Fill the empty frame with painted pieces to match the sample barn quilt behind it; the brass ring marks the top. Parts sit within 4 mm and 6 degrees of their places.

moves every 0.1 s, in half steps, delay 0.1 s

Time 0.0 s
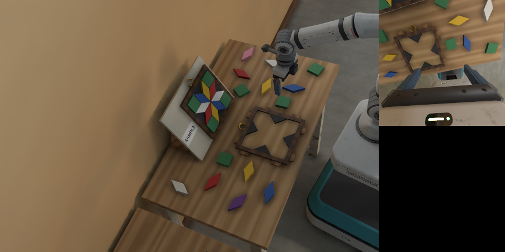C556 R535862522501600500557500582110e618770496

hold
B496500505
B486500517
B476499531
B473500539
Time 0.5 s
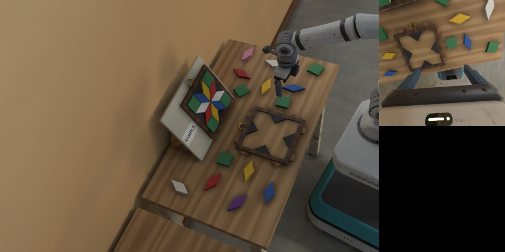C556 R539862518501600499555500583110e622770493

R500500498 B479501535
R496502500 B490500527
B498500524
B501499529
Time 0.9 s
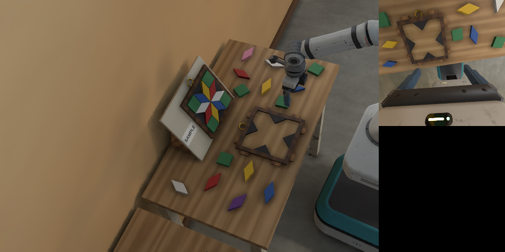C556 R541862509500600500551500586110e625770489

B500499541
B499499554
R500500498 B499500567
B500500581
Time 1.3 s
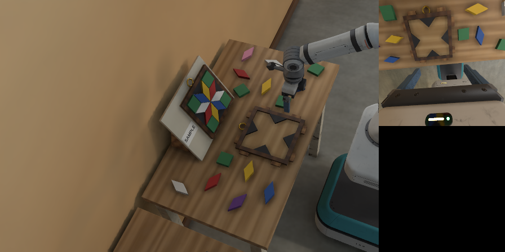C556 R540862499501600500542500591110e625770487

B501500592
B500500602
R502498498 B500501610
R498500498500498500500 B500502617
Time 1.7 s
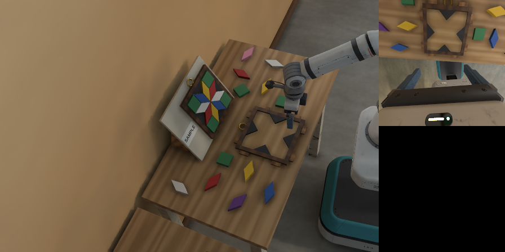C556 R538862479500600500525500597110e624770484

B498501619
B499503619
B501504614
R496504496 B499501606
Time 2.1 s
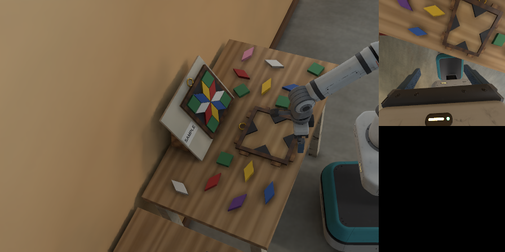C556 R541862453501600500500500600110e624770479

B500503601
B501505590
R494504494 B498502576
B498503565
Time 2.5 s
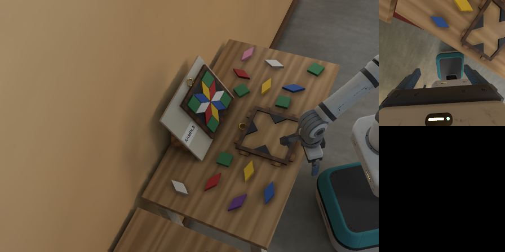C556 R549862435501600500480500598110e625770476

B500506550
B500504535
R500498508500502500500 B500504520
B502505503
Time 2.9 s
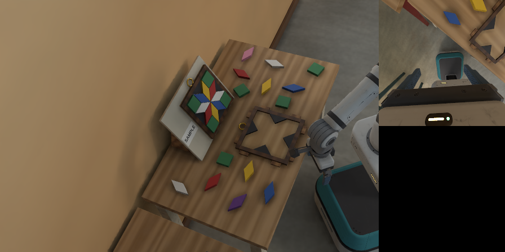C556 R553862428501600500473500596110e625770474

R496502498 B505505487
B509504469
R498500502 B513504448
B516503427
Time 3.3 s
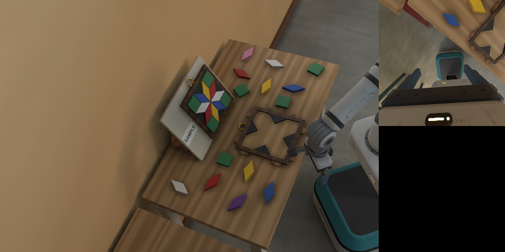C556 R548862429500600500476500597110e622770474

R498502502 B519503409
R500500502 B521502394
R500500502 B524501381
R496500504 B524500371
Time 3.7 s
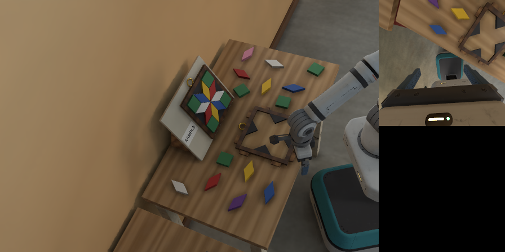C556 R536862441501600500488500599110e616770475

R500500502500502500500 B525499365
B526496362
B525496366
B523496370
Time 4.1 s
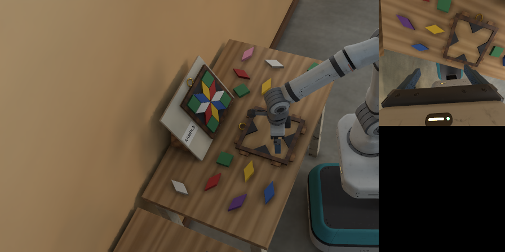C556 R520862465501600500512500599110e606770479

B523492384
B521491399
R500500496 B516493413
B515489436
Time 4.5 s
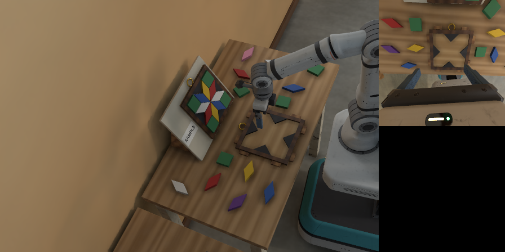C556 R512862493501600500539500592110e597770486

B510489459
R500500494500498500500 B504490474
hold
R500500500
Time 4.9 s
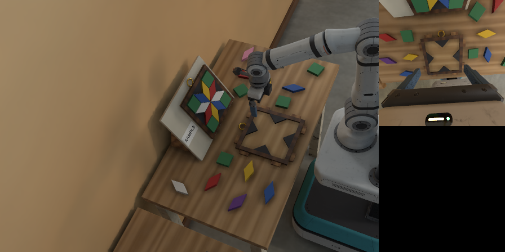C556 R509862501501600500544500590110e595770488

hold
hold
hold
hold
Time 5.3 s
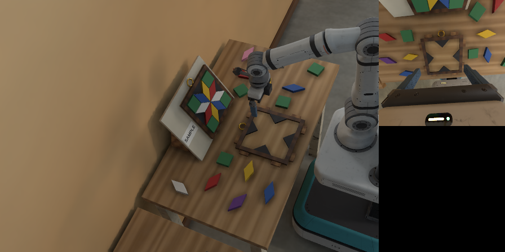C556 R509862501501600500544500590110e595770488

hold
R500504500 B500500500
R500514500e500514500
R500530500e500532500
R500544500e500546500
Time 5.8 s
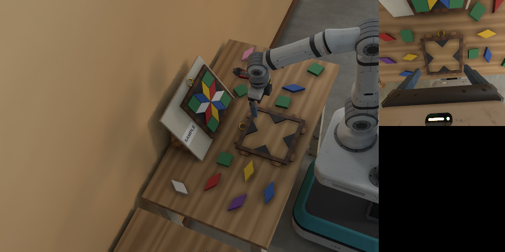C556 R510864501501600500544500590110e594773488

R500554500e498548500
R500556500e496546500
R500552500e498544500
R500544500e500544500
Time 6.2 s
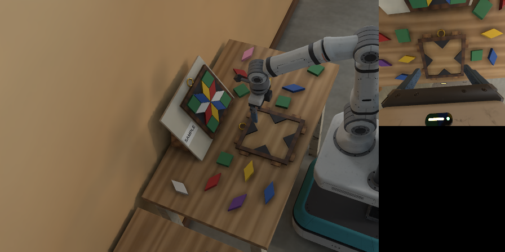C556 R509875501501600500544500590110e594782488

R502542500e502544500
R500542500e500544500
R500542500e500544500
R500542500e500544500
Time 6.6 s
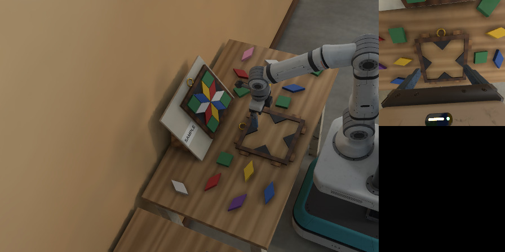C556 R509883501501600500544500590110e594791488

R500536500e504544500
R500524500e506538500
R500510500
hold
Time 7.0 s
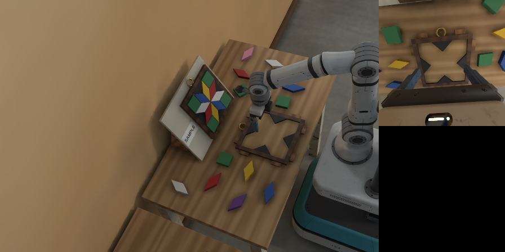C556 R509890501501600500544500590110e595798488

hold
hold
hold
R494502518500496500460
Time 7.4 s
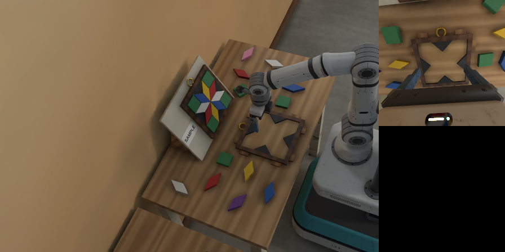C556 R509890501501600500544500590110e595798488

R489502538500490502460
R481504564500480502460
R475506582502472500466
R471508592502466500500
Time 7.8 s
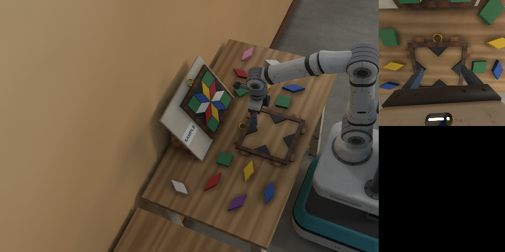C556 R506890512500600500533500594085e590798490

R473508592502462500500
R475504586500462500500
R475504584502462500500
R475506582502462500500
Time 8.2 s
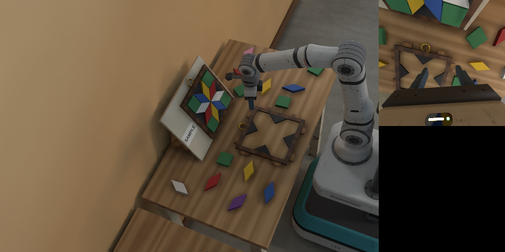C556 R501891528500600499511501599069e582800494

R477506580502462500500
R475504580500462500500
R475506580500462500500
R475512582502462500500
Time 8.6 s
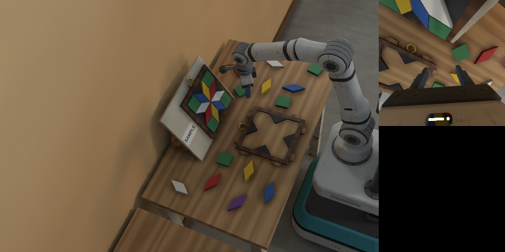C556 R495892546500600499481501598069e572804503

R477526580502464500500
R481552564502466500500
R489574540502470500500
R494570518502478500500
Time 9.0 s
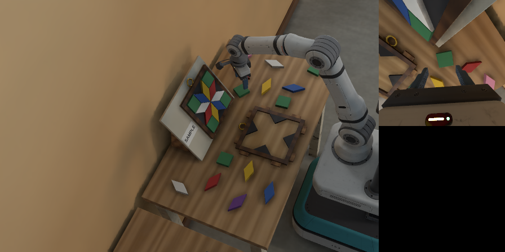C556 R492900559500600500460500592069e565807510

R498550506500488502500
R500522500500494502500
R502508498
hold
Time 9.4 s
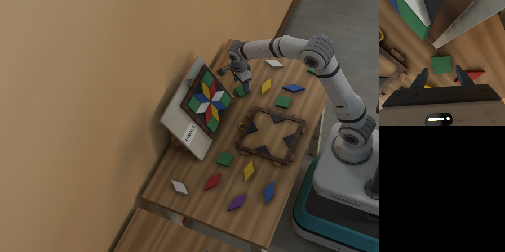C556 R491908560500600500452500588069e561810514

hold
hold
R512500494500498500500
R524500488500496500500
R530500484500496500500
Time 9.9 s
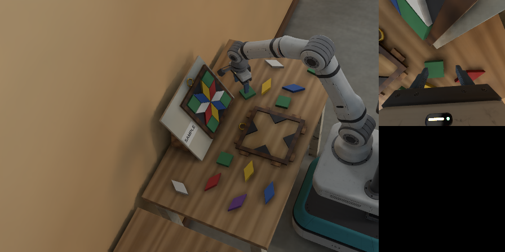C556 R493909559500600500452500587069e563809512

R526500484500496500500
R518500490
hold
hold
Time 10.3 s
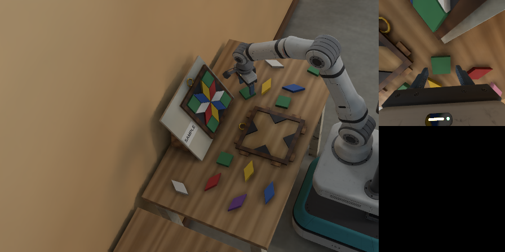C556 R497909557500600500450500586069e566807511

hold
R500516500500504500500
R500530500500508500500
R498540500
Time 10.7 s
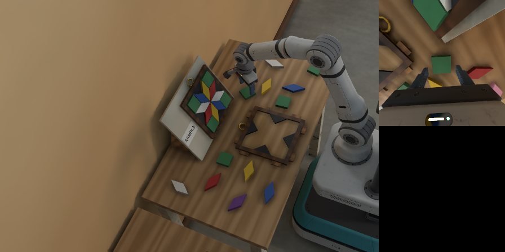C556 R497910557500600500451500587069e565808511

R498534498
R500522498
hold
hold
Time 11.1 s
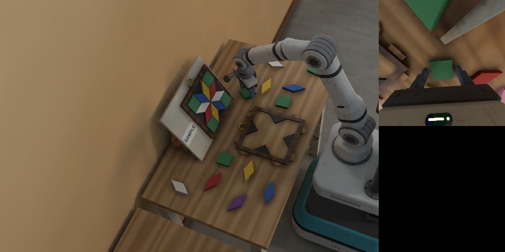C556 R497916556500600500453500588069e563809513

R500500500500500500460
R500500500500500500460
R500500500500500500460
R500498500500500500460
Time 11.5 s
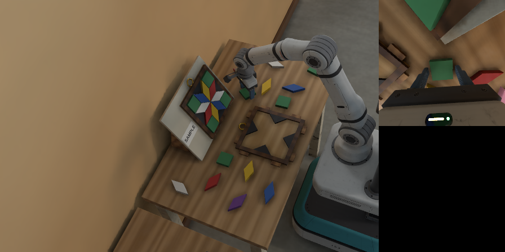C556 R497916556500600500453500588058e563809513

R500500500500500500460
R500500500500500500490
R500500500500500500490
R500500500500500500490
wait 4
R500478500500498500500
R502456494500494500500
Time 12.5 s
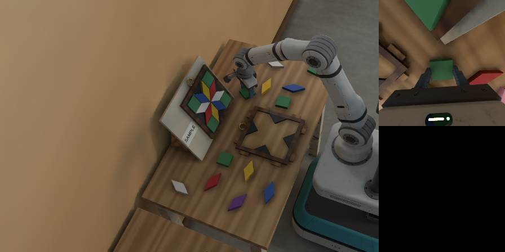C556 R497916556500600500453500588054e563809512

R512440472500482500500
R521444446500470500500
R527462426500462500500
R527482420500458500500
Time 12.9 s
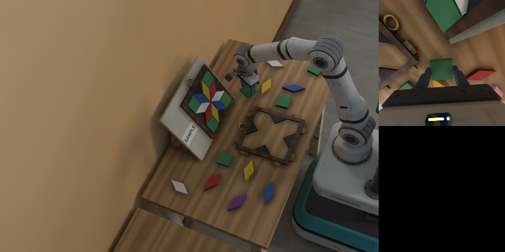C556 R500905550500600500440499580054e571804505

R527496420500458498500
R529498420500458498500
R531502416498458500500
R531508416498462500500
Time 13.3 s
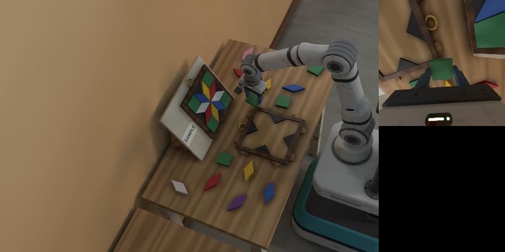C556 R505904533500600501420500559054e580800497

R525518434500472500500
R515524458500484500500
R506518482498492500500
hold
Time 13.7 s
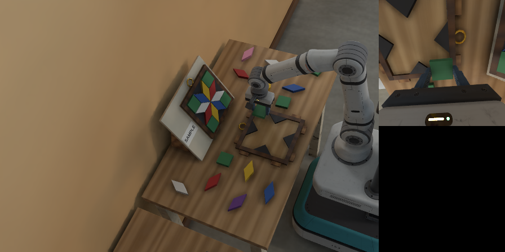C556 R510908522500600501410500545054e583800493

hold
hold
R500510500
R498522500500502500500
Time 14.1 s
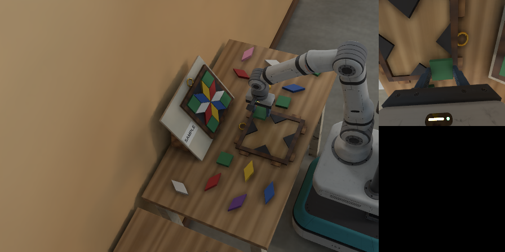C556 R510909521500600500410500544054e583800494

R498528500
R498526500
R500518500
R500512500
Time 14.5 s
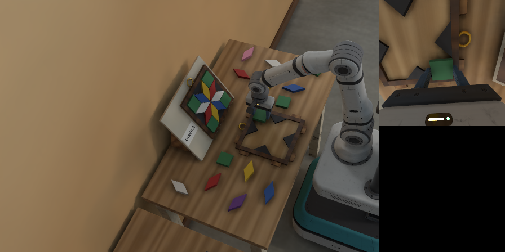C556 R510914521500600500410500545054e580800495

hold
R500502500
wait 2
R500500500500500500510
R500500500500500500509
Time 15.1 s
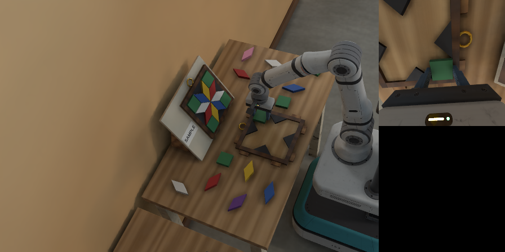C556 R510915521500600500410500545054e579800495

hold
hold
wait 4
R502482500
R506464504500500500506
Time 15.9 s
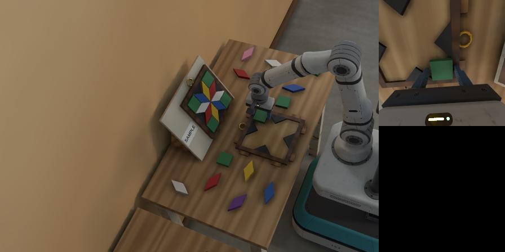C556 R510915521500600500410500545063e580800495

R528452518500498500500
R553456535
R575472549500496500500
R585488555500496500500
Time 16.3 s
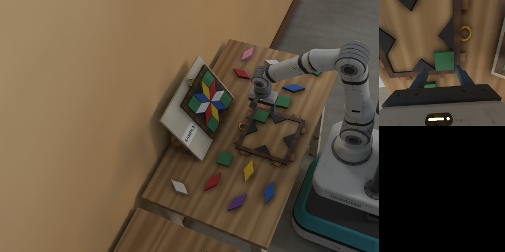C556 R516906526500600500410500544069e590799492

R587502555502494498500
R581508551
R561514537
R536516525
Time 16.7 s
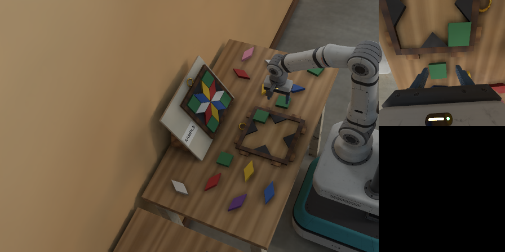C556 R533906536500600500409500541069e596798490

R516512512
R504506504500498500500
hold
R500500500
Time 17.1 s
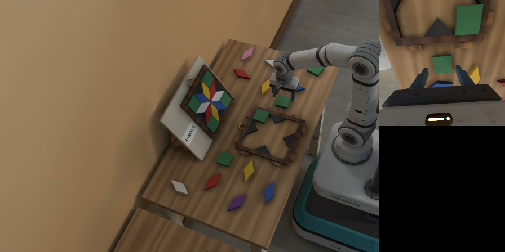C556 R536908539500600500408500540069e596798490

hold
R500508500
R498524500
R496536500
R496538500
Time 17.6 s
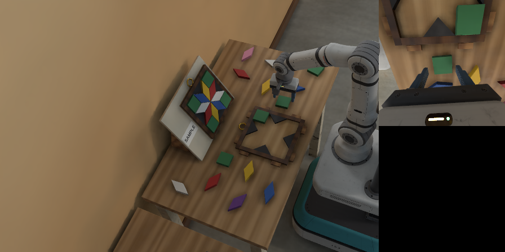C556 R536911539500600500408500540069e594798492

R496528500
R498514500
R500504500
hold
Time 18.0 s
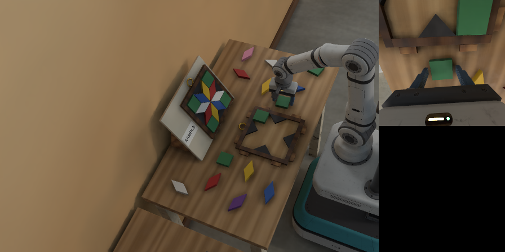C556 R535916539500600500408500540069e591798494

R500500500500500500460
R500500500500500500460
R500500500500500500460
R500500500500500500460
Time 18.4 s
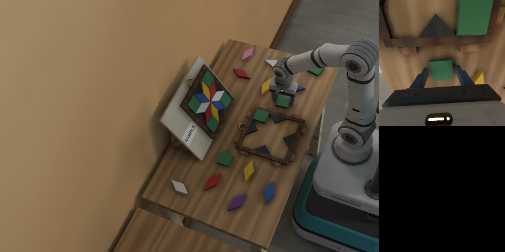C556 R535916539500600500408500540063e591798494

R500500500500500500460
R500500500500500500490
R500500500500500500490
R500500500500500500490
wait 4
R500480500
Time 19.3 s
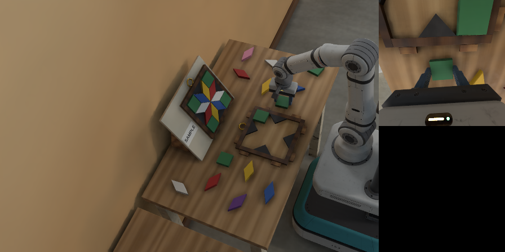C556 R535916539500600500408500540054e591799494

R502458494500502500500
R506440470
R507440442500502500500
R511458412500504500500
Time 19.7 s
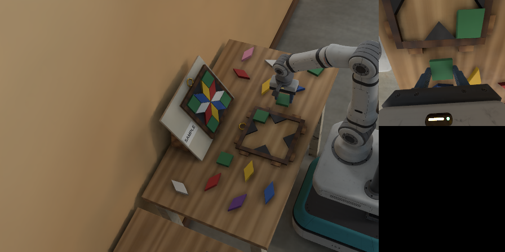C556 R536907533500600500409500541054e600798487

R514480394
R516500388498504500500
R514508396498504500500
R511518424
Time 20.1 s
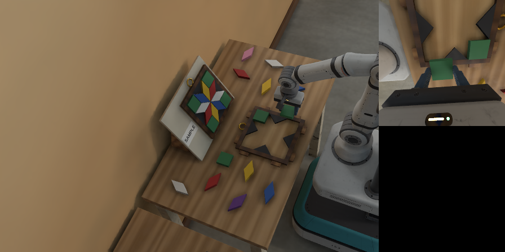C556 R539904515500600501410499543054e610798482

R505524456
R502518482
R500508494
hold
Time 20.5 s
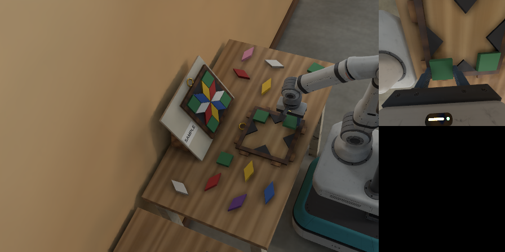C556 R540908506500600500410500544054e614799482

hold
R500514502
R502526502
R502532502
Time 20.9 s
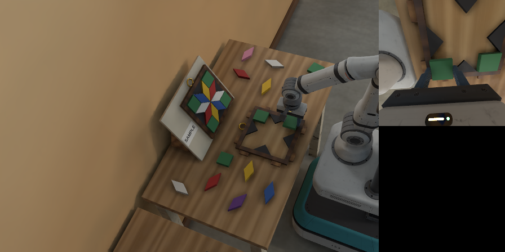C556 R540911507500600500410500544054e612799483

R502526500
R500518500
R500512500
R500506500
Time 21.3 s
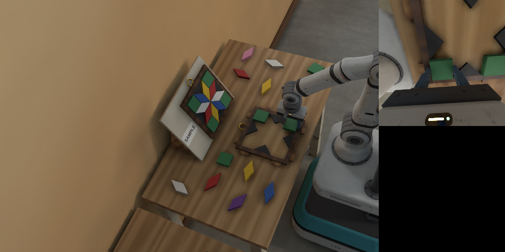C556 R540915507500600500410500544054e609798484

hold
hold
R500502500500500500510
R500502500500500500509
hold
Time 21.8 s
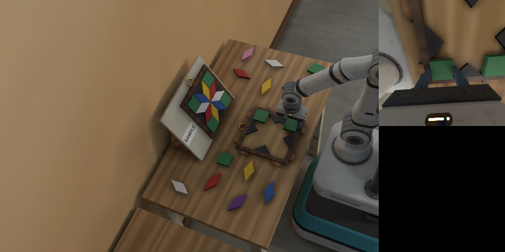C556 R540915507500600500410500544061e609798484

R500500500
hold
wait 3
R500480502
R504462508500502500506
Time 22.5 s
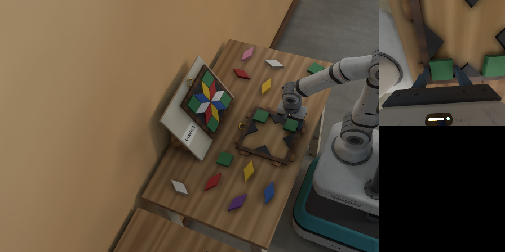C556 R540914507500600500410500544063e610798484

R518450534500504500500
R533454562500506500500
R545470587500508500500
R551488597500510500500
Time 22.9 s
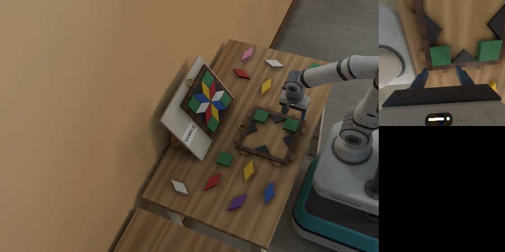C556 R544906515500600500412500547069e615799480

R554500603502512498500
R554502605502512498500
R554502605502512498500
R554502605502512498500
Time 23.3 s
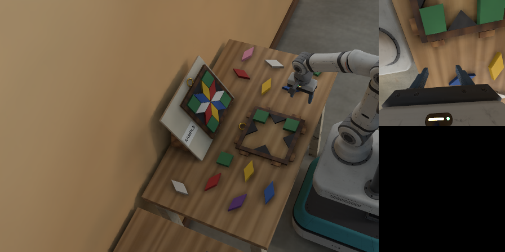C556 R556905538499600499416500554069e608798478

R554502605502512498500
R554502605502512498500
R554504605502512498500
R554504603502512498500
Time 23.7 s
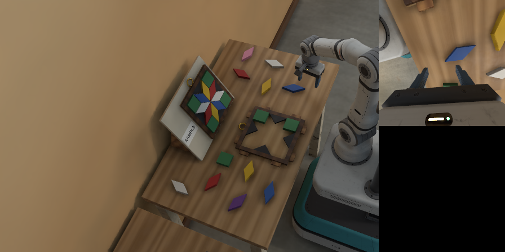C556 R566906558500600499421500561069e600798487

R551504601502510500500
R549506593502508500500
R537512571502506498500
R523518546
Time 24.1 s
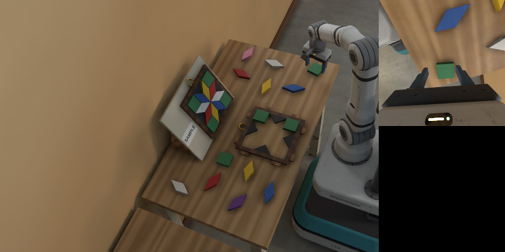C556 R575907576499600500425500566069e597799500

R510514522
R504506506500500500500
hold
hold
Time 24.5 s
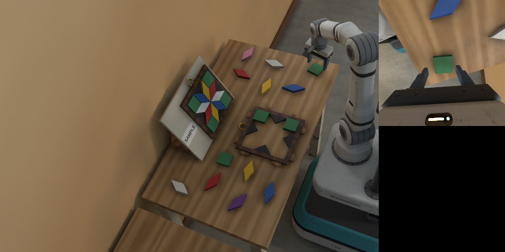C556 R576908579500600500425500566069e596799503

hold
R498516502
R496532504500502500500
R496542504
R496536502
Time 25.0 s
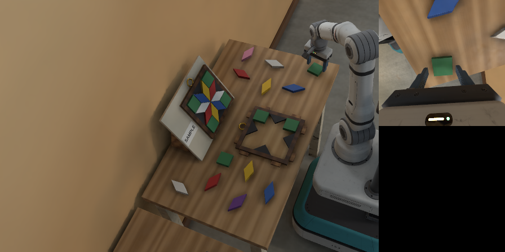C556 R576914579500600500426500567069e595800507

R498522500
hold
hold
R500498500500500500460
R500500500500500500460
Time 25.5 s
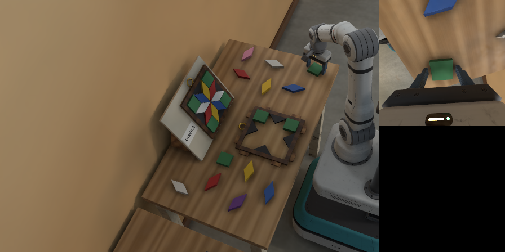C556 R575916579500600500426500567069e595800509

R500500500500500500460
R500500500500500500460
R500498500500500500490
R500500500500500500490
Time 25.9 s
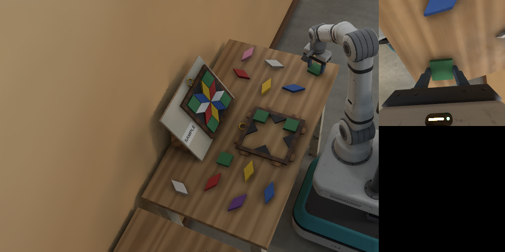C556 R575916579500600500426500567054e595800509

R500500500500500500490
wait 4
R500480500
R498458496
R486442472500498500500
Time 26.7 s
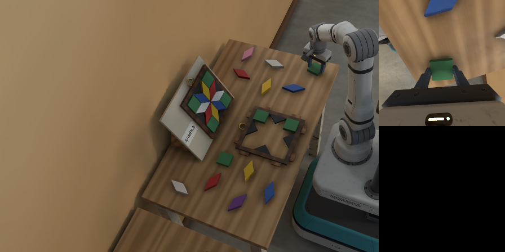C556 R575914579500600500426500567054e595800508

R473442444500496500500
R459460417500494500500
R451480403500492500500
R446496395498492500500
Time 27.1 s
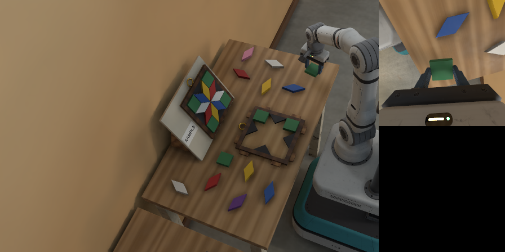C556 R568904565500600501423500564054e599798491

R446500395498492502500
R448500395498492502500
R446500395498492502500
R446500395498492500500
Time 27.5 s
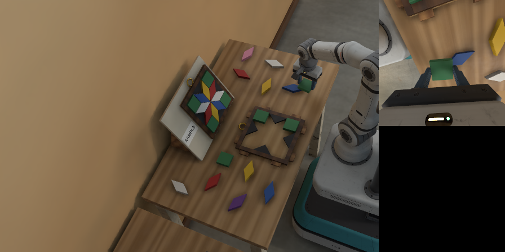C556 R558904544500600501420500560054e606798480

R446500395498490500500
R446500393498490502500
R446500393498490502500
R446502393498492502500
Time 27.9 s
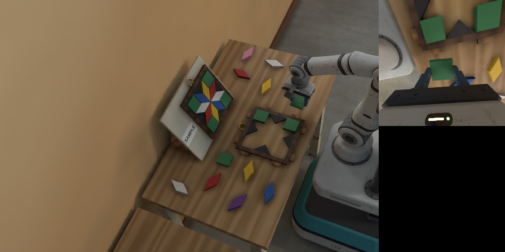C556 R548904523500600501416500554054e614799477

R446502395498492500500
R446500393498492500500
R444500393498492502500
R444500393496492502500
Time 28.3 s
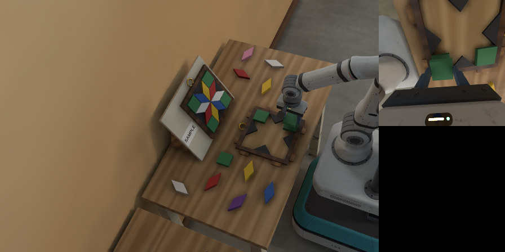C556 R538904502500600501413500550054e616799483

R446502395496492502500
R448504397498494500500
R453510405498494500500
R463518431
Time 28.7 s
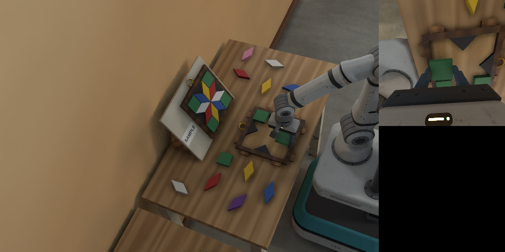C556 R528905482500600501411500546054e607798487

R477524458
R490518482
hold
hold
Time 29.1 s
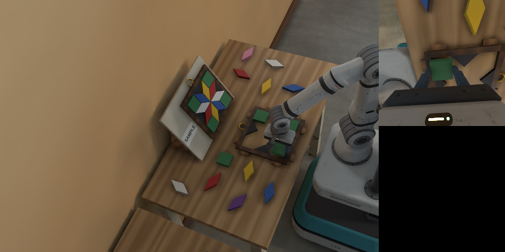C556 R525908476500600500411500545054e601798487

R500500500
hold
R500506500
R502518502500498500500
R504526502
R502526502
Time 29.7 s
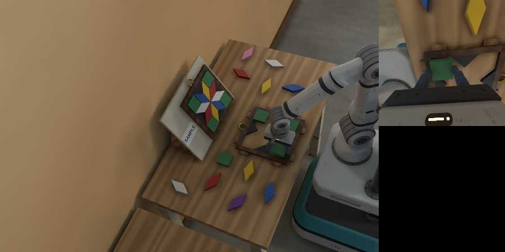C556 R525910476500600500410500545054e600798487

R500522500
R500516500
R500510500
hold
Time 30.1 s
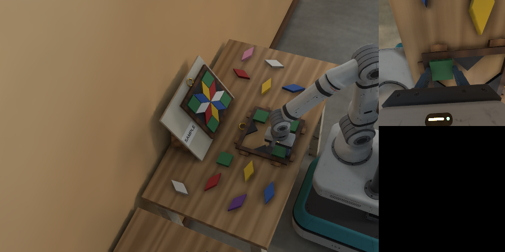C556 R525915477500600500410500544054e597798486

hold
R500500500500500500510
R500500500500500500509
hold
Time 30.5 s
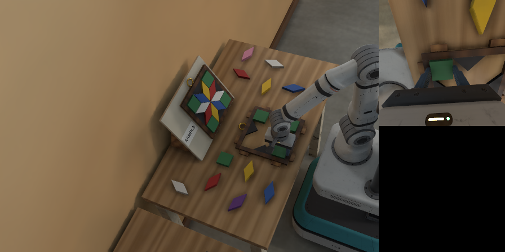C556 R526915477500600500410500544059e597798486

hold
hold
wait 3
R498482500
R490462500500500500506
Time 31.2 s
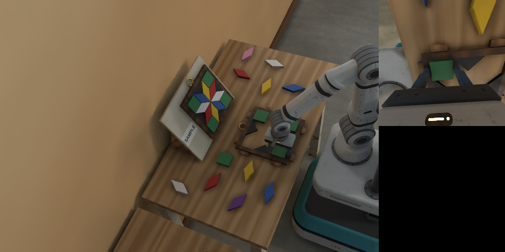C556 R525914477500600500410500544063e597798486

R462450499
R430454495
R402474493
R390490494
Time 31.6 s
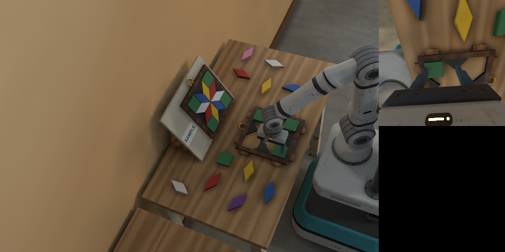C556 R513905476500600500410500544069e592798486

R386502496
R386502494500498502500
R386502494
R386502494
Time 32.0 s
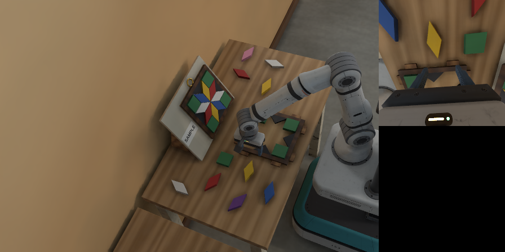C556 R490906474500600500410500543069e571802484

R388504496
R398506495
R424512495
R452516497
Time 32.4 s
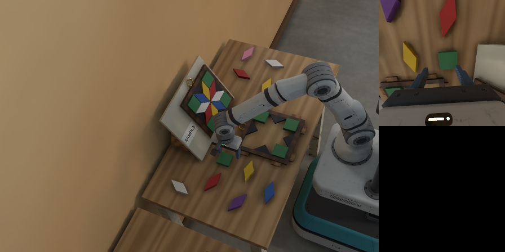C556 R470907473501600500410500543069e554809482

R478512498
hold
hold
hold
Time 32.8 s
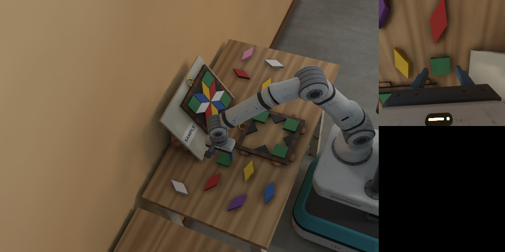C556 R467909473500600500410500543069e551811482

hold
R502514500
R504530502
R504540502
R504534502
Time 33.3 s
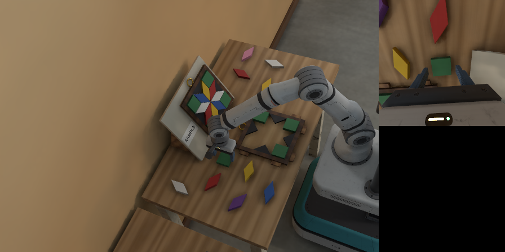C556 R468911473500600500410500543069e550811482

R504520502
hold
hold
R500500500500500500460
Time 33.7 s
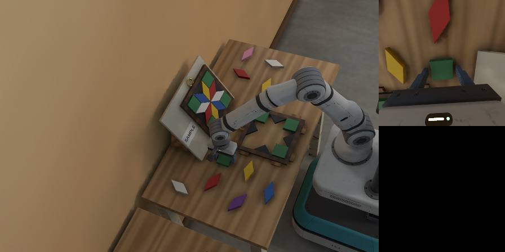C556 R468916473500600500410500543069e549812482

R500500500500500500460
R500500500500500500460
R500500500500500500460
R500500500500500500490
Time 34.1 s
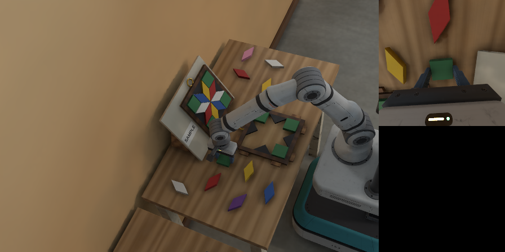C556 R468916473500600500410500543054e549812482

R500500500500500500490
R500500500500500500490
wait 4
R500480500
R504460502
R526442518
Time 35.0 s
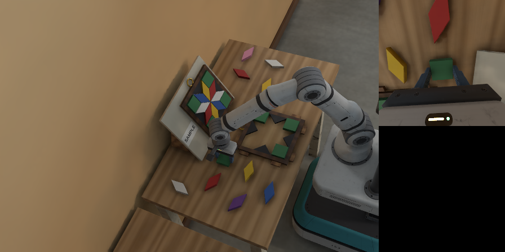C556 R469913474500600500410500543054e551811482

R551442535500502500500
R577458551
R589480559
R591500563
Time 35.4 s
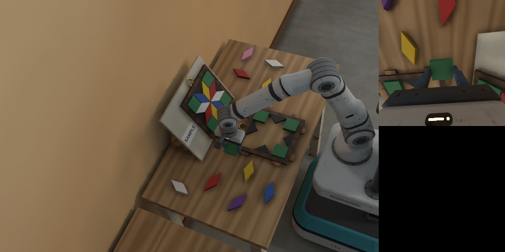C556 R482905482499600500410499544054e565804486

R585508559
R561518541
R536522523
R514518510
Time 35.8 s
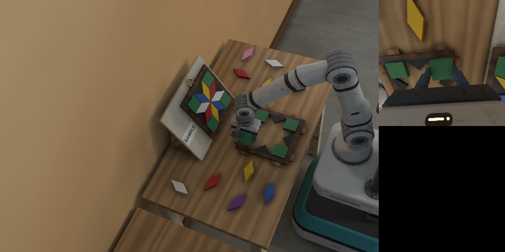C556 R495907491500600500410500544054e574801488

hold
hold
hold
R498512498
R498522496
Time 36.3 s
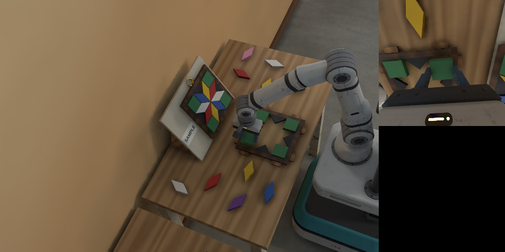C556 R495908492500600500410500544054e574801488

R500528496
R500524498
R500518500
R500512500
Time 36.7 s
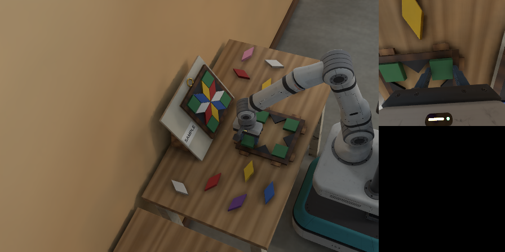C556 R495913491500600500410500544054e572802488

hold
R500502500
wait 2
R500500500500500500510
R500500500500500500509
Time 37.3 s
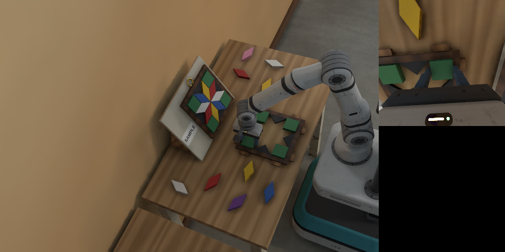C556 R495915491500600500410500544054e571802488

hold
hold
hold
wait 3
R500482500
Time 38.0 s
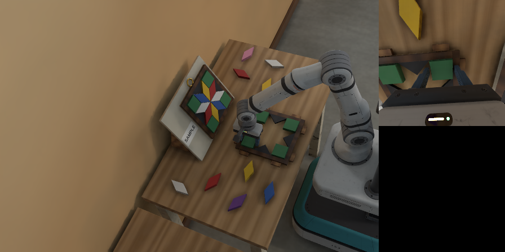C556 R495915491500600500410500544063e571802488

R494462494500500500490
R474450472500498500500
R449454447500496500500
R431474427500496500500
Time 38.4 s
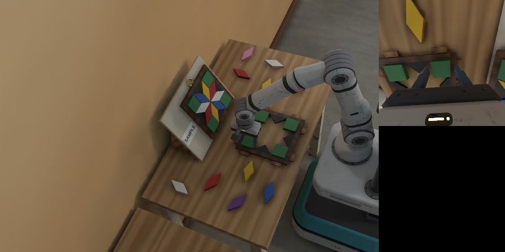C556 R492908488500600500410500544059e572802488

R423490419500496500500
R421500417500494500500
R419502417498494500500
R421504417498494500500
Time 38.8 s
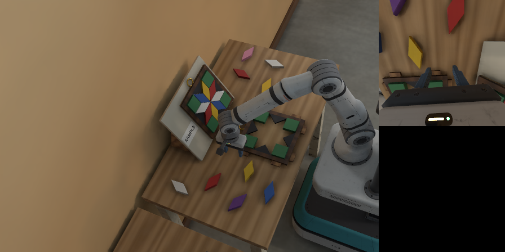C556 R475905470500600501408500540053e558808481

R421504417
R423504419500496502500
R429506425500496502500
R447512445
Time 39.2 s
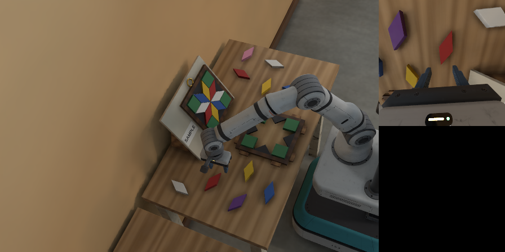C556 R459906454500600501407500537053e544816474

R467516464498498500500
R486512486
hold
R500500500
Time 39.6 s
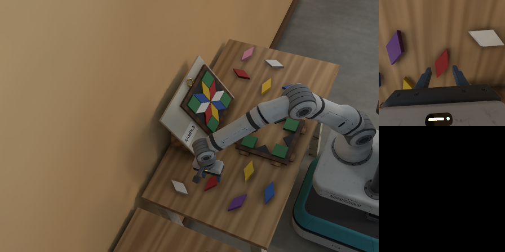C556 R455909449500600500407500536053e540820471

hold
hold
R500516502
R502532502
R502540502
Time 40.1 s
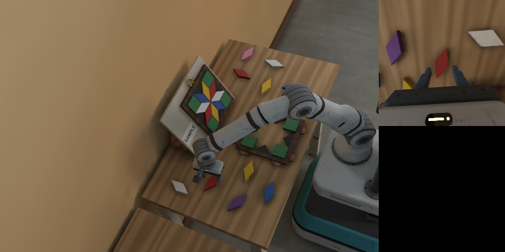C556 R455910449500600500407500536053e539820471

R502534500
R502520500
hold
hold
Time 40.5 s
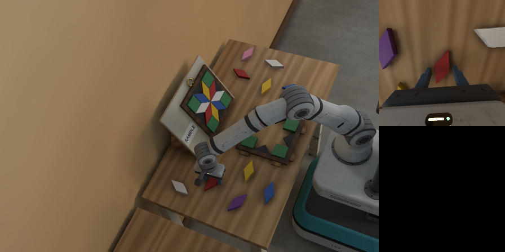C556 R455916449500600500407500536053e538821471

R500498500500500500460
R500500500500500500460
R500500500500500500460
R500500500500500500460
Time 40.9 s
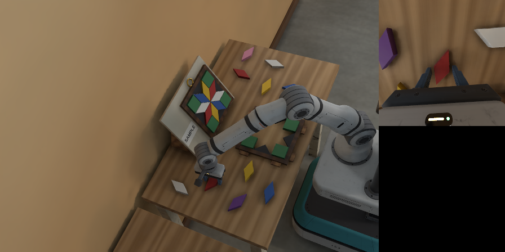C556 R455916449500600500407500536043e538821471

R500500500500500500460
R500500502500500500490
R500498502500500500490
R500498500500500500490
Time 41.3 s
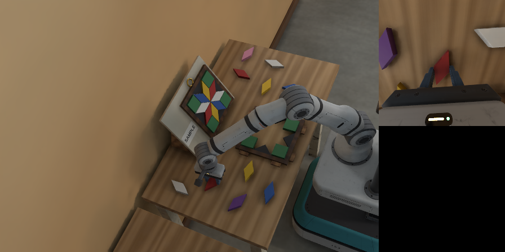C556 R455916449500600500407500536038e538821471

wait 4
R502500500
hold
hold
hold
R500478500
R504456504500498500500
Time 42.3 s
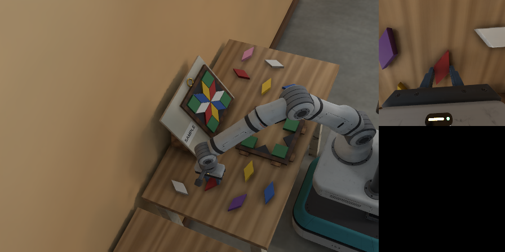C556 R455916449500600500407500536038e538821471

R528440518500488502500
R559442535500480500500
R585458551500474500500
R597480559500470498500
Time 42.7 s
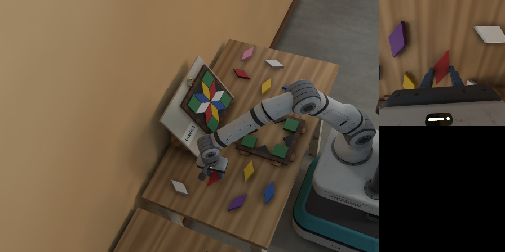C556 R463905454499600500404500528038e550812475

R603496563502464498500
R605498562502462500500
R605500562502462500500
R605500562500464498500
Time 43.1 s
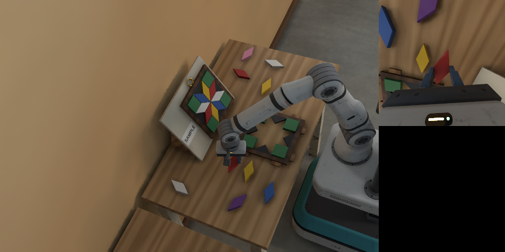C556 R483904466499600500400499503038e568803482

R603500563500464498500
R603500563502466498500
R601502563502470500500
R595506557502474498500
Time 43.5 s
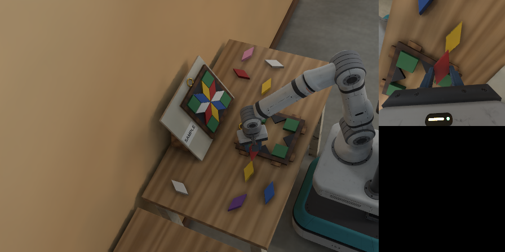C556 R504904479500600500402500479038e587799486

R571516541500482498500
R540524523500490498500
R514520512
R504506504502498500500
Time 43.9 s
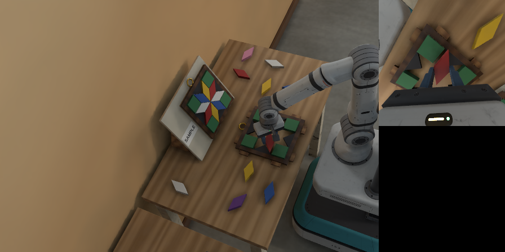C556 R516908486500600500405500468038e594798487

hold
hold
hold
R500508502
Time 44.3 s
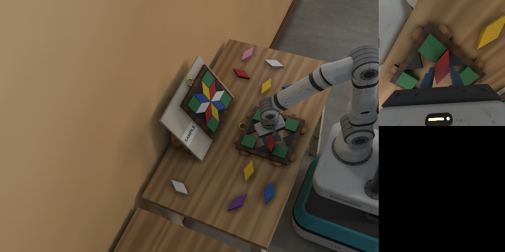C556 R516908487500600500405500468038e594798487

R500518502500502500500
R500524502
R500522500
R502518500
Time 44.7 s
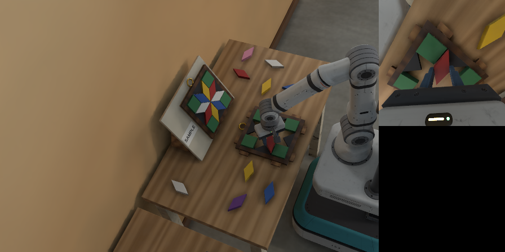C556 R516912487500600500405500468038e591798487

R502516500
R500512500
R500508500
R500504500
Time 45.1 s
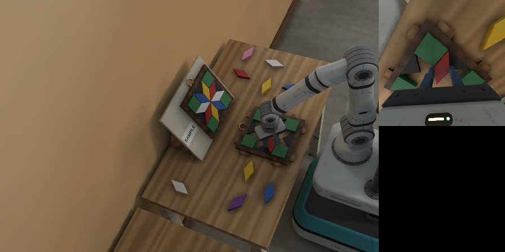C556 R517915487500600500405500468038e590798487

hold
hold
R500500500500500500515
hold
hold
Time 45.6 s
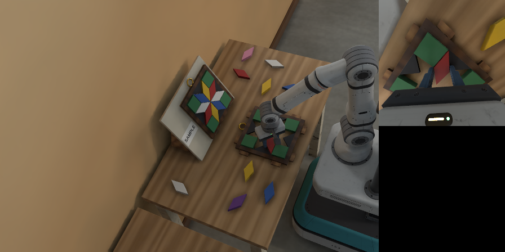C556 R517915487500600500405500468049e589798487

hold
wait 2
R500482498
R498462492500502500500
R495450464500506500500
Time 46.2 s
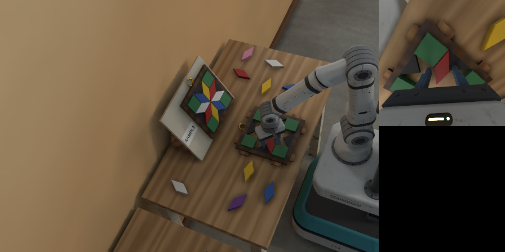C556 R517913487500600500405500468053e592798487

R491456430500510500500
R489472404500514500500
R486490392498516500500
R486500388498518500500
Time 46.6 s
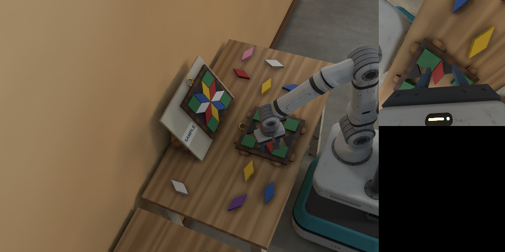C556 R515905472500600501403500476053e592798485

R484504386498520500500
R486502386498520500500
R486504386498518500500
R486506390498516500500
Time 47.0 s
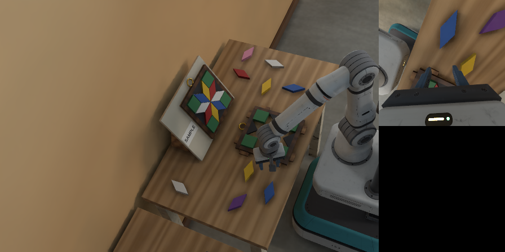C556 R512906450500600501401500489053e585799480

R487508400498514500500
R489512426498510500500
R493516452498506500500
R498512478
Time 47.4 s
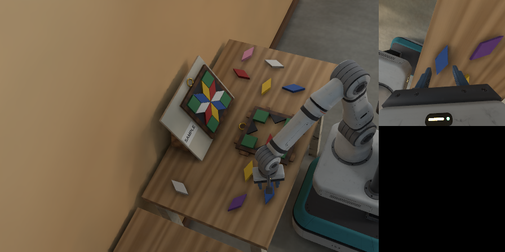C556 R510907433500600501400500497053e578801473

R500506492
hold
hold
hold
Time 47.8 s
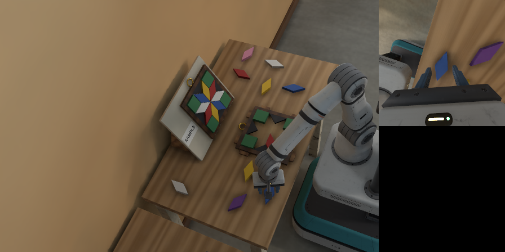C556 R510909431500600500400500498053e577802473

R500516502
R502530504
R502540506
R502534506500502500500
R502522504
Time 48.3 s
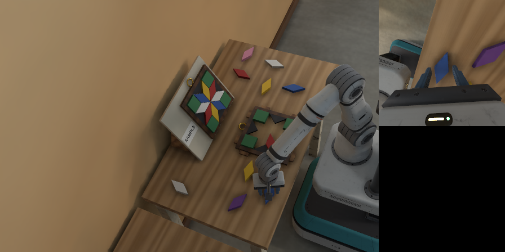C556 R510914432500600500400500498053e575802471

hold
hold
R500498500500500500460
R500500500500500500460
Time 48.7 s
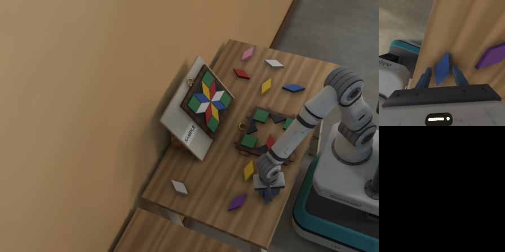C556 R510916432500600500400500499053e574803471

R500500500500500500460
R500500500500500500460
R500498500500500500460
hold
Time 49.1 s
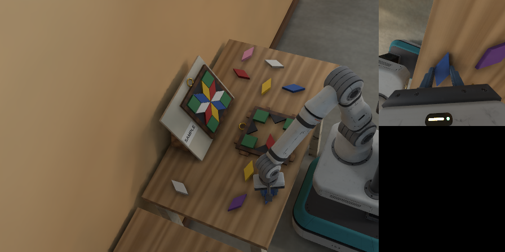C556 R510916432500600500400500499038e574803471

hold
R500500500
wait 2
R500482500
R502462504500504500500
R508444524500516500500
R515442548500530500500
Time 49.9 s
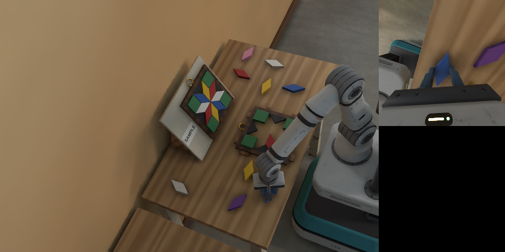C556 R510913432500600500400500500038e576802472

R519456568500538500500
R523478574500538500500
R523494574502538498500
R521500572502540498500
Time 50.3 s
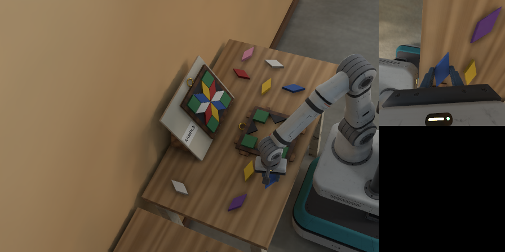C556 R514904446500600499403500526038e588799481

R521500570502540500500
R519500568500540500500
R521498566500538500500
R519500564500538500500
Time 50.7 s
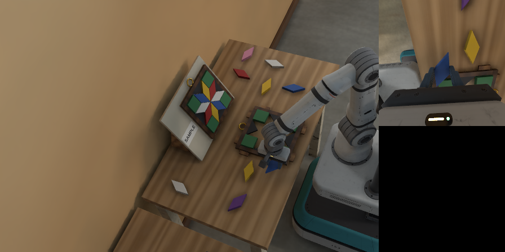C556 R518904459500600499414500551038e595798485

R519500564502538500500
R519500566502540500500
R521500568502540500500
R521498570500540500500
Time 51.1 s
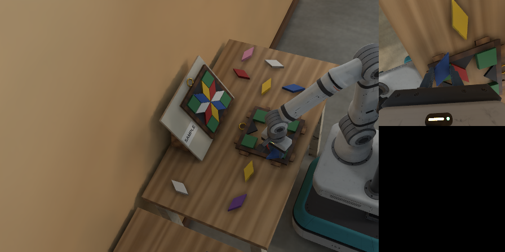C556 R522904472500600500431500573038e602798487

R521498572500538500500
R523500576500538500500
R525504582502538500500
R525508582502536500500
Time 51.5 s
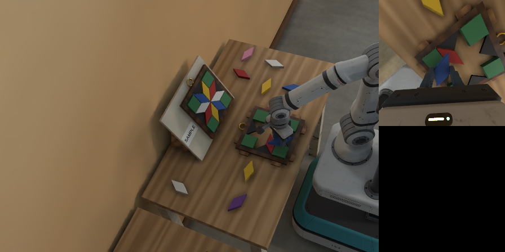C556 R526904485500600499450501587038e606798487

R519518562502526498500
R511522538502516498500
R504518516
hold
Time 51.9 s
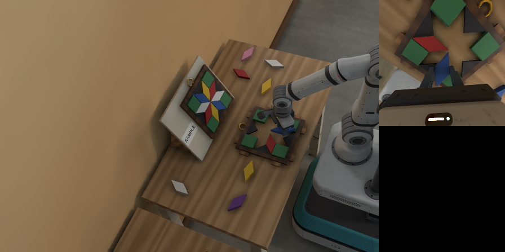C556 R530908498501600500469500595038e606798486

hold
hold
R498508500
R498516500
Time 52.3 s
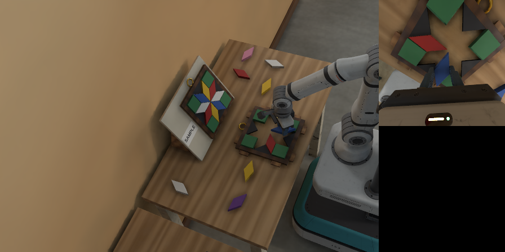C556 R530908498500600500468500595038e606798486

R498522500
R500522500
R500520500
R500518500
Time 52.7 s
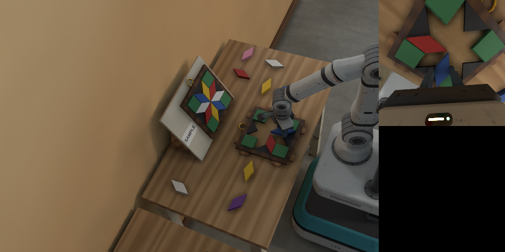C556 R530912498501600500468500595038e602798486

R500512500
R500508500
hold
hold
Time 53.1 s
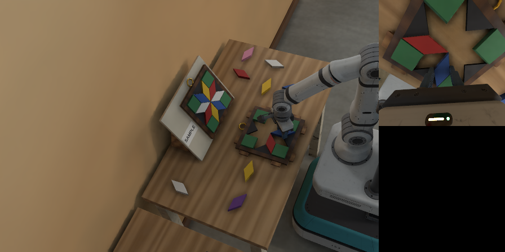C556 R530915498500600500468500595038e601798487

hold
R500500500500500500515
hold
hold
hold
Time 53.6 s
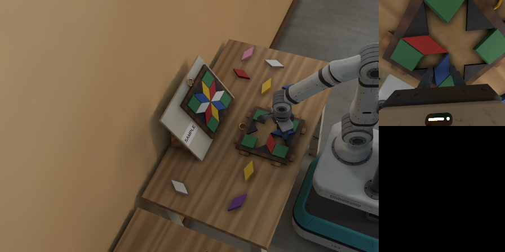C556 R530915498500600500468500595053e601798487

hold
hold
R502478502
R504458510
R515450542500504502500
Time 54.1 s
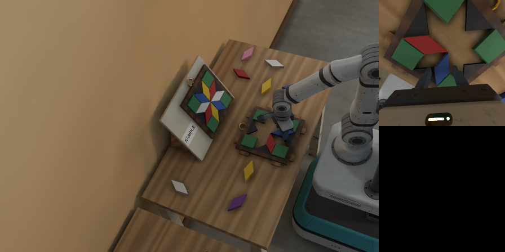C556 R530911499500600500468500595053e604798486

R527458576500506500500
R535474601500506500500
R540490611500506500500
R542502615502508498500
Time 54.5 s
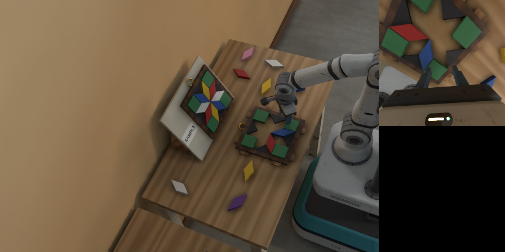C556 R536905516499600499472500596053e608798483

R542502617502508498500
R542502617502508498500
R540502617502508500500
R540506613502508498500
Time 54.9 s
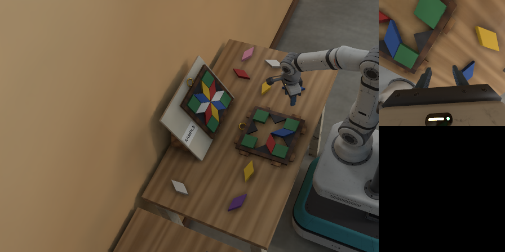C556 R544905539499600499478501598053e602798486

R538508605502506498500
R529514582
R519518552502502500500
R508514524
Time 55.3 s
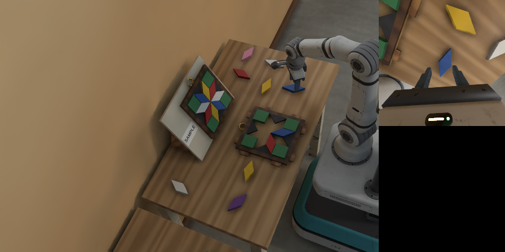C556 R549907555500600499481501598053e597798492

hold
hold
hold
R500516500
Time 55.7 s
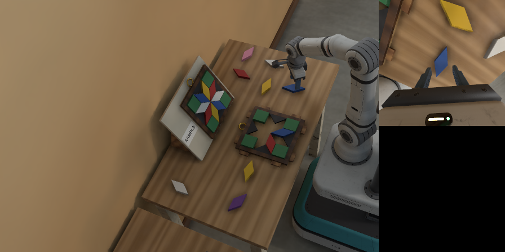C556 R550909557500600500481500598053e595798494

R498532498
R496540496
R496534496
R496520498
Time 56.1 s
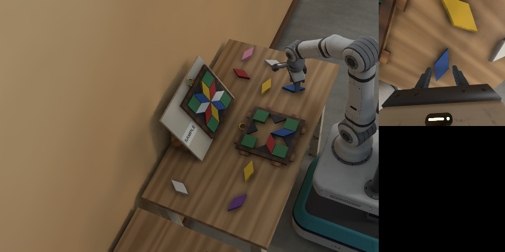C556 R549914556500600500481500598053e593799497

hold
hold
R502500500500502500460
R502500500500502500460
R500500500500500500460
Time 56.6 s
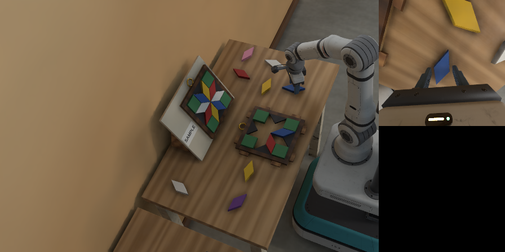C556 R549916556500600500482500598053e592799498

R500500500500498500460
R500500500500500500460
hold
hold
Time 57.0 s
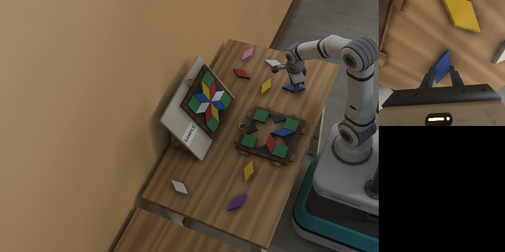C556 R549916556500600500482500598038e592799498

hold
R500478500
R496458494500498500500
R478440472
R457442449500496500500
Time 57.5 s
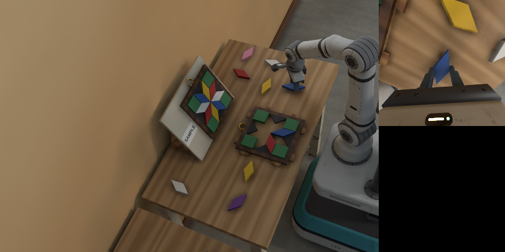C556 R549911555500600500481500598038e595798494

R439460425500494500500
R431482411500494500500
R425498405498494500500
R425500403498492502500
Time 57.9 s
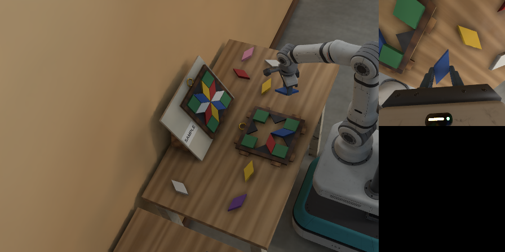C556 R538904543500600501478499598038e598798489

R425500405498492502500
R425500403498492502500
R423502403498494500500
R423502405498494500500
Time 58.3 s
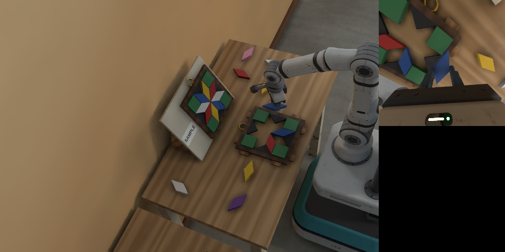C556 R524904524500600501473499596038e596798489

R427504407498494500500
R433510413498494502500
R449518435
R467524462
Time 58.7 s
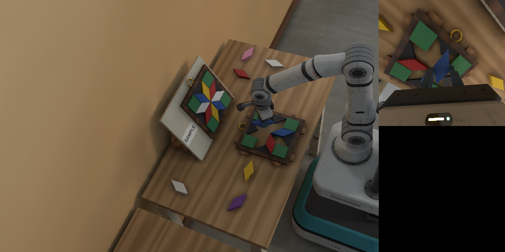C556 R508905503500600501469499595038e586799489

R486520484
hold
hold
hold
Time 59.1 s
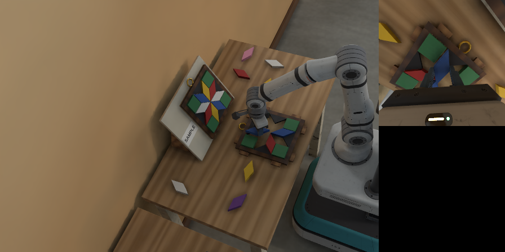C556 R505908500500600500469500595038e583799489

hold
R500506500
R500514500500498500500
R500520500
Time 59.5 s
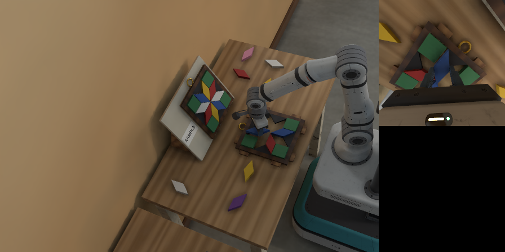C556 R505910500500600500468500595038e582800489

R500522500
R500520500
R500518500
R500512500
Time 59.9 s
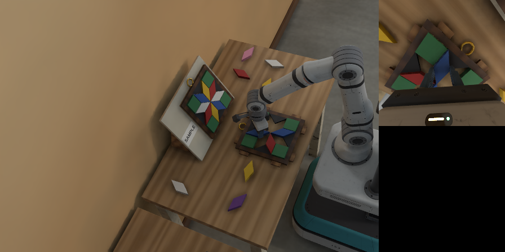C556 R505914500500600500468500595038e580800490

R500508500
hold
hold
R500500500500500500515
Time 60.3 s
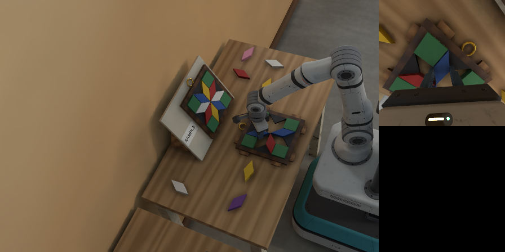C556 R505915500500600500468500595038e579800490

hold
hold
hold
hold
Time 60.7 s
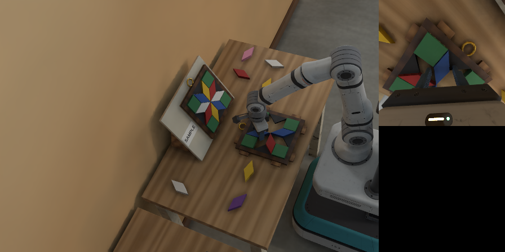C556 R505915500500600500468500595053e579800490

hold
R500478502
R498458510500504500500
R495450542500510500500
R491460578500516500500
R486476608500522500500
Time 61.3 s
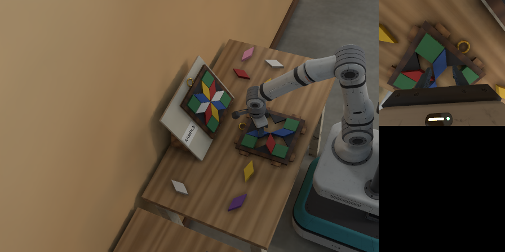C556 R505908503500600500471500596053e582800490

R484490616500526500500
R484500620500528500500
R484502620500530500500
R484502620502532500500
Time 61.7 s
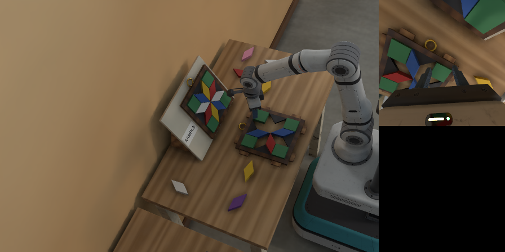C556 R501905528500600499489501599053e575802498

R484502620502532498500
R484502622502532500500
R484502622502532500500
R484504620502530500500
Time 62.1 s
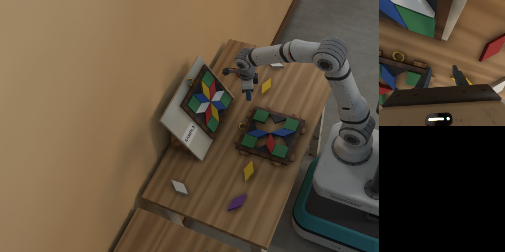C556 R498905549500600499509501600053e569805506

R484504618502528500500
R484504616500526500500
R486506608500522500500
R489512582502514500500
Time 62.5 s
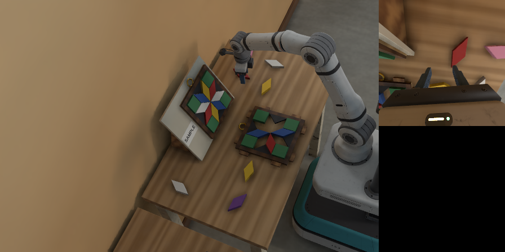C556 R494906576500600499530501595053e559814522

R493516552502508500500
R496510524
R498506508
R500500500
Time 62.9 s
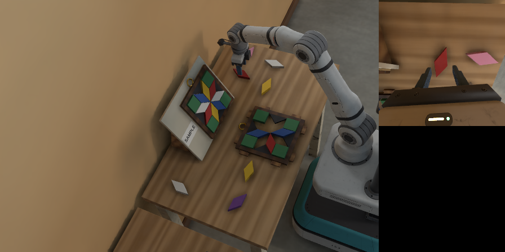C556 R493908585500600500535500594053e557817527

hold
hold
R500516498
R498532496
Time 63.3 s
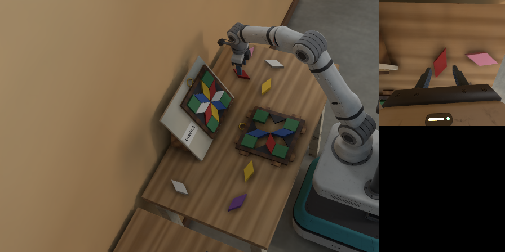C556 R493909585500600500535500594053e557817527

R498540494500502500500
R498534494
R500522496
hold
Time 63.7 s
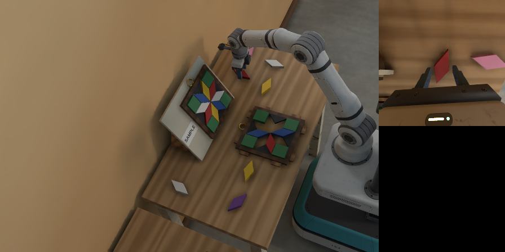C556 R492916584500600500536500593053e555819528

hold
R500498500500500500460
R500500500500500500460
R500500500500500500460
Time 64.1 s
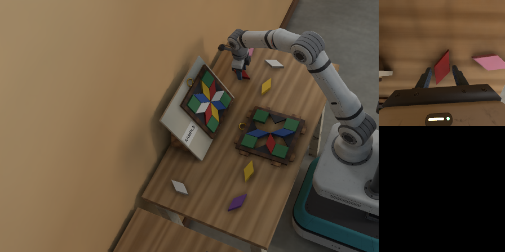C556 R492916584500600500536500593043e555819528

R500500500500500500460
R500498500500500500490
R500498500500500500490
R500498500500500500490
hold
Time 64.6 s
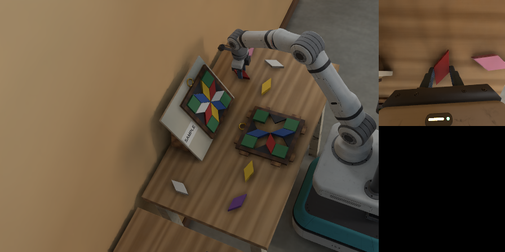C556 R492916584500600500536500593038e555819528

hold
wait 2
R502480500
R502460496500502502500
R510440472500512502500
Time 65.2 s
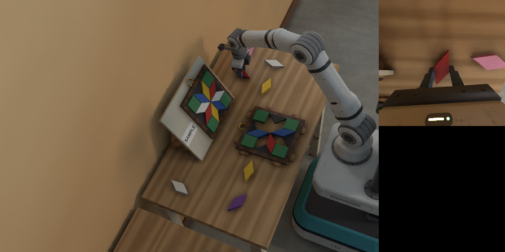C556 R492913584500600500536500593038e556818527

R519440444500522500500
R529456416500528500500
R537480399500532500500
R538496391498536500500
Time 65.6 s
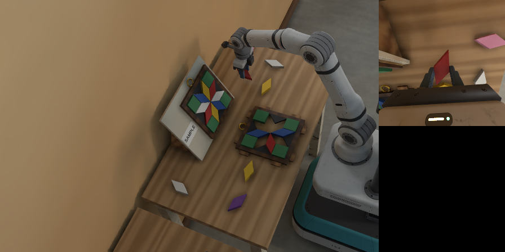C556 R498904569499600501552500585038e565809516

R538498391498540500500
R536500393498540500500
R536500395498540500500
R536500393498540498500
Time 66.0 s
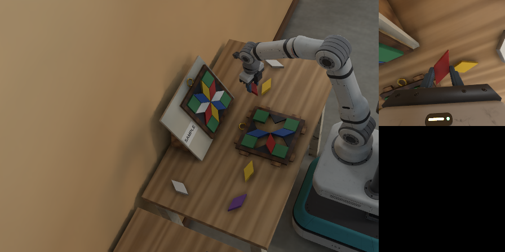C556 R505904548500600501574500568038e575803503

R536498393498540500500
R536498391498538500500
R538500391498536500500
R536504395498532500500
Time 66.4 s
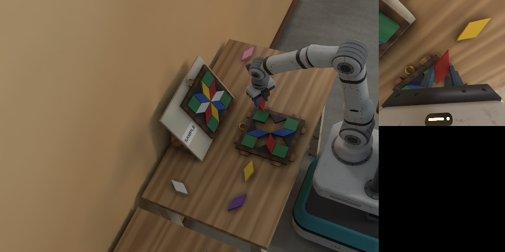C556 R512904529500600500588500548038e584800495

R533508404498528500500
R523516430498518500500
R513522458498510500500
R504518484
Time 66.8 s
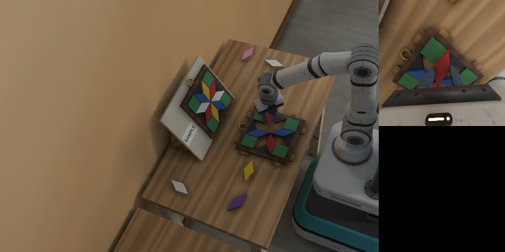C556 R518907512500600500595500532038e593798489

R502508494500502500500
hold
R500500500
hold
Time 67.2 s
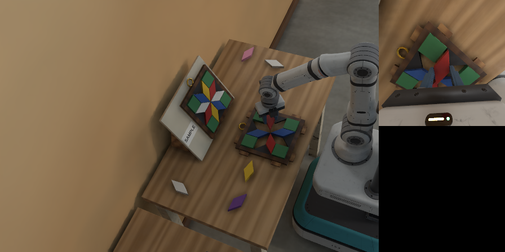C556 R519908511500600500595500532038e593798489

hold
R500508500
R498516500
R498522500
R500520500
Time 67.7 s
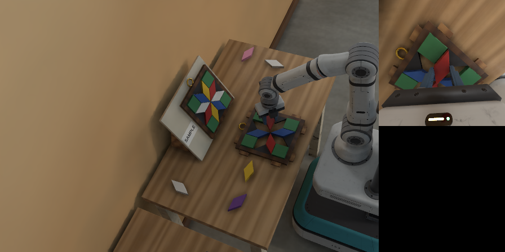C556 R518911511500600500595500532038e591798490

R500518500
R500516500
R500514500
R500508500
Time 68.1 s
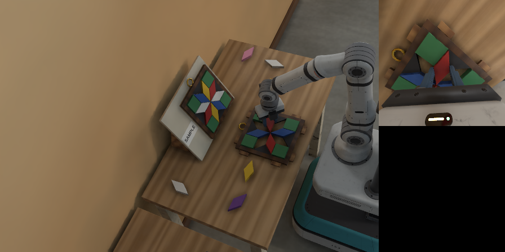C556 R518914511500600500595500532038e589799490

hold
R500500500
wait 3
R500500500500500500515
hold
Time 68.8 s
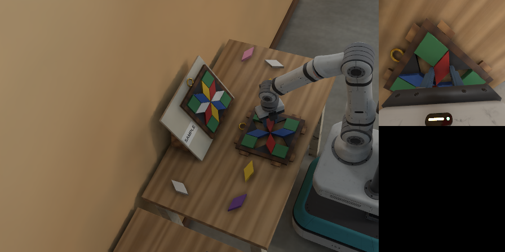C556 R518915511500600500595500532038e589799490

hold
hold
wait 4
R500482500
R500466506500502500500
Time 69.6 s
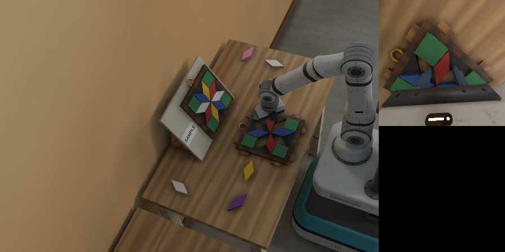C556 R518915511500600500595500532053e589799490

R502452530500508500500
R503454560500516500500
R501468586500522500500
R501488600500526500500
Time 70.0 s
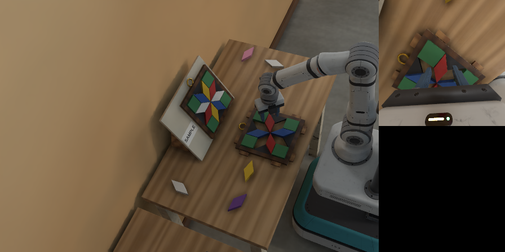C556 R519907517500600500596500527053e592798490

R502500606500530498500
R504502608500532498500
R504502606502532500500
R504504606502530500500
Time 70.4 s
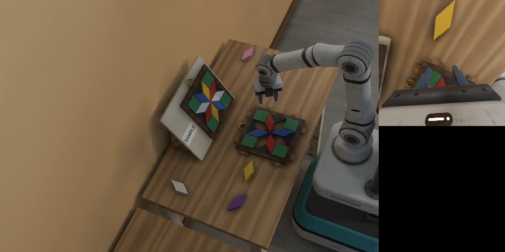C556 R519905540500600499600500504053e585800497

R501506602502526500500
R501510592502520500500
R501514568502514500500
R501516542502508500500
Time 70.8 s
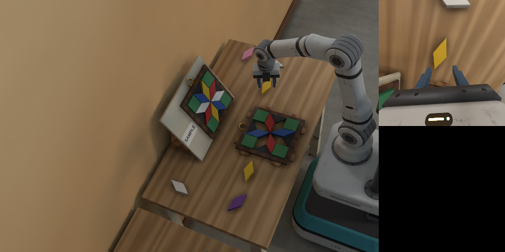C556 R519907559500600500599500488053e579802506

R500512520
hold
R500500500500500500500
hold
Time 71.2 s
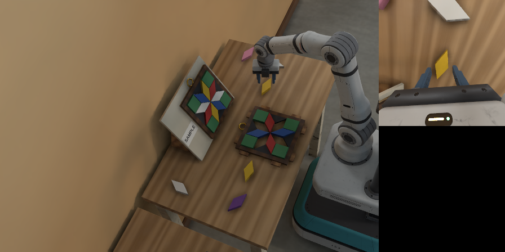C556 R519909563500600500599500485053e578803508

hold
R500514498
R500530498500502500500
R498538500
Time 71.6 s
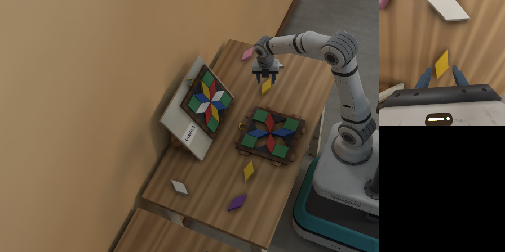C556 R519910562500600500599500485053e577803509

R498534500
R498520500
hold
hold
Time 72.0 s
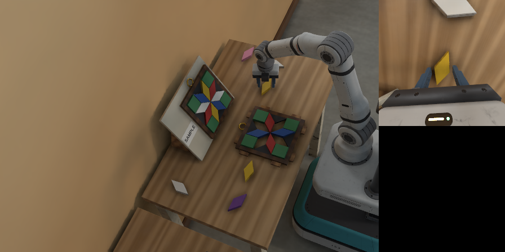C556 R519916562500600500599500484053e575804511

R500498500500500500460
R500500500500500500460
R500500500500500500460
R502500500500500500460
R502500500500500500460
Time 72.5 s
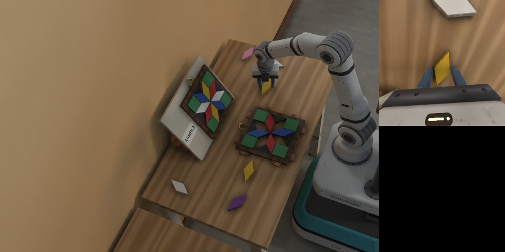C556 R519916562500600500599500484038e575804511

hold
hold
hold
R500480500500498500500
R498462496500494500500
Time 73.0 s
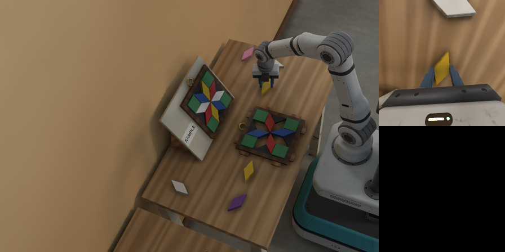C556 R519915562500600500599500485038e575804510

R496446482500482500500
R493446464500470500500
R491458448500464500500
R489476440500462500500
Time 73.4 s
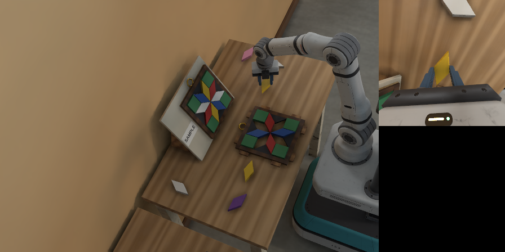C556 R518906558500600500600500499038e579802506

R487492440500462500500
R489498442500462500500
R491500444498462500500
R489498446498462500500
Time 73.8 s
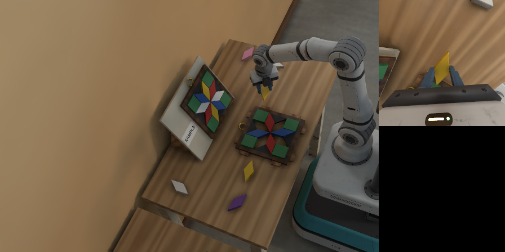C556 R516904545500600500596500529038e583800499

R489498448500462500500
R489500448500462500500
R489500448500462500500
R489500448500462500500
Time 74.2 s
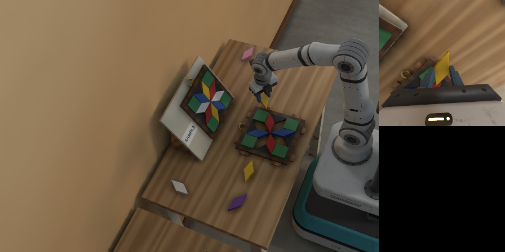C556 R514904534500600500585500553038e585799495

R489498446500462500500
R489500444498462500500
R489500442498462500500
R489500438500462500500
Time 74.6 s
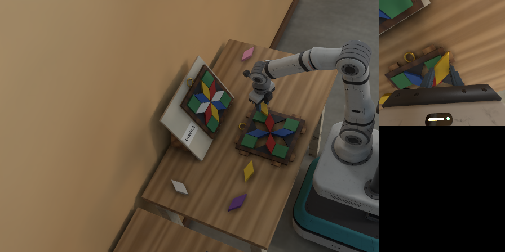C556 R512904525500600500570500571038e586799493

R487504434500462500500
R487510432500464500500
R489518448498472500500
R494522466498482500500
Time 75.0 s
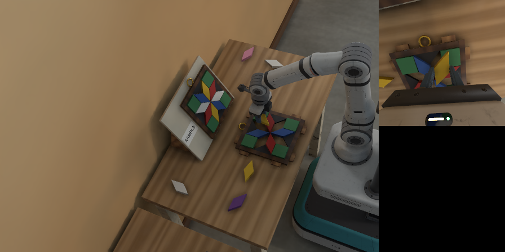C556 R509906511500600501548500588038e586799491

R496516486
R498506494500498500500
hold
hold
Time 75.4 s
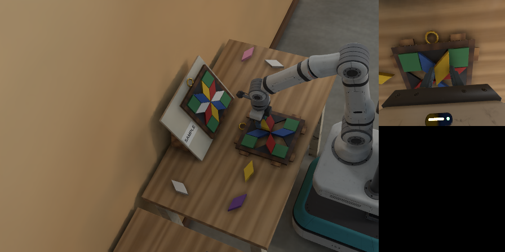C556 R509908509500600500545500589038e585799491

hold
R502506500
R502514500
R502520500
R500520500
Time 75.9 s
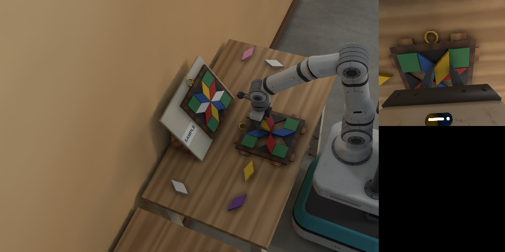C556 R509910509500600500545500589038e584799491

R500516500
R498514500
hold
hold
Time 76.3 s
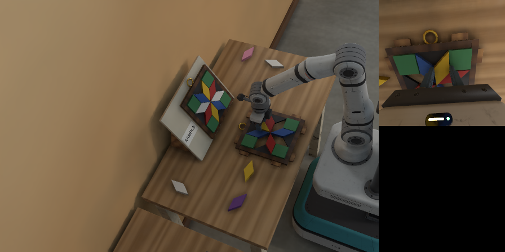C556 R509913509500600500545500589038e582800491

hold
R502500500500498500515
hold
R500500500500500500500
hold
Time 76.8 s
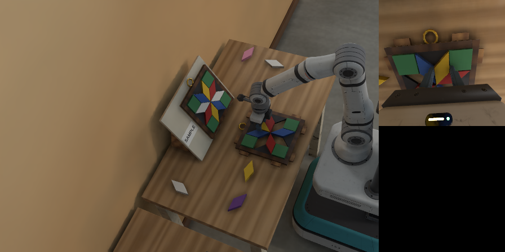C556 R509913509500600500545500590048e582800491

hold
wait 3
R500494500
R500482500e500482500
R500466500e500466500
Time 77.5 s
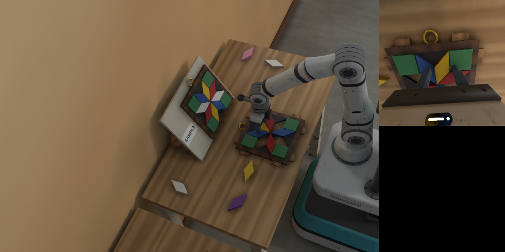C556 R509912509500600500545500589053e582799491

R500460500e498458500
R502470500e498468500
Re498482500
R500496500
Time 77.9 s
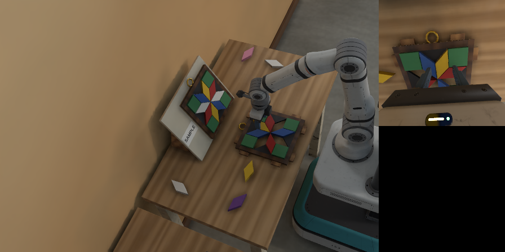C556 R509906509500600500545500589053e582792491

hold
hold
hold
R486496490500502500500
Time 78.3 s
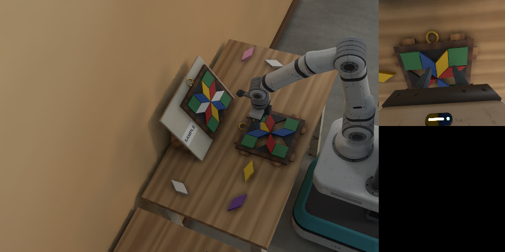C556 R509906509500600500545500589053e582792491

R468494476500506500500
R441496459500510500500
R425500447500514500500
R411502437500518500500
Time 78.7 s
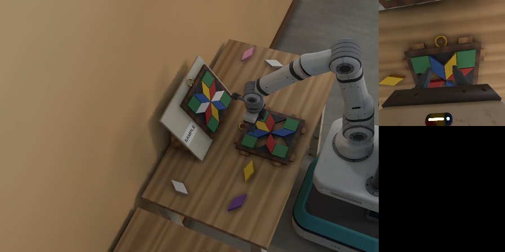C556 R499905502500600500550500586053e575794491

R409502433500520500500
R407500433498520502500
R407500433498522502500
R407500433498524502500
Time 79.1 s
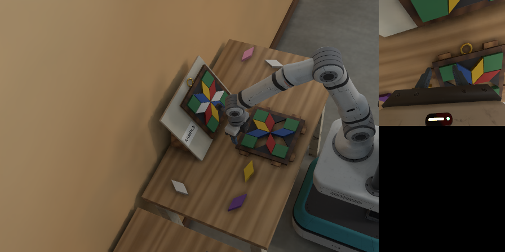C556 R483905490500600500560500580053e564797488

R407502433500526500500
R407502435500526500500
R407502435498524500500
R407500435498524502500
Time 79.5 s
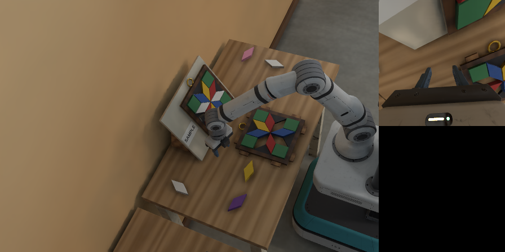C556 R462905475501600500575499566053e545807482

R407500433500524502500
R409500433500524502500
R409502433500524502500
R409502435498522502500
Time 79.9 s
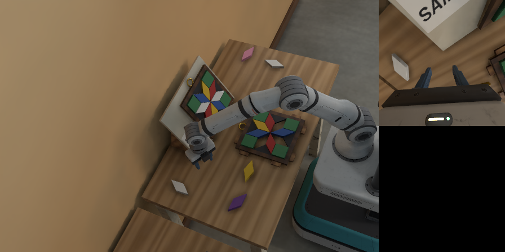C556 R443905461500600501585499552053e531819476

R407502435498520502500
R409504437498518500500
R417506441500516500500
R439512455500510502500
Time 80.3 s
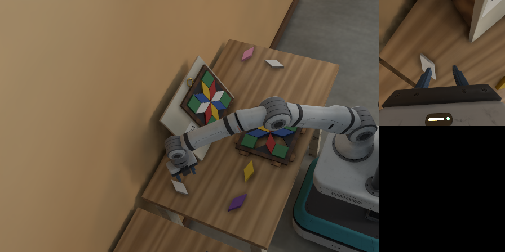C556 R426906449501600500591499541053e515840469

R462516473500506502500
R484510490
hold
hold
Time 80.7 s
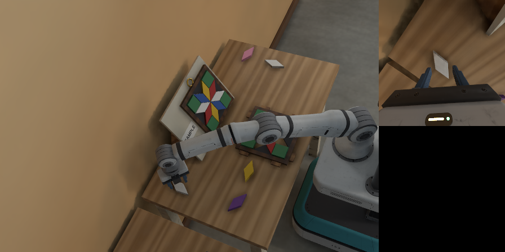C556 R420909445500600500592500538053e511850466

hold
hold
R500514498
R500528498
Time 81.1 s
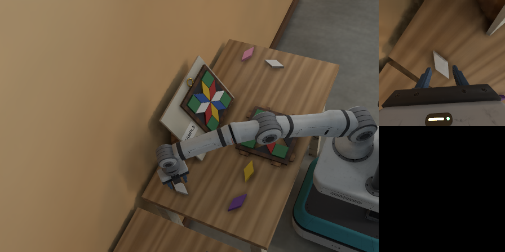C556 R421909445500600500592500538053e511850466

R500536496
R498530498
R500518498
hold
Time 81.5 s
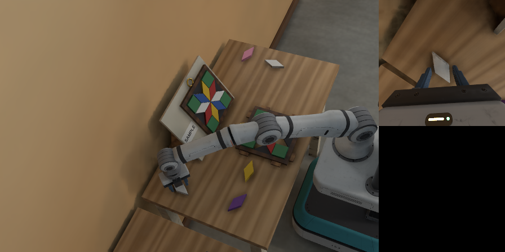C556 R420915445500600500592500538053e510851466

hold
R500500500500500500460
R500500500500500500460
R500500500500500500460
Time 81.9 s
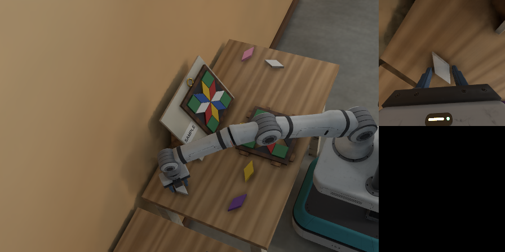C556 R420916445500600500592500538041e510851466

R502498500500500500460
hold
hold
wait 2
R500478500
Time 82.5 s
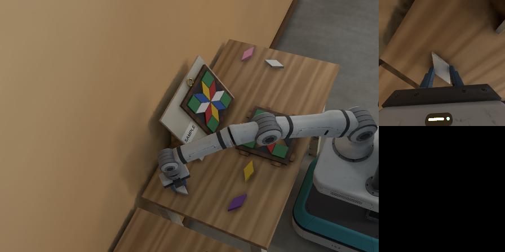C556 R421915445500600500592500538038e511851466

R504458504500496500500
R528440518500486500500
R558442533500478500500
R585456549500470500500
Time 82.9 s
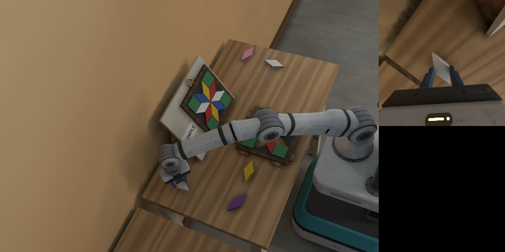C556 R426906448500600500589500546038e516840468

R597480557500466500500
R603498561500462498500
R605500558500460498500
R601500557502460498500
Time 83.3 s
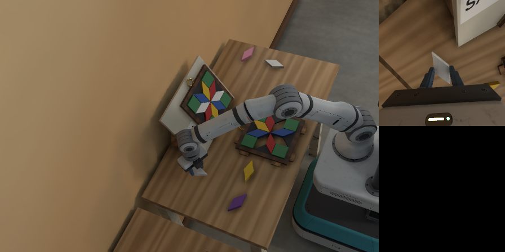C556 R443904458500600500577501564038e529822474

R597498555502460498500
R595498555502460498500
R593498555500458500500
R591500553500458500500
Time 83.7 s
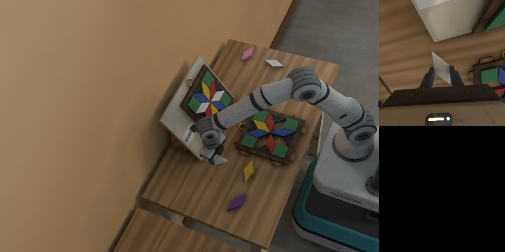C556 R465904470499600500552500585038e548805481

R589500551500460498500
R589500551502460498500
R591498553502460498500
R593498553502458500500
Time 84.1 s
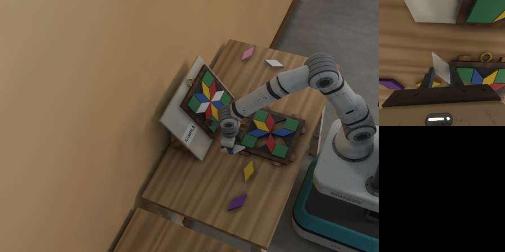C556 R483904481499600500526500596038e563798485

R593498555500458498500
R597500557500458498500
R599500559502460498500
R603500559502462500500
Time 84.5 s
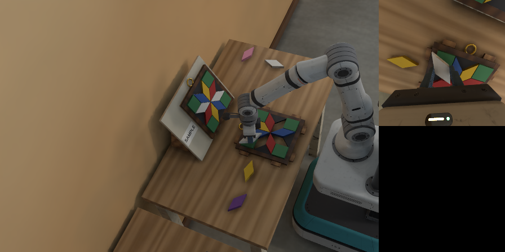C556 R502904492500600500498500600038e579793488

R603498561502464500500
R601502559500466498500
R593506555502470498500
R569516541502480498500
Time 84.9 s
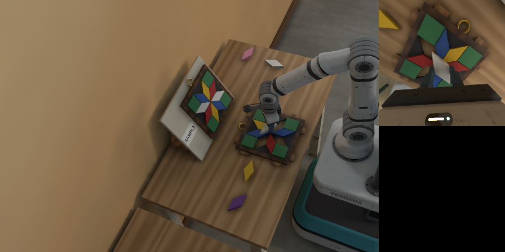C556 R520904503500600499476501597038e592791488

R540522525502488498500
R516518510
R504508504
hold
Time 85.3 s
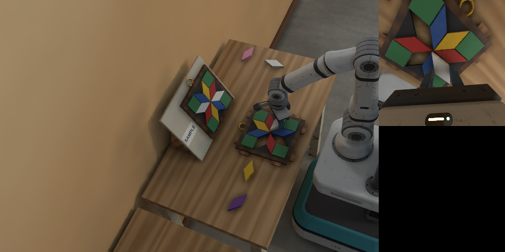C556 R527907507500600500469500595038e597790488

R498500500
hold
hold
R500508500
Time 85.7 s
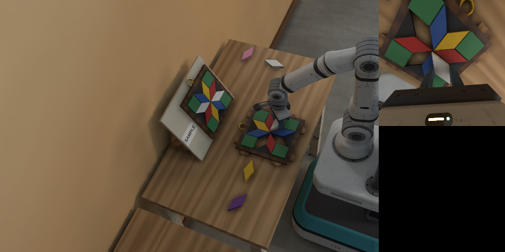C556 R527908507500600500469500595038e597790488

R500516502
R500520502
R500518500
R500516500
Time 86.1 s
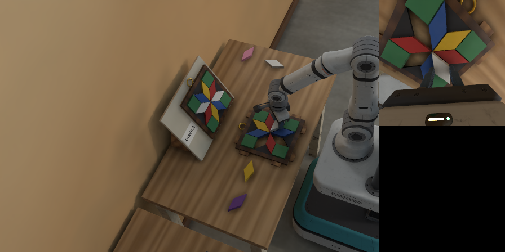C556 R527911507501600500469500595038e594791489

R500514500
R500508500
hold
hold
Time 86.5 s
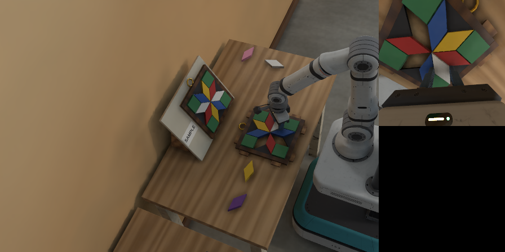C556 R527913507500600500469500595038e592791489

hold
R500500500500500500515
hold
hold
hold
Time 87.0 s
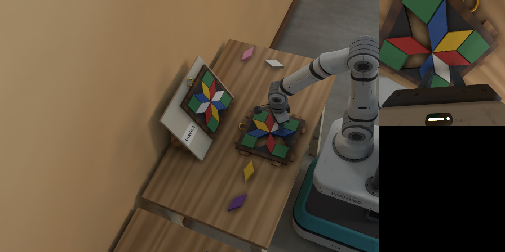C556 R527913507500600500469500595052e592791489

hold
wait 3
R502480504
R502462514
R503456548500506502500
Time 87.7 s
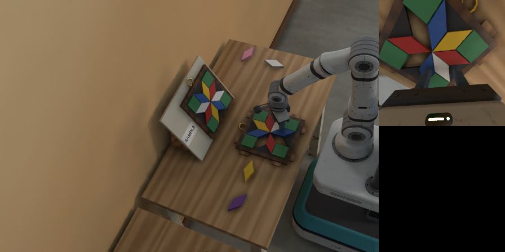C556 R527909508500600500469500595053e595790488

R503466586500512500500
R506482612500516500500
R508494618500518500500
R508500620502520500500
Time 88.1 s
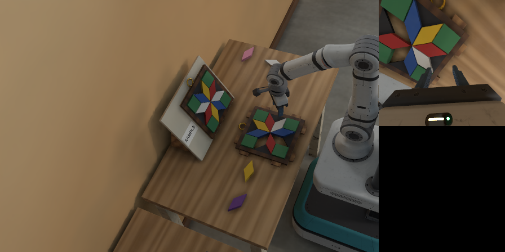C556 R528905527499600499478500598053e593791491

R506502622502522498500
R506502622502524498500
R506504622502524500500
R508502622502522500500
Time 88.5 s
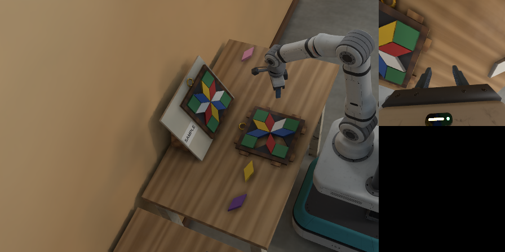C556 R529905551500600500494500600053e585792501

R508502622502522500500
R508502622500522500500
R506504622500520500500
R506504620502518500500
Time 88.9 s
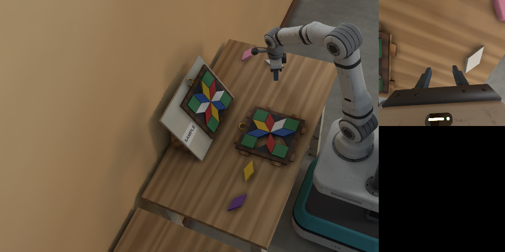C556 R530905575500600499508501600053e579797515

R506506610502516500500
R505512582502512500500
R503518552
R500514524
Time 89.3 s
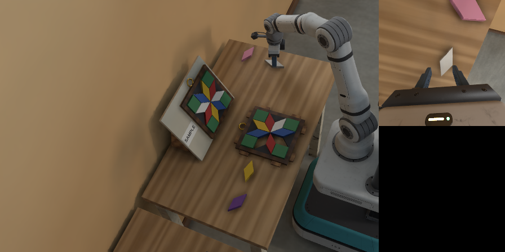C556 R531908593500600499517501599053e575802526

hold
hold
hold
hold
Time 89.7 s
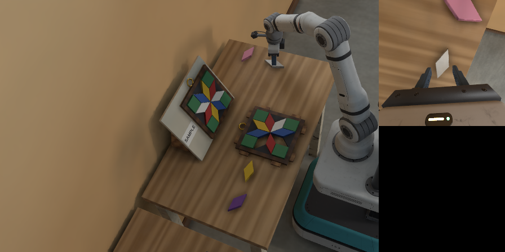C556 R531908594500600500517500599053e575802527

R500514500500502500500
R498530502
R498540502
R498534502
R500520500
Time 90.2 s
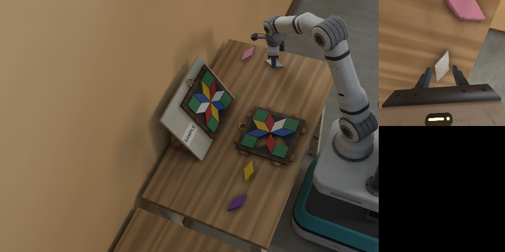C556 R531913594500600500517500598053e573804529

hold
R500500500
R500500500500500500460
R500500500500500500460
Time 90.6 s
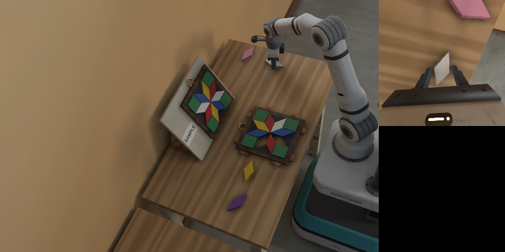C556 R531916594500600500517500598053e573804530

R500500500500500500460
R500498500500500500460
hold
hold
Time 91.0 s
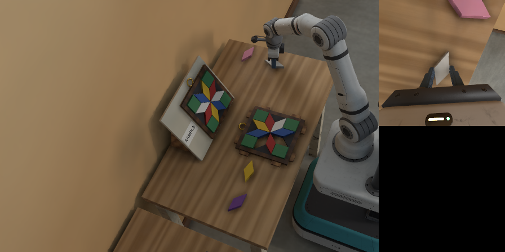C556 R530916594500600500517500598038e573804530

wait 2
R500482500
R500462494500496500500
R494442470500488500500
R487440442500480500500
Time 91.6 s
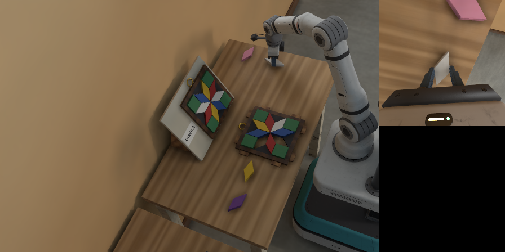C556 R530909592500600500514500599038e574802526

R481456414500472500500
R479480398500466500500
R474496390500464500500
R474500390500462500500
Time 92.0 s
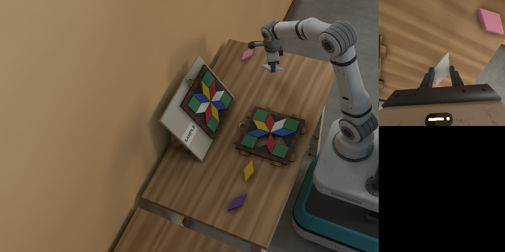C556 R526904573500600501492499600038e578796513

R476500394498460500500
R477500398498460500500
R477500402498462500500
R477500402500462500500
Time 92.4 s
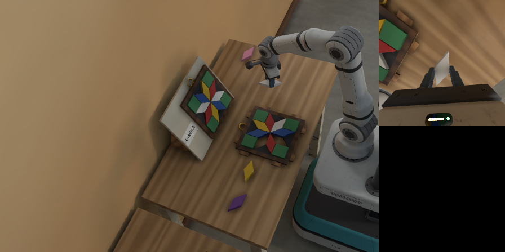C556 R521904552500600501466499594038e581794503

R479500402498460500500
R479498402498460500500
R477498402498460500500
R477500400500462500500
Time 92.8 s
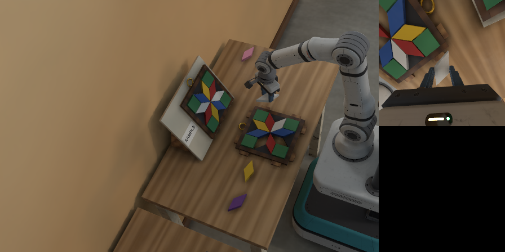C556 R517904533500600500441500581038e584792496

R476500396500462500500
R474500392498462500500
R474500390498462500500
R472500390498464500500
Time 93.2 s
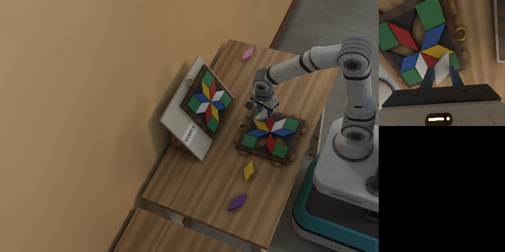C556 R513904514500600501424500565038e586792492

R474502392498468500500
R477508400498472500500
R483518428498480500500
R487522458498488502500
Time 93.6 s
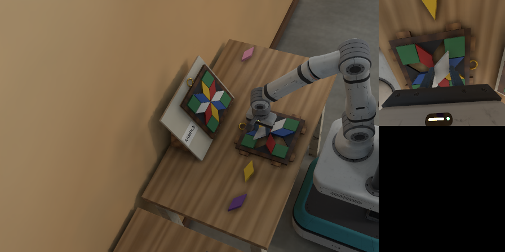C556 R509905493500600501411500546038e583792488

R494518484
hold
hold
hold
R500500500
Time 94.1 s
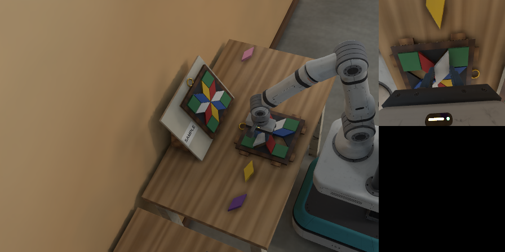C556 R508908491500600500410500544038e582792488

R500504500
R500510500
R500516500
R502518500
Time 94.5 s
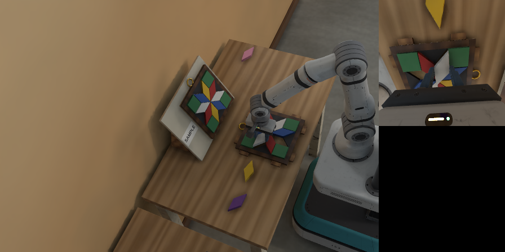C556 R508909491500600500410500545038e580792488

R502518500
R500516500
R498512500
hold
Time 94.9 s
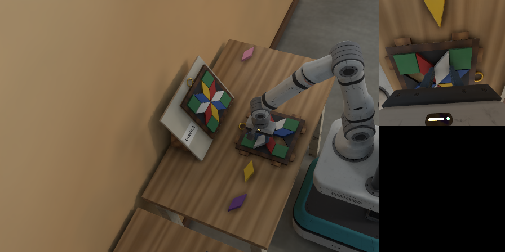C556 R508913491500600500410500545038e579793488

hold
hold
R500498500500500500515
hold
hold
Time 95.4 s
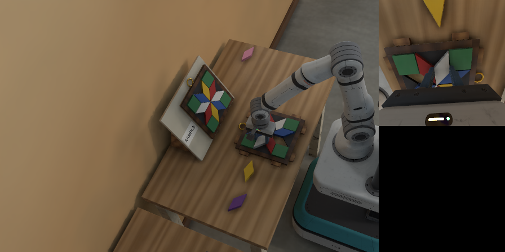C556 R508913491500600500410500545038e578793488

hold
hold
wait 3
R500482496
R494464488500502500500
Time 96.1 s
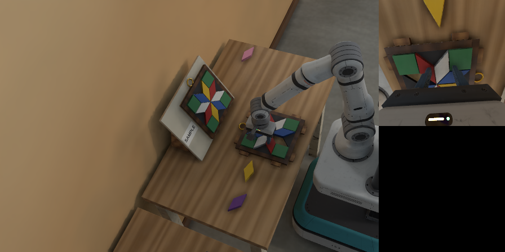C556 R508913491500600500410500545053e578793488

R479458458500510500500
R463468427500518498500
R451484403500524498500
R446496397500526500500
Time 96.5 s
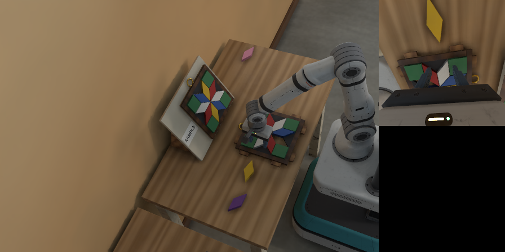C556 R502905478500600501416500554053e577793485

R449504399498526502500
R453508405498524500500
R465514429498518500500
R475518454
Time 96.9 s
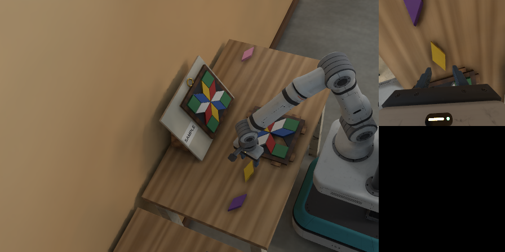C556 R493907460501600501425500567053e567796479

R488512478
hold
hold
R502500502
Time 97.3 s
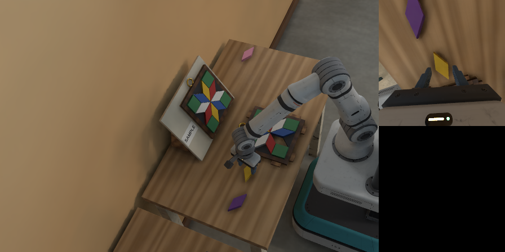C556 R491908457500600500426500567053e565797477

R500500502500502500500
R500500500
hold
hold
R502516502
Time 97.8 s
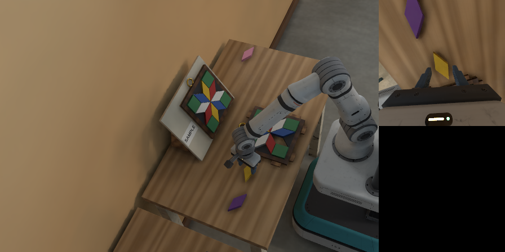C556 R491908457500600500427500568053e565797477

R504532504
R506540504
R504532502
R504520502
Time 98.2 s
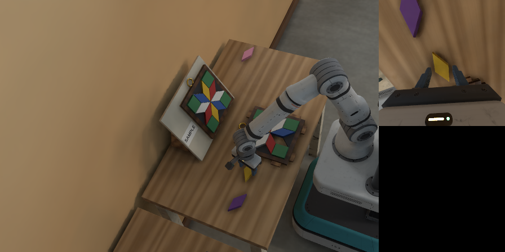C556 R492913457500600500427500568053e563798477

hold
R500500500
R498498500500500500460
R498500500500500500460
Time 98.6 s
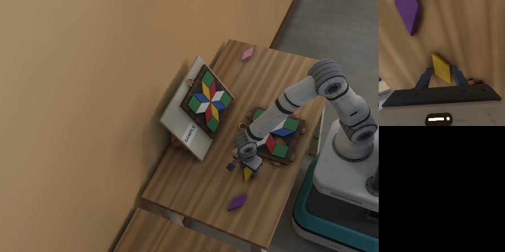C556 R492916458500600500427500568053e562799477

R500500500500500500460
R502500500500500500460
R500498500500500500460
hold
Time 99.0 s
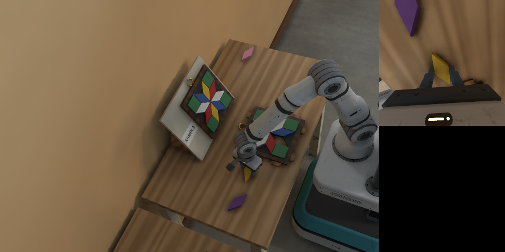C556 R492916458500600500427500568038e562799477

hold
hold
R502480500500498500500
R504460502500494500500
R516444514500480500500
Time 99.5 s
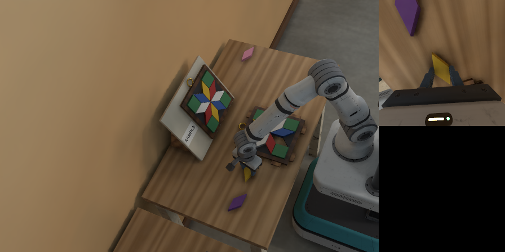C556 R492915458500600500426500568038e562798477

R530446528500468500500
R543460537500462500500
R547478541500460500500
R547494541502458500500
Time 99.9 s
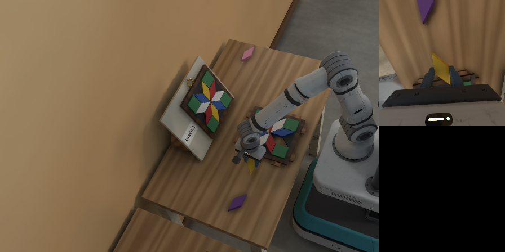C556 R498904463500600500413500550038e575794481

R545498541502458500500
R543498541502460500500
R543500541500460498500
R543500539500460498500
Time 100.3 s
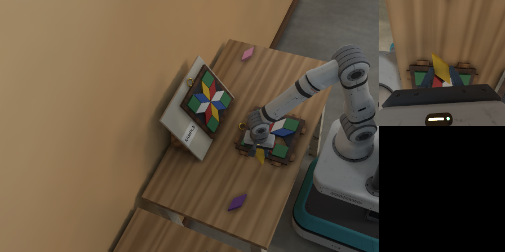C556 R507904472499600500403499523038e584792484

R543500539500460500500
R545498541502460500500
R549500543502460500500
R551502547502460500500
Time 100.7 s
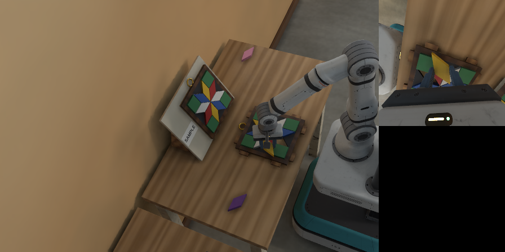C556 R515904479500600500400500498038e590791486

R553508547500460500500
R543516539500470498500
R528524526502480498500
R512518512502490500500
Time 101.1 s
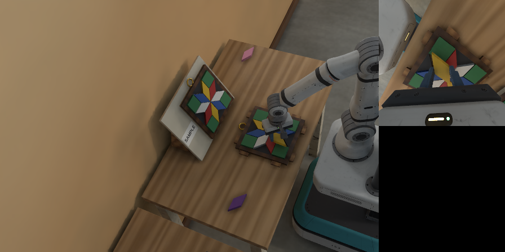C556 R525906488500600499404500472038e598790487

hold
hold
R500500500
hold
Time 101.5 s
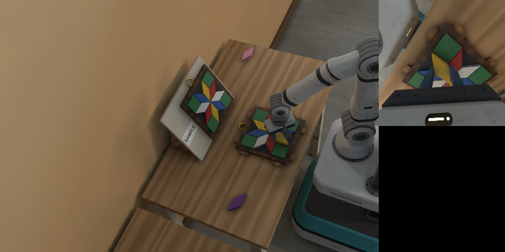C556 R526908489500600500405500469038e598790487

R500504500
R500512502
R500518502
R500520502
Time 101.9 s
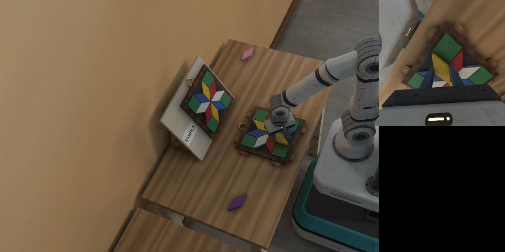C556 R526910489500600500405500469038e597790487

R500518500
R500514500
R500508500
R500504500
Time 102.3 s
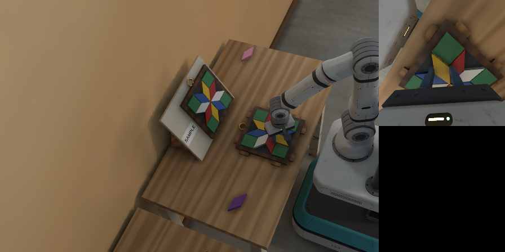C556 R526913489500600500405500469038e594791487

hold
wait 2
R500500500500500500515
hold
hold
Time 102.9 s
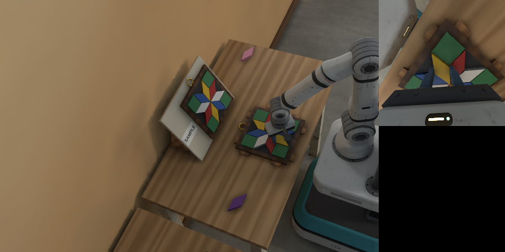C556 R526913489500600500405500469040e594791487

hold
hold
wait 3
R500480500
R500456502500500500540
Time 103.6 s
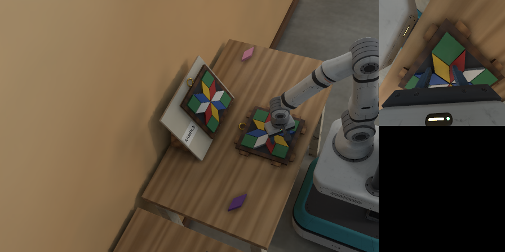C556 R526913489500600500405500469053e594791487

R494428510500500500540
R488410522500500500540
R477404538500500500540
R469408552500500500540
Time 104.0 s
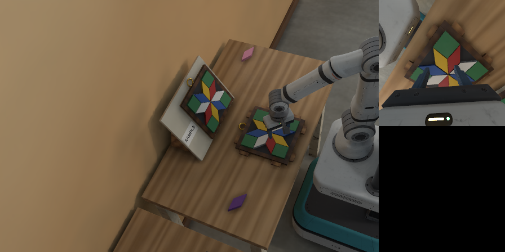C556 R525898492500600500405500469071e604790486

R461416559500500498534
R463422559
R473438546
R480458532
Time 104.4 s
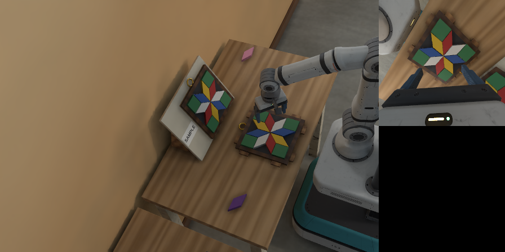C556 R517881503500600500405500469107e602790486

R490480516
hold
hold
hold
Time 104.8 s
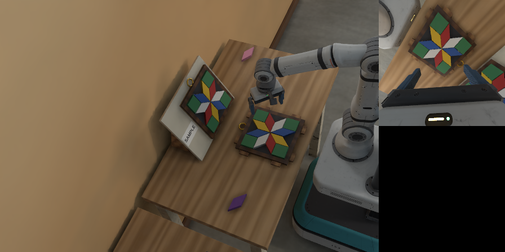C556 R516877506500600500405500469110e602790487

hold
hold
hold
hold
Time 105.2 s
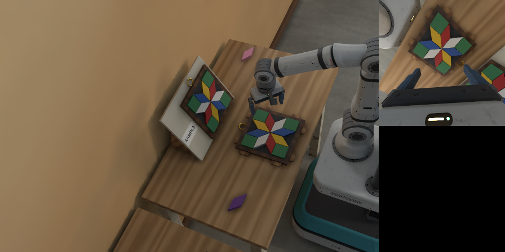C556 R516877506500600500405500469110e602790487

hold
hold
hold
hold
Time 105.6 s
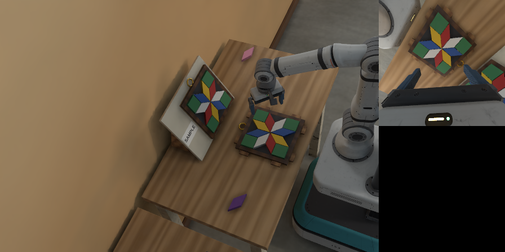C556 R516878506500600500405500469110e602790487

done
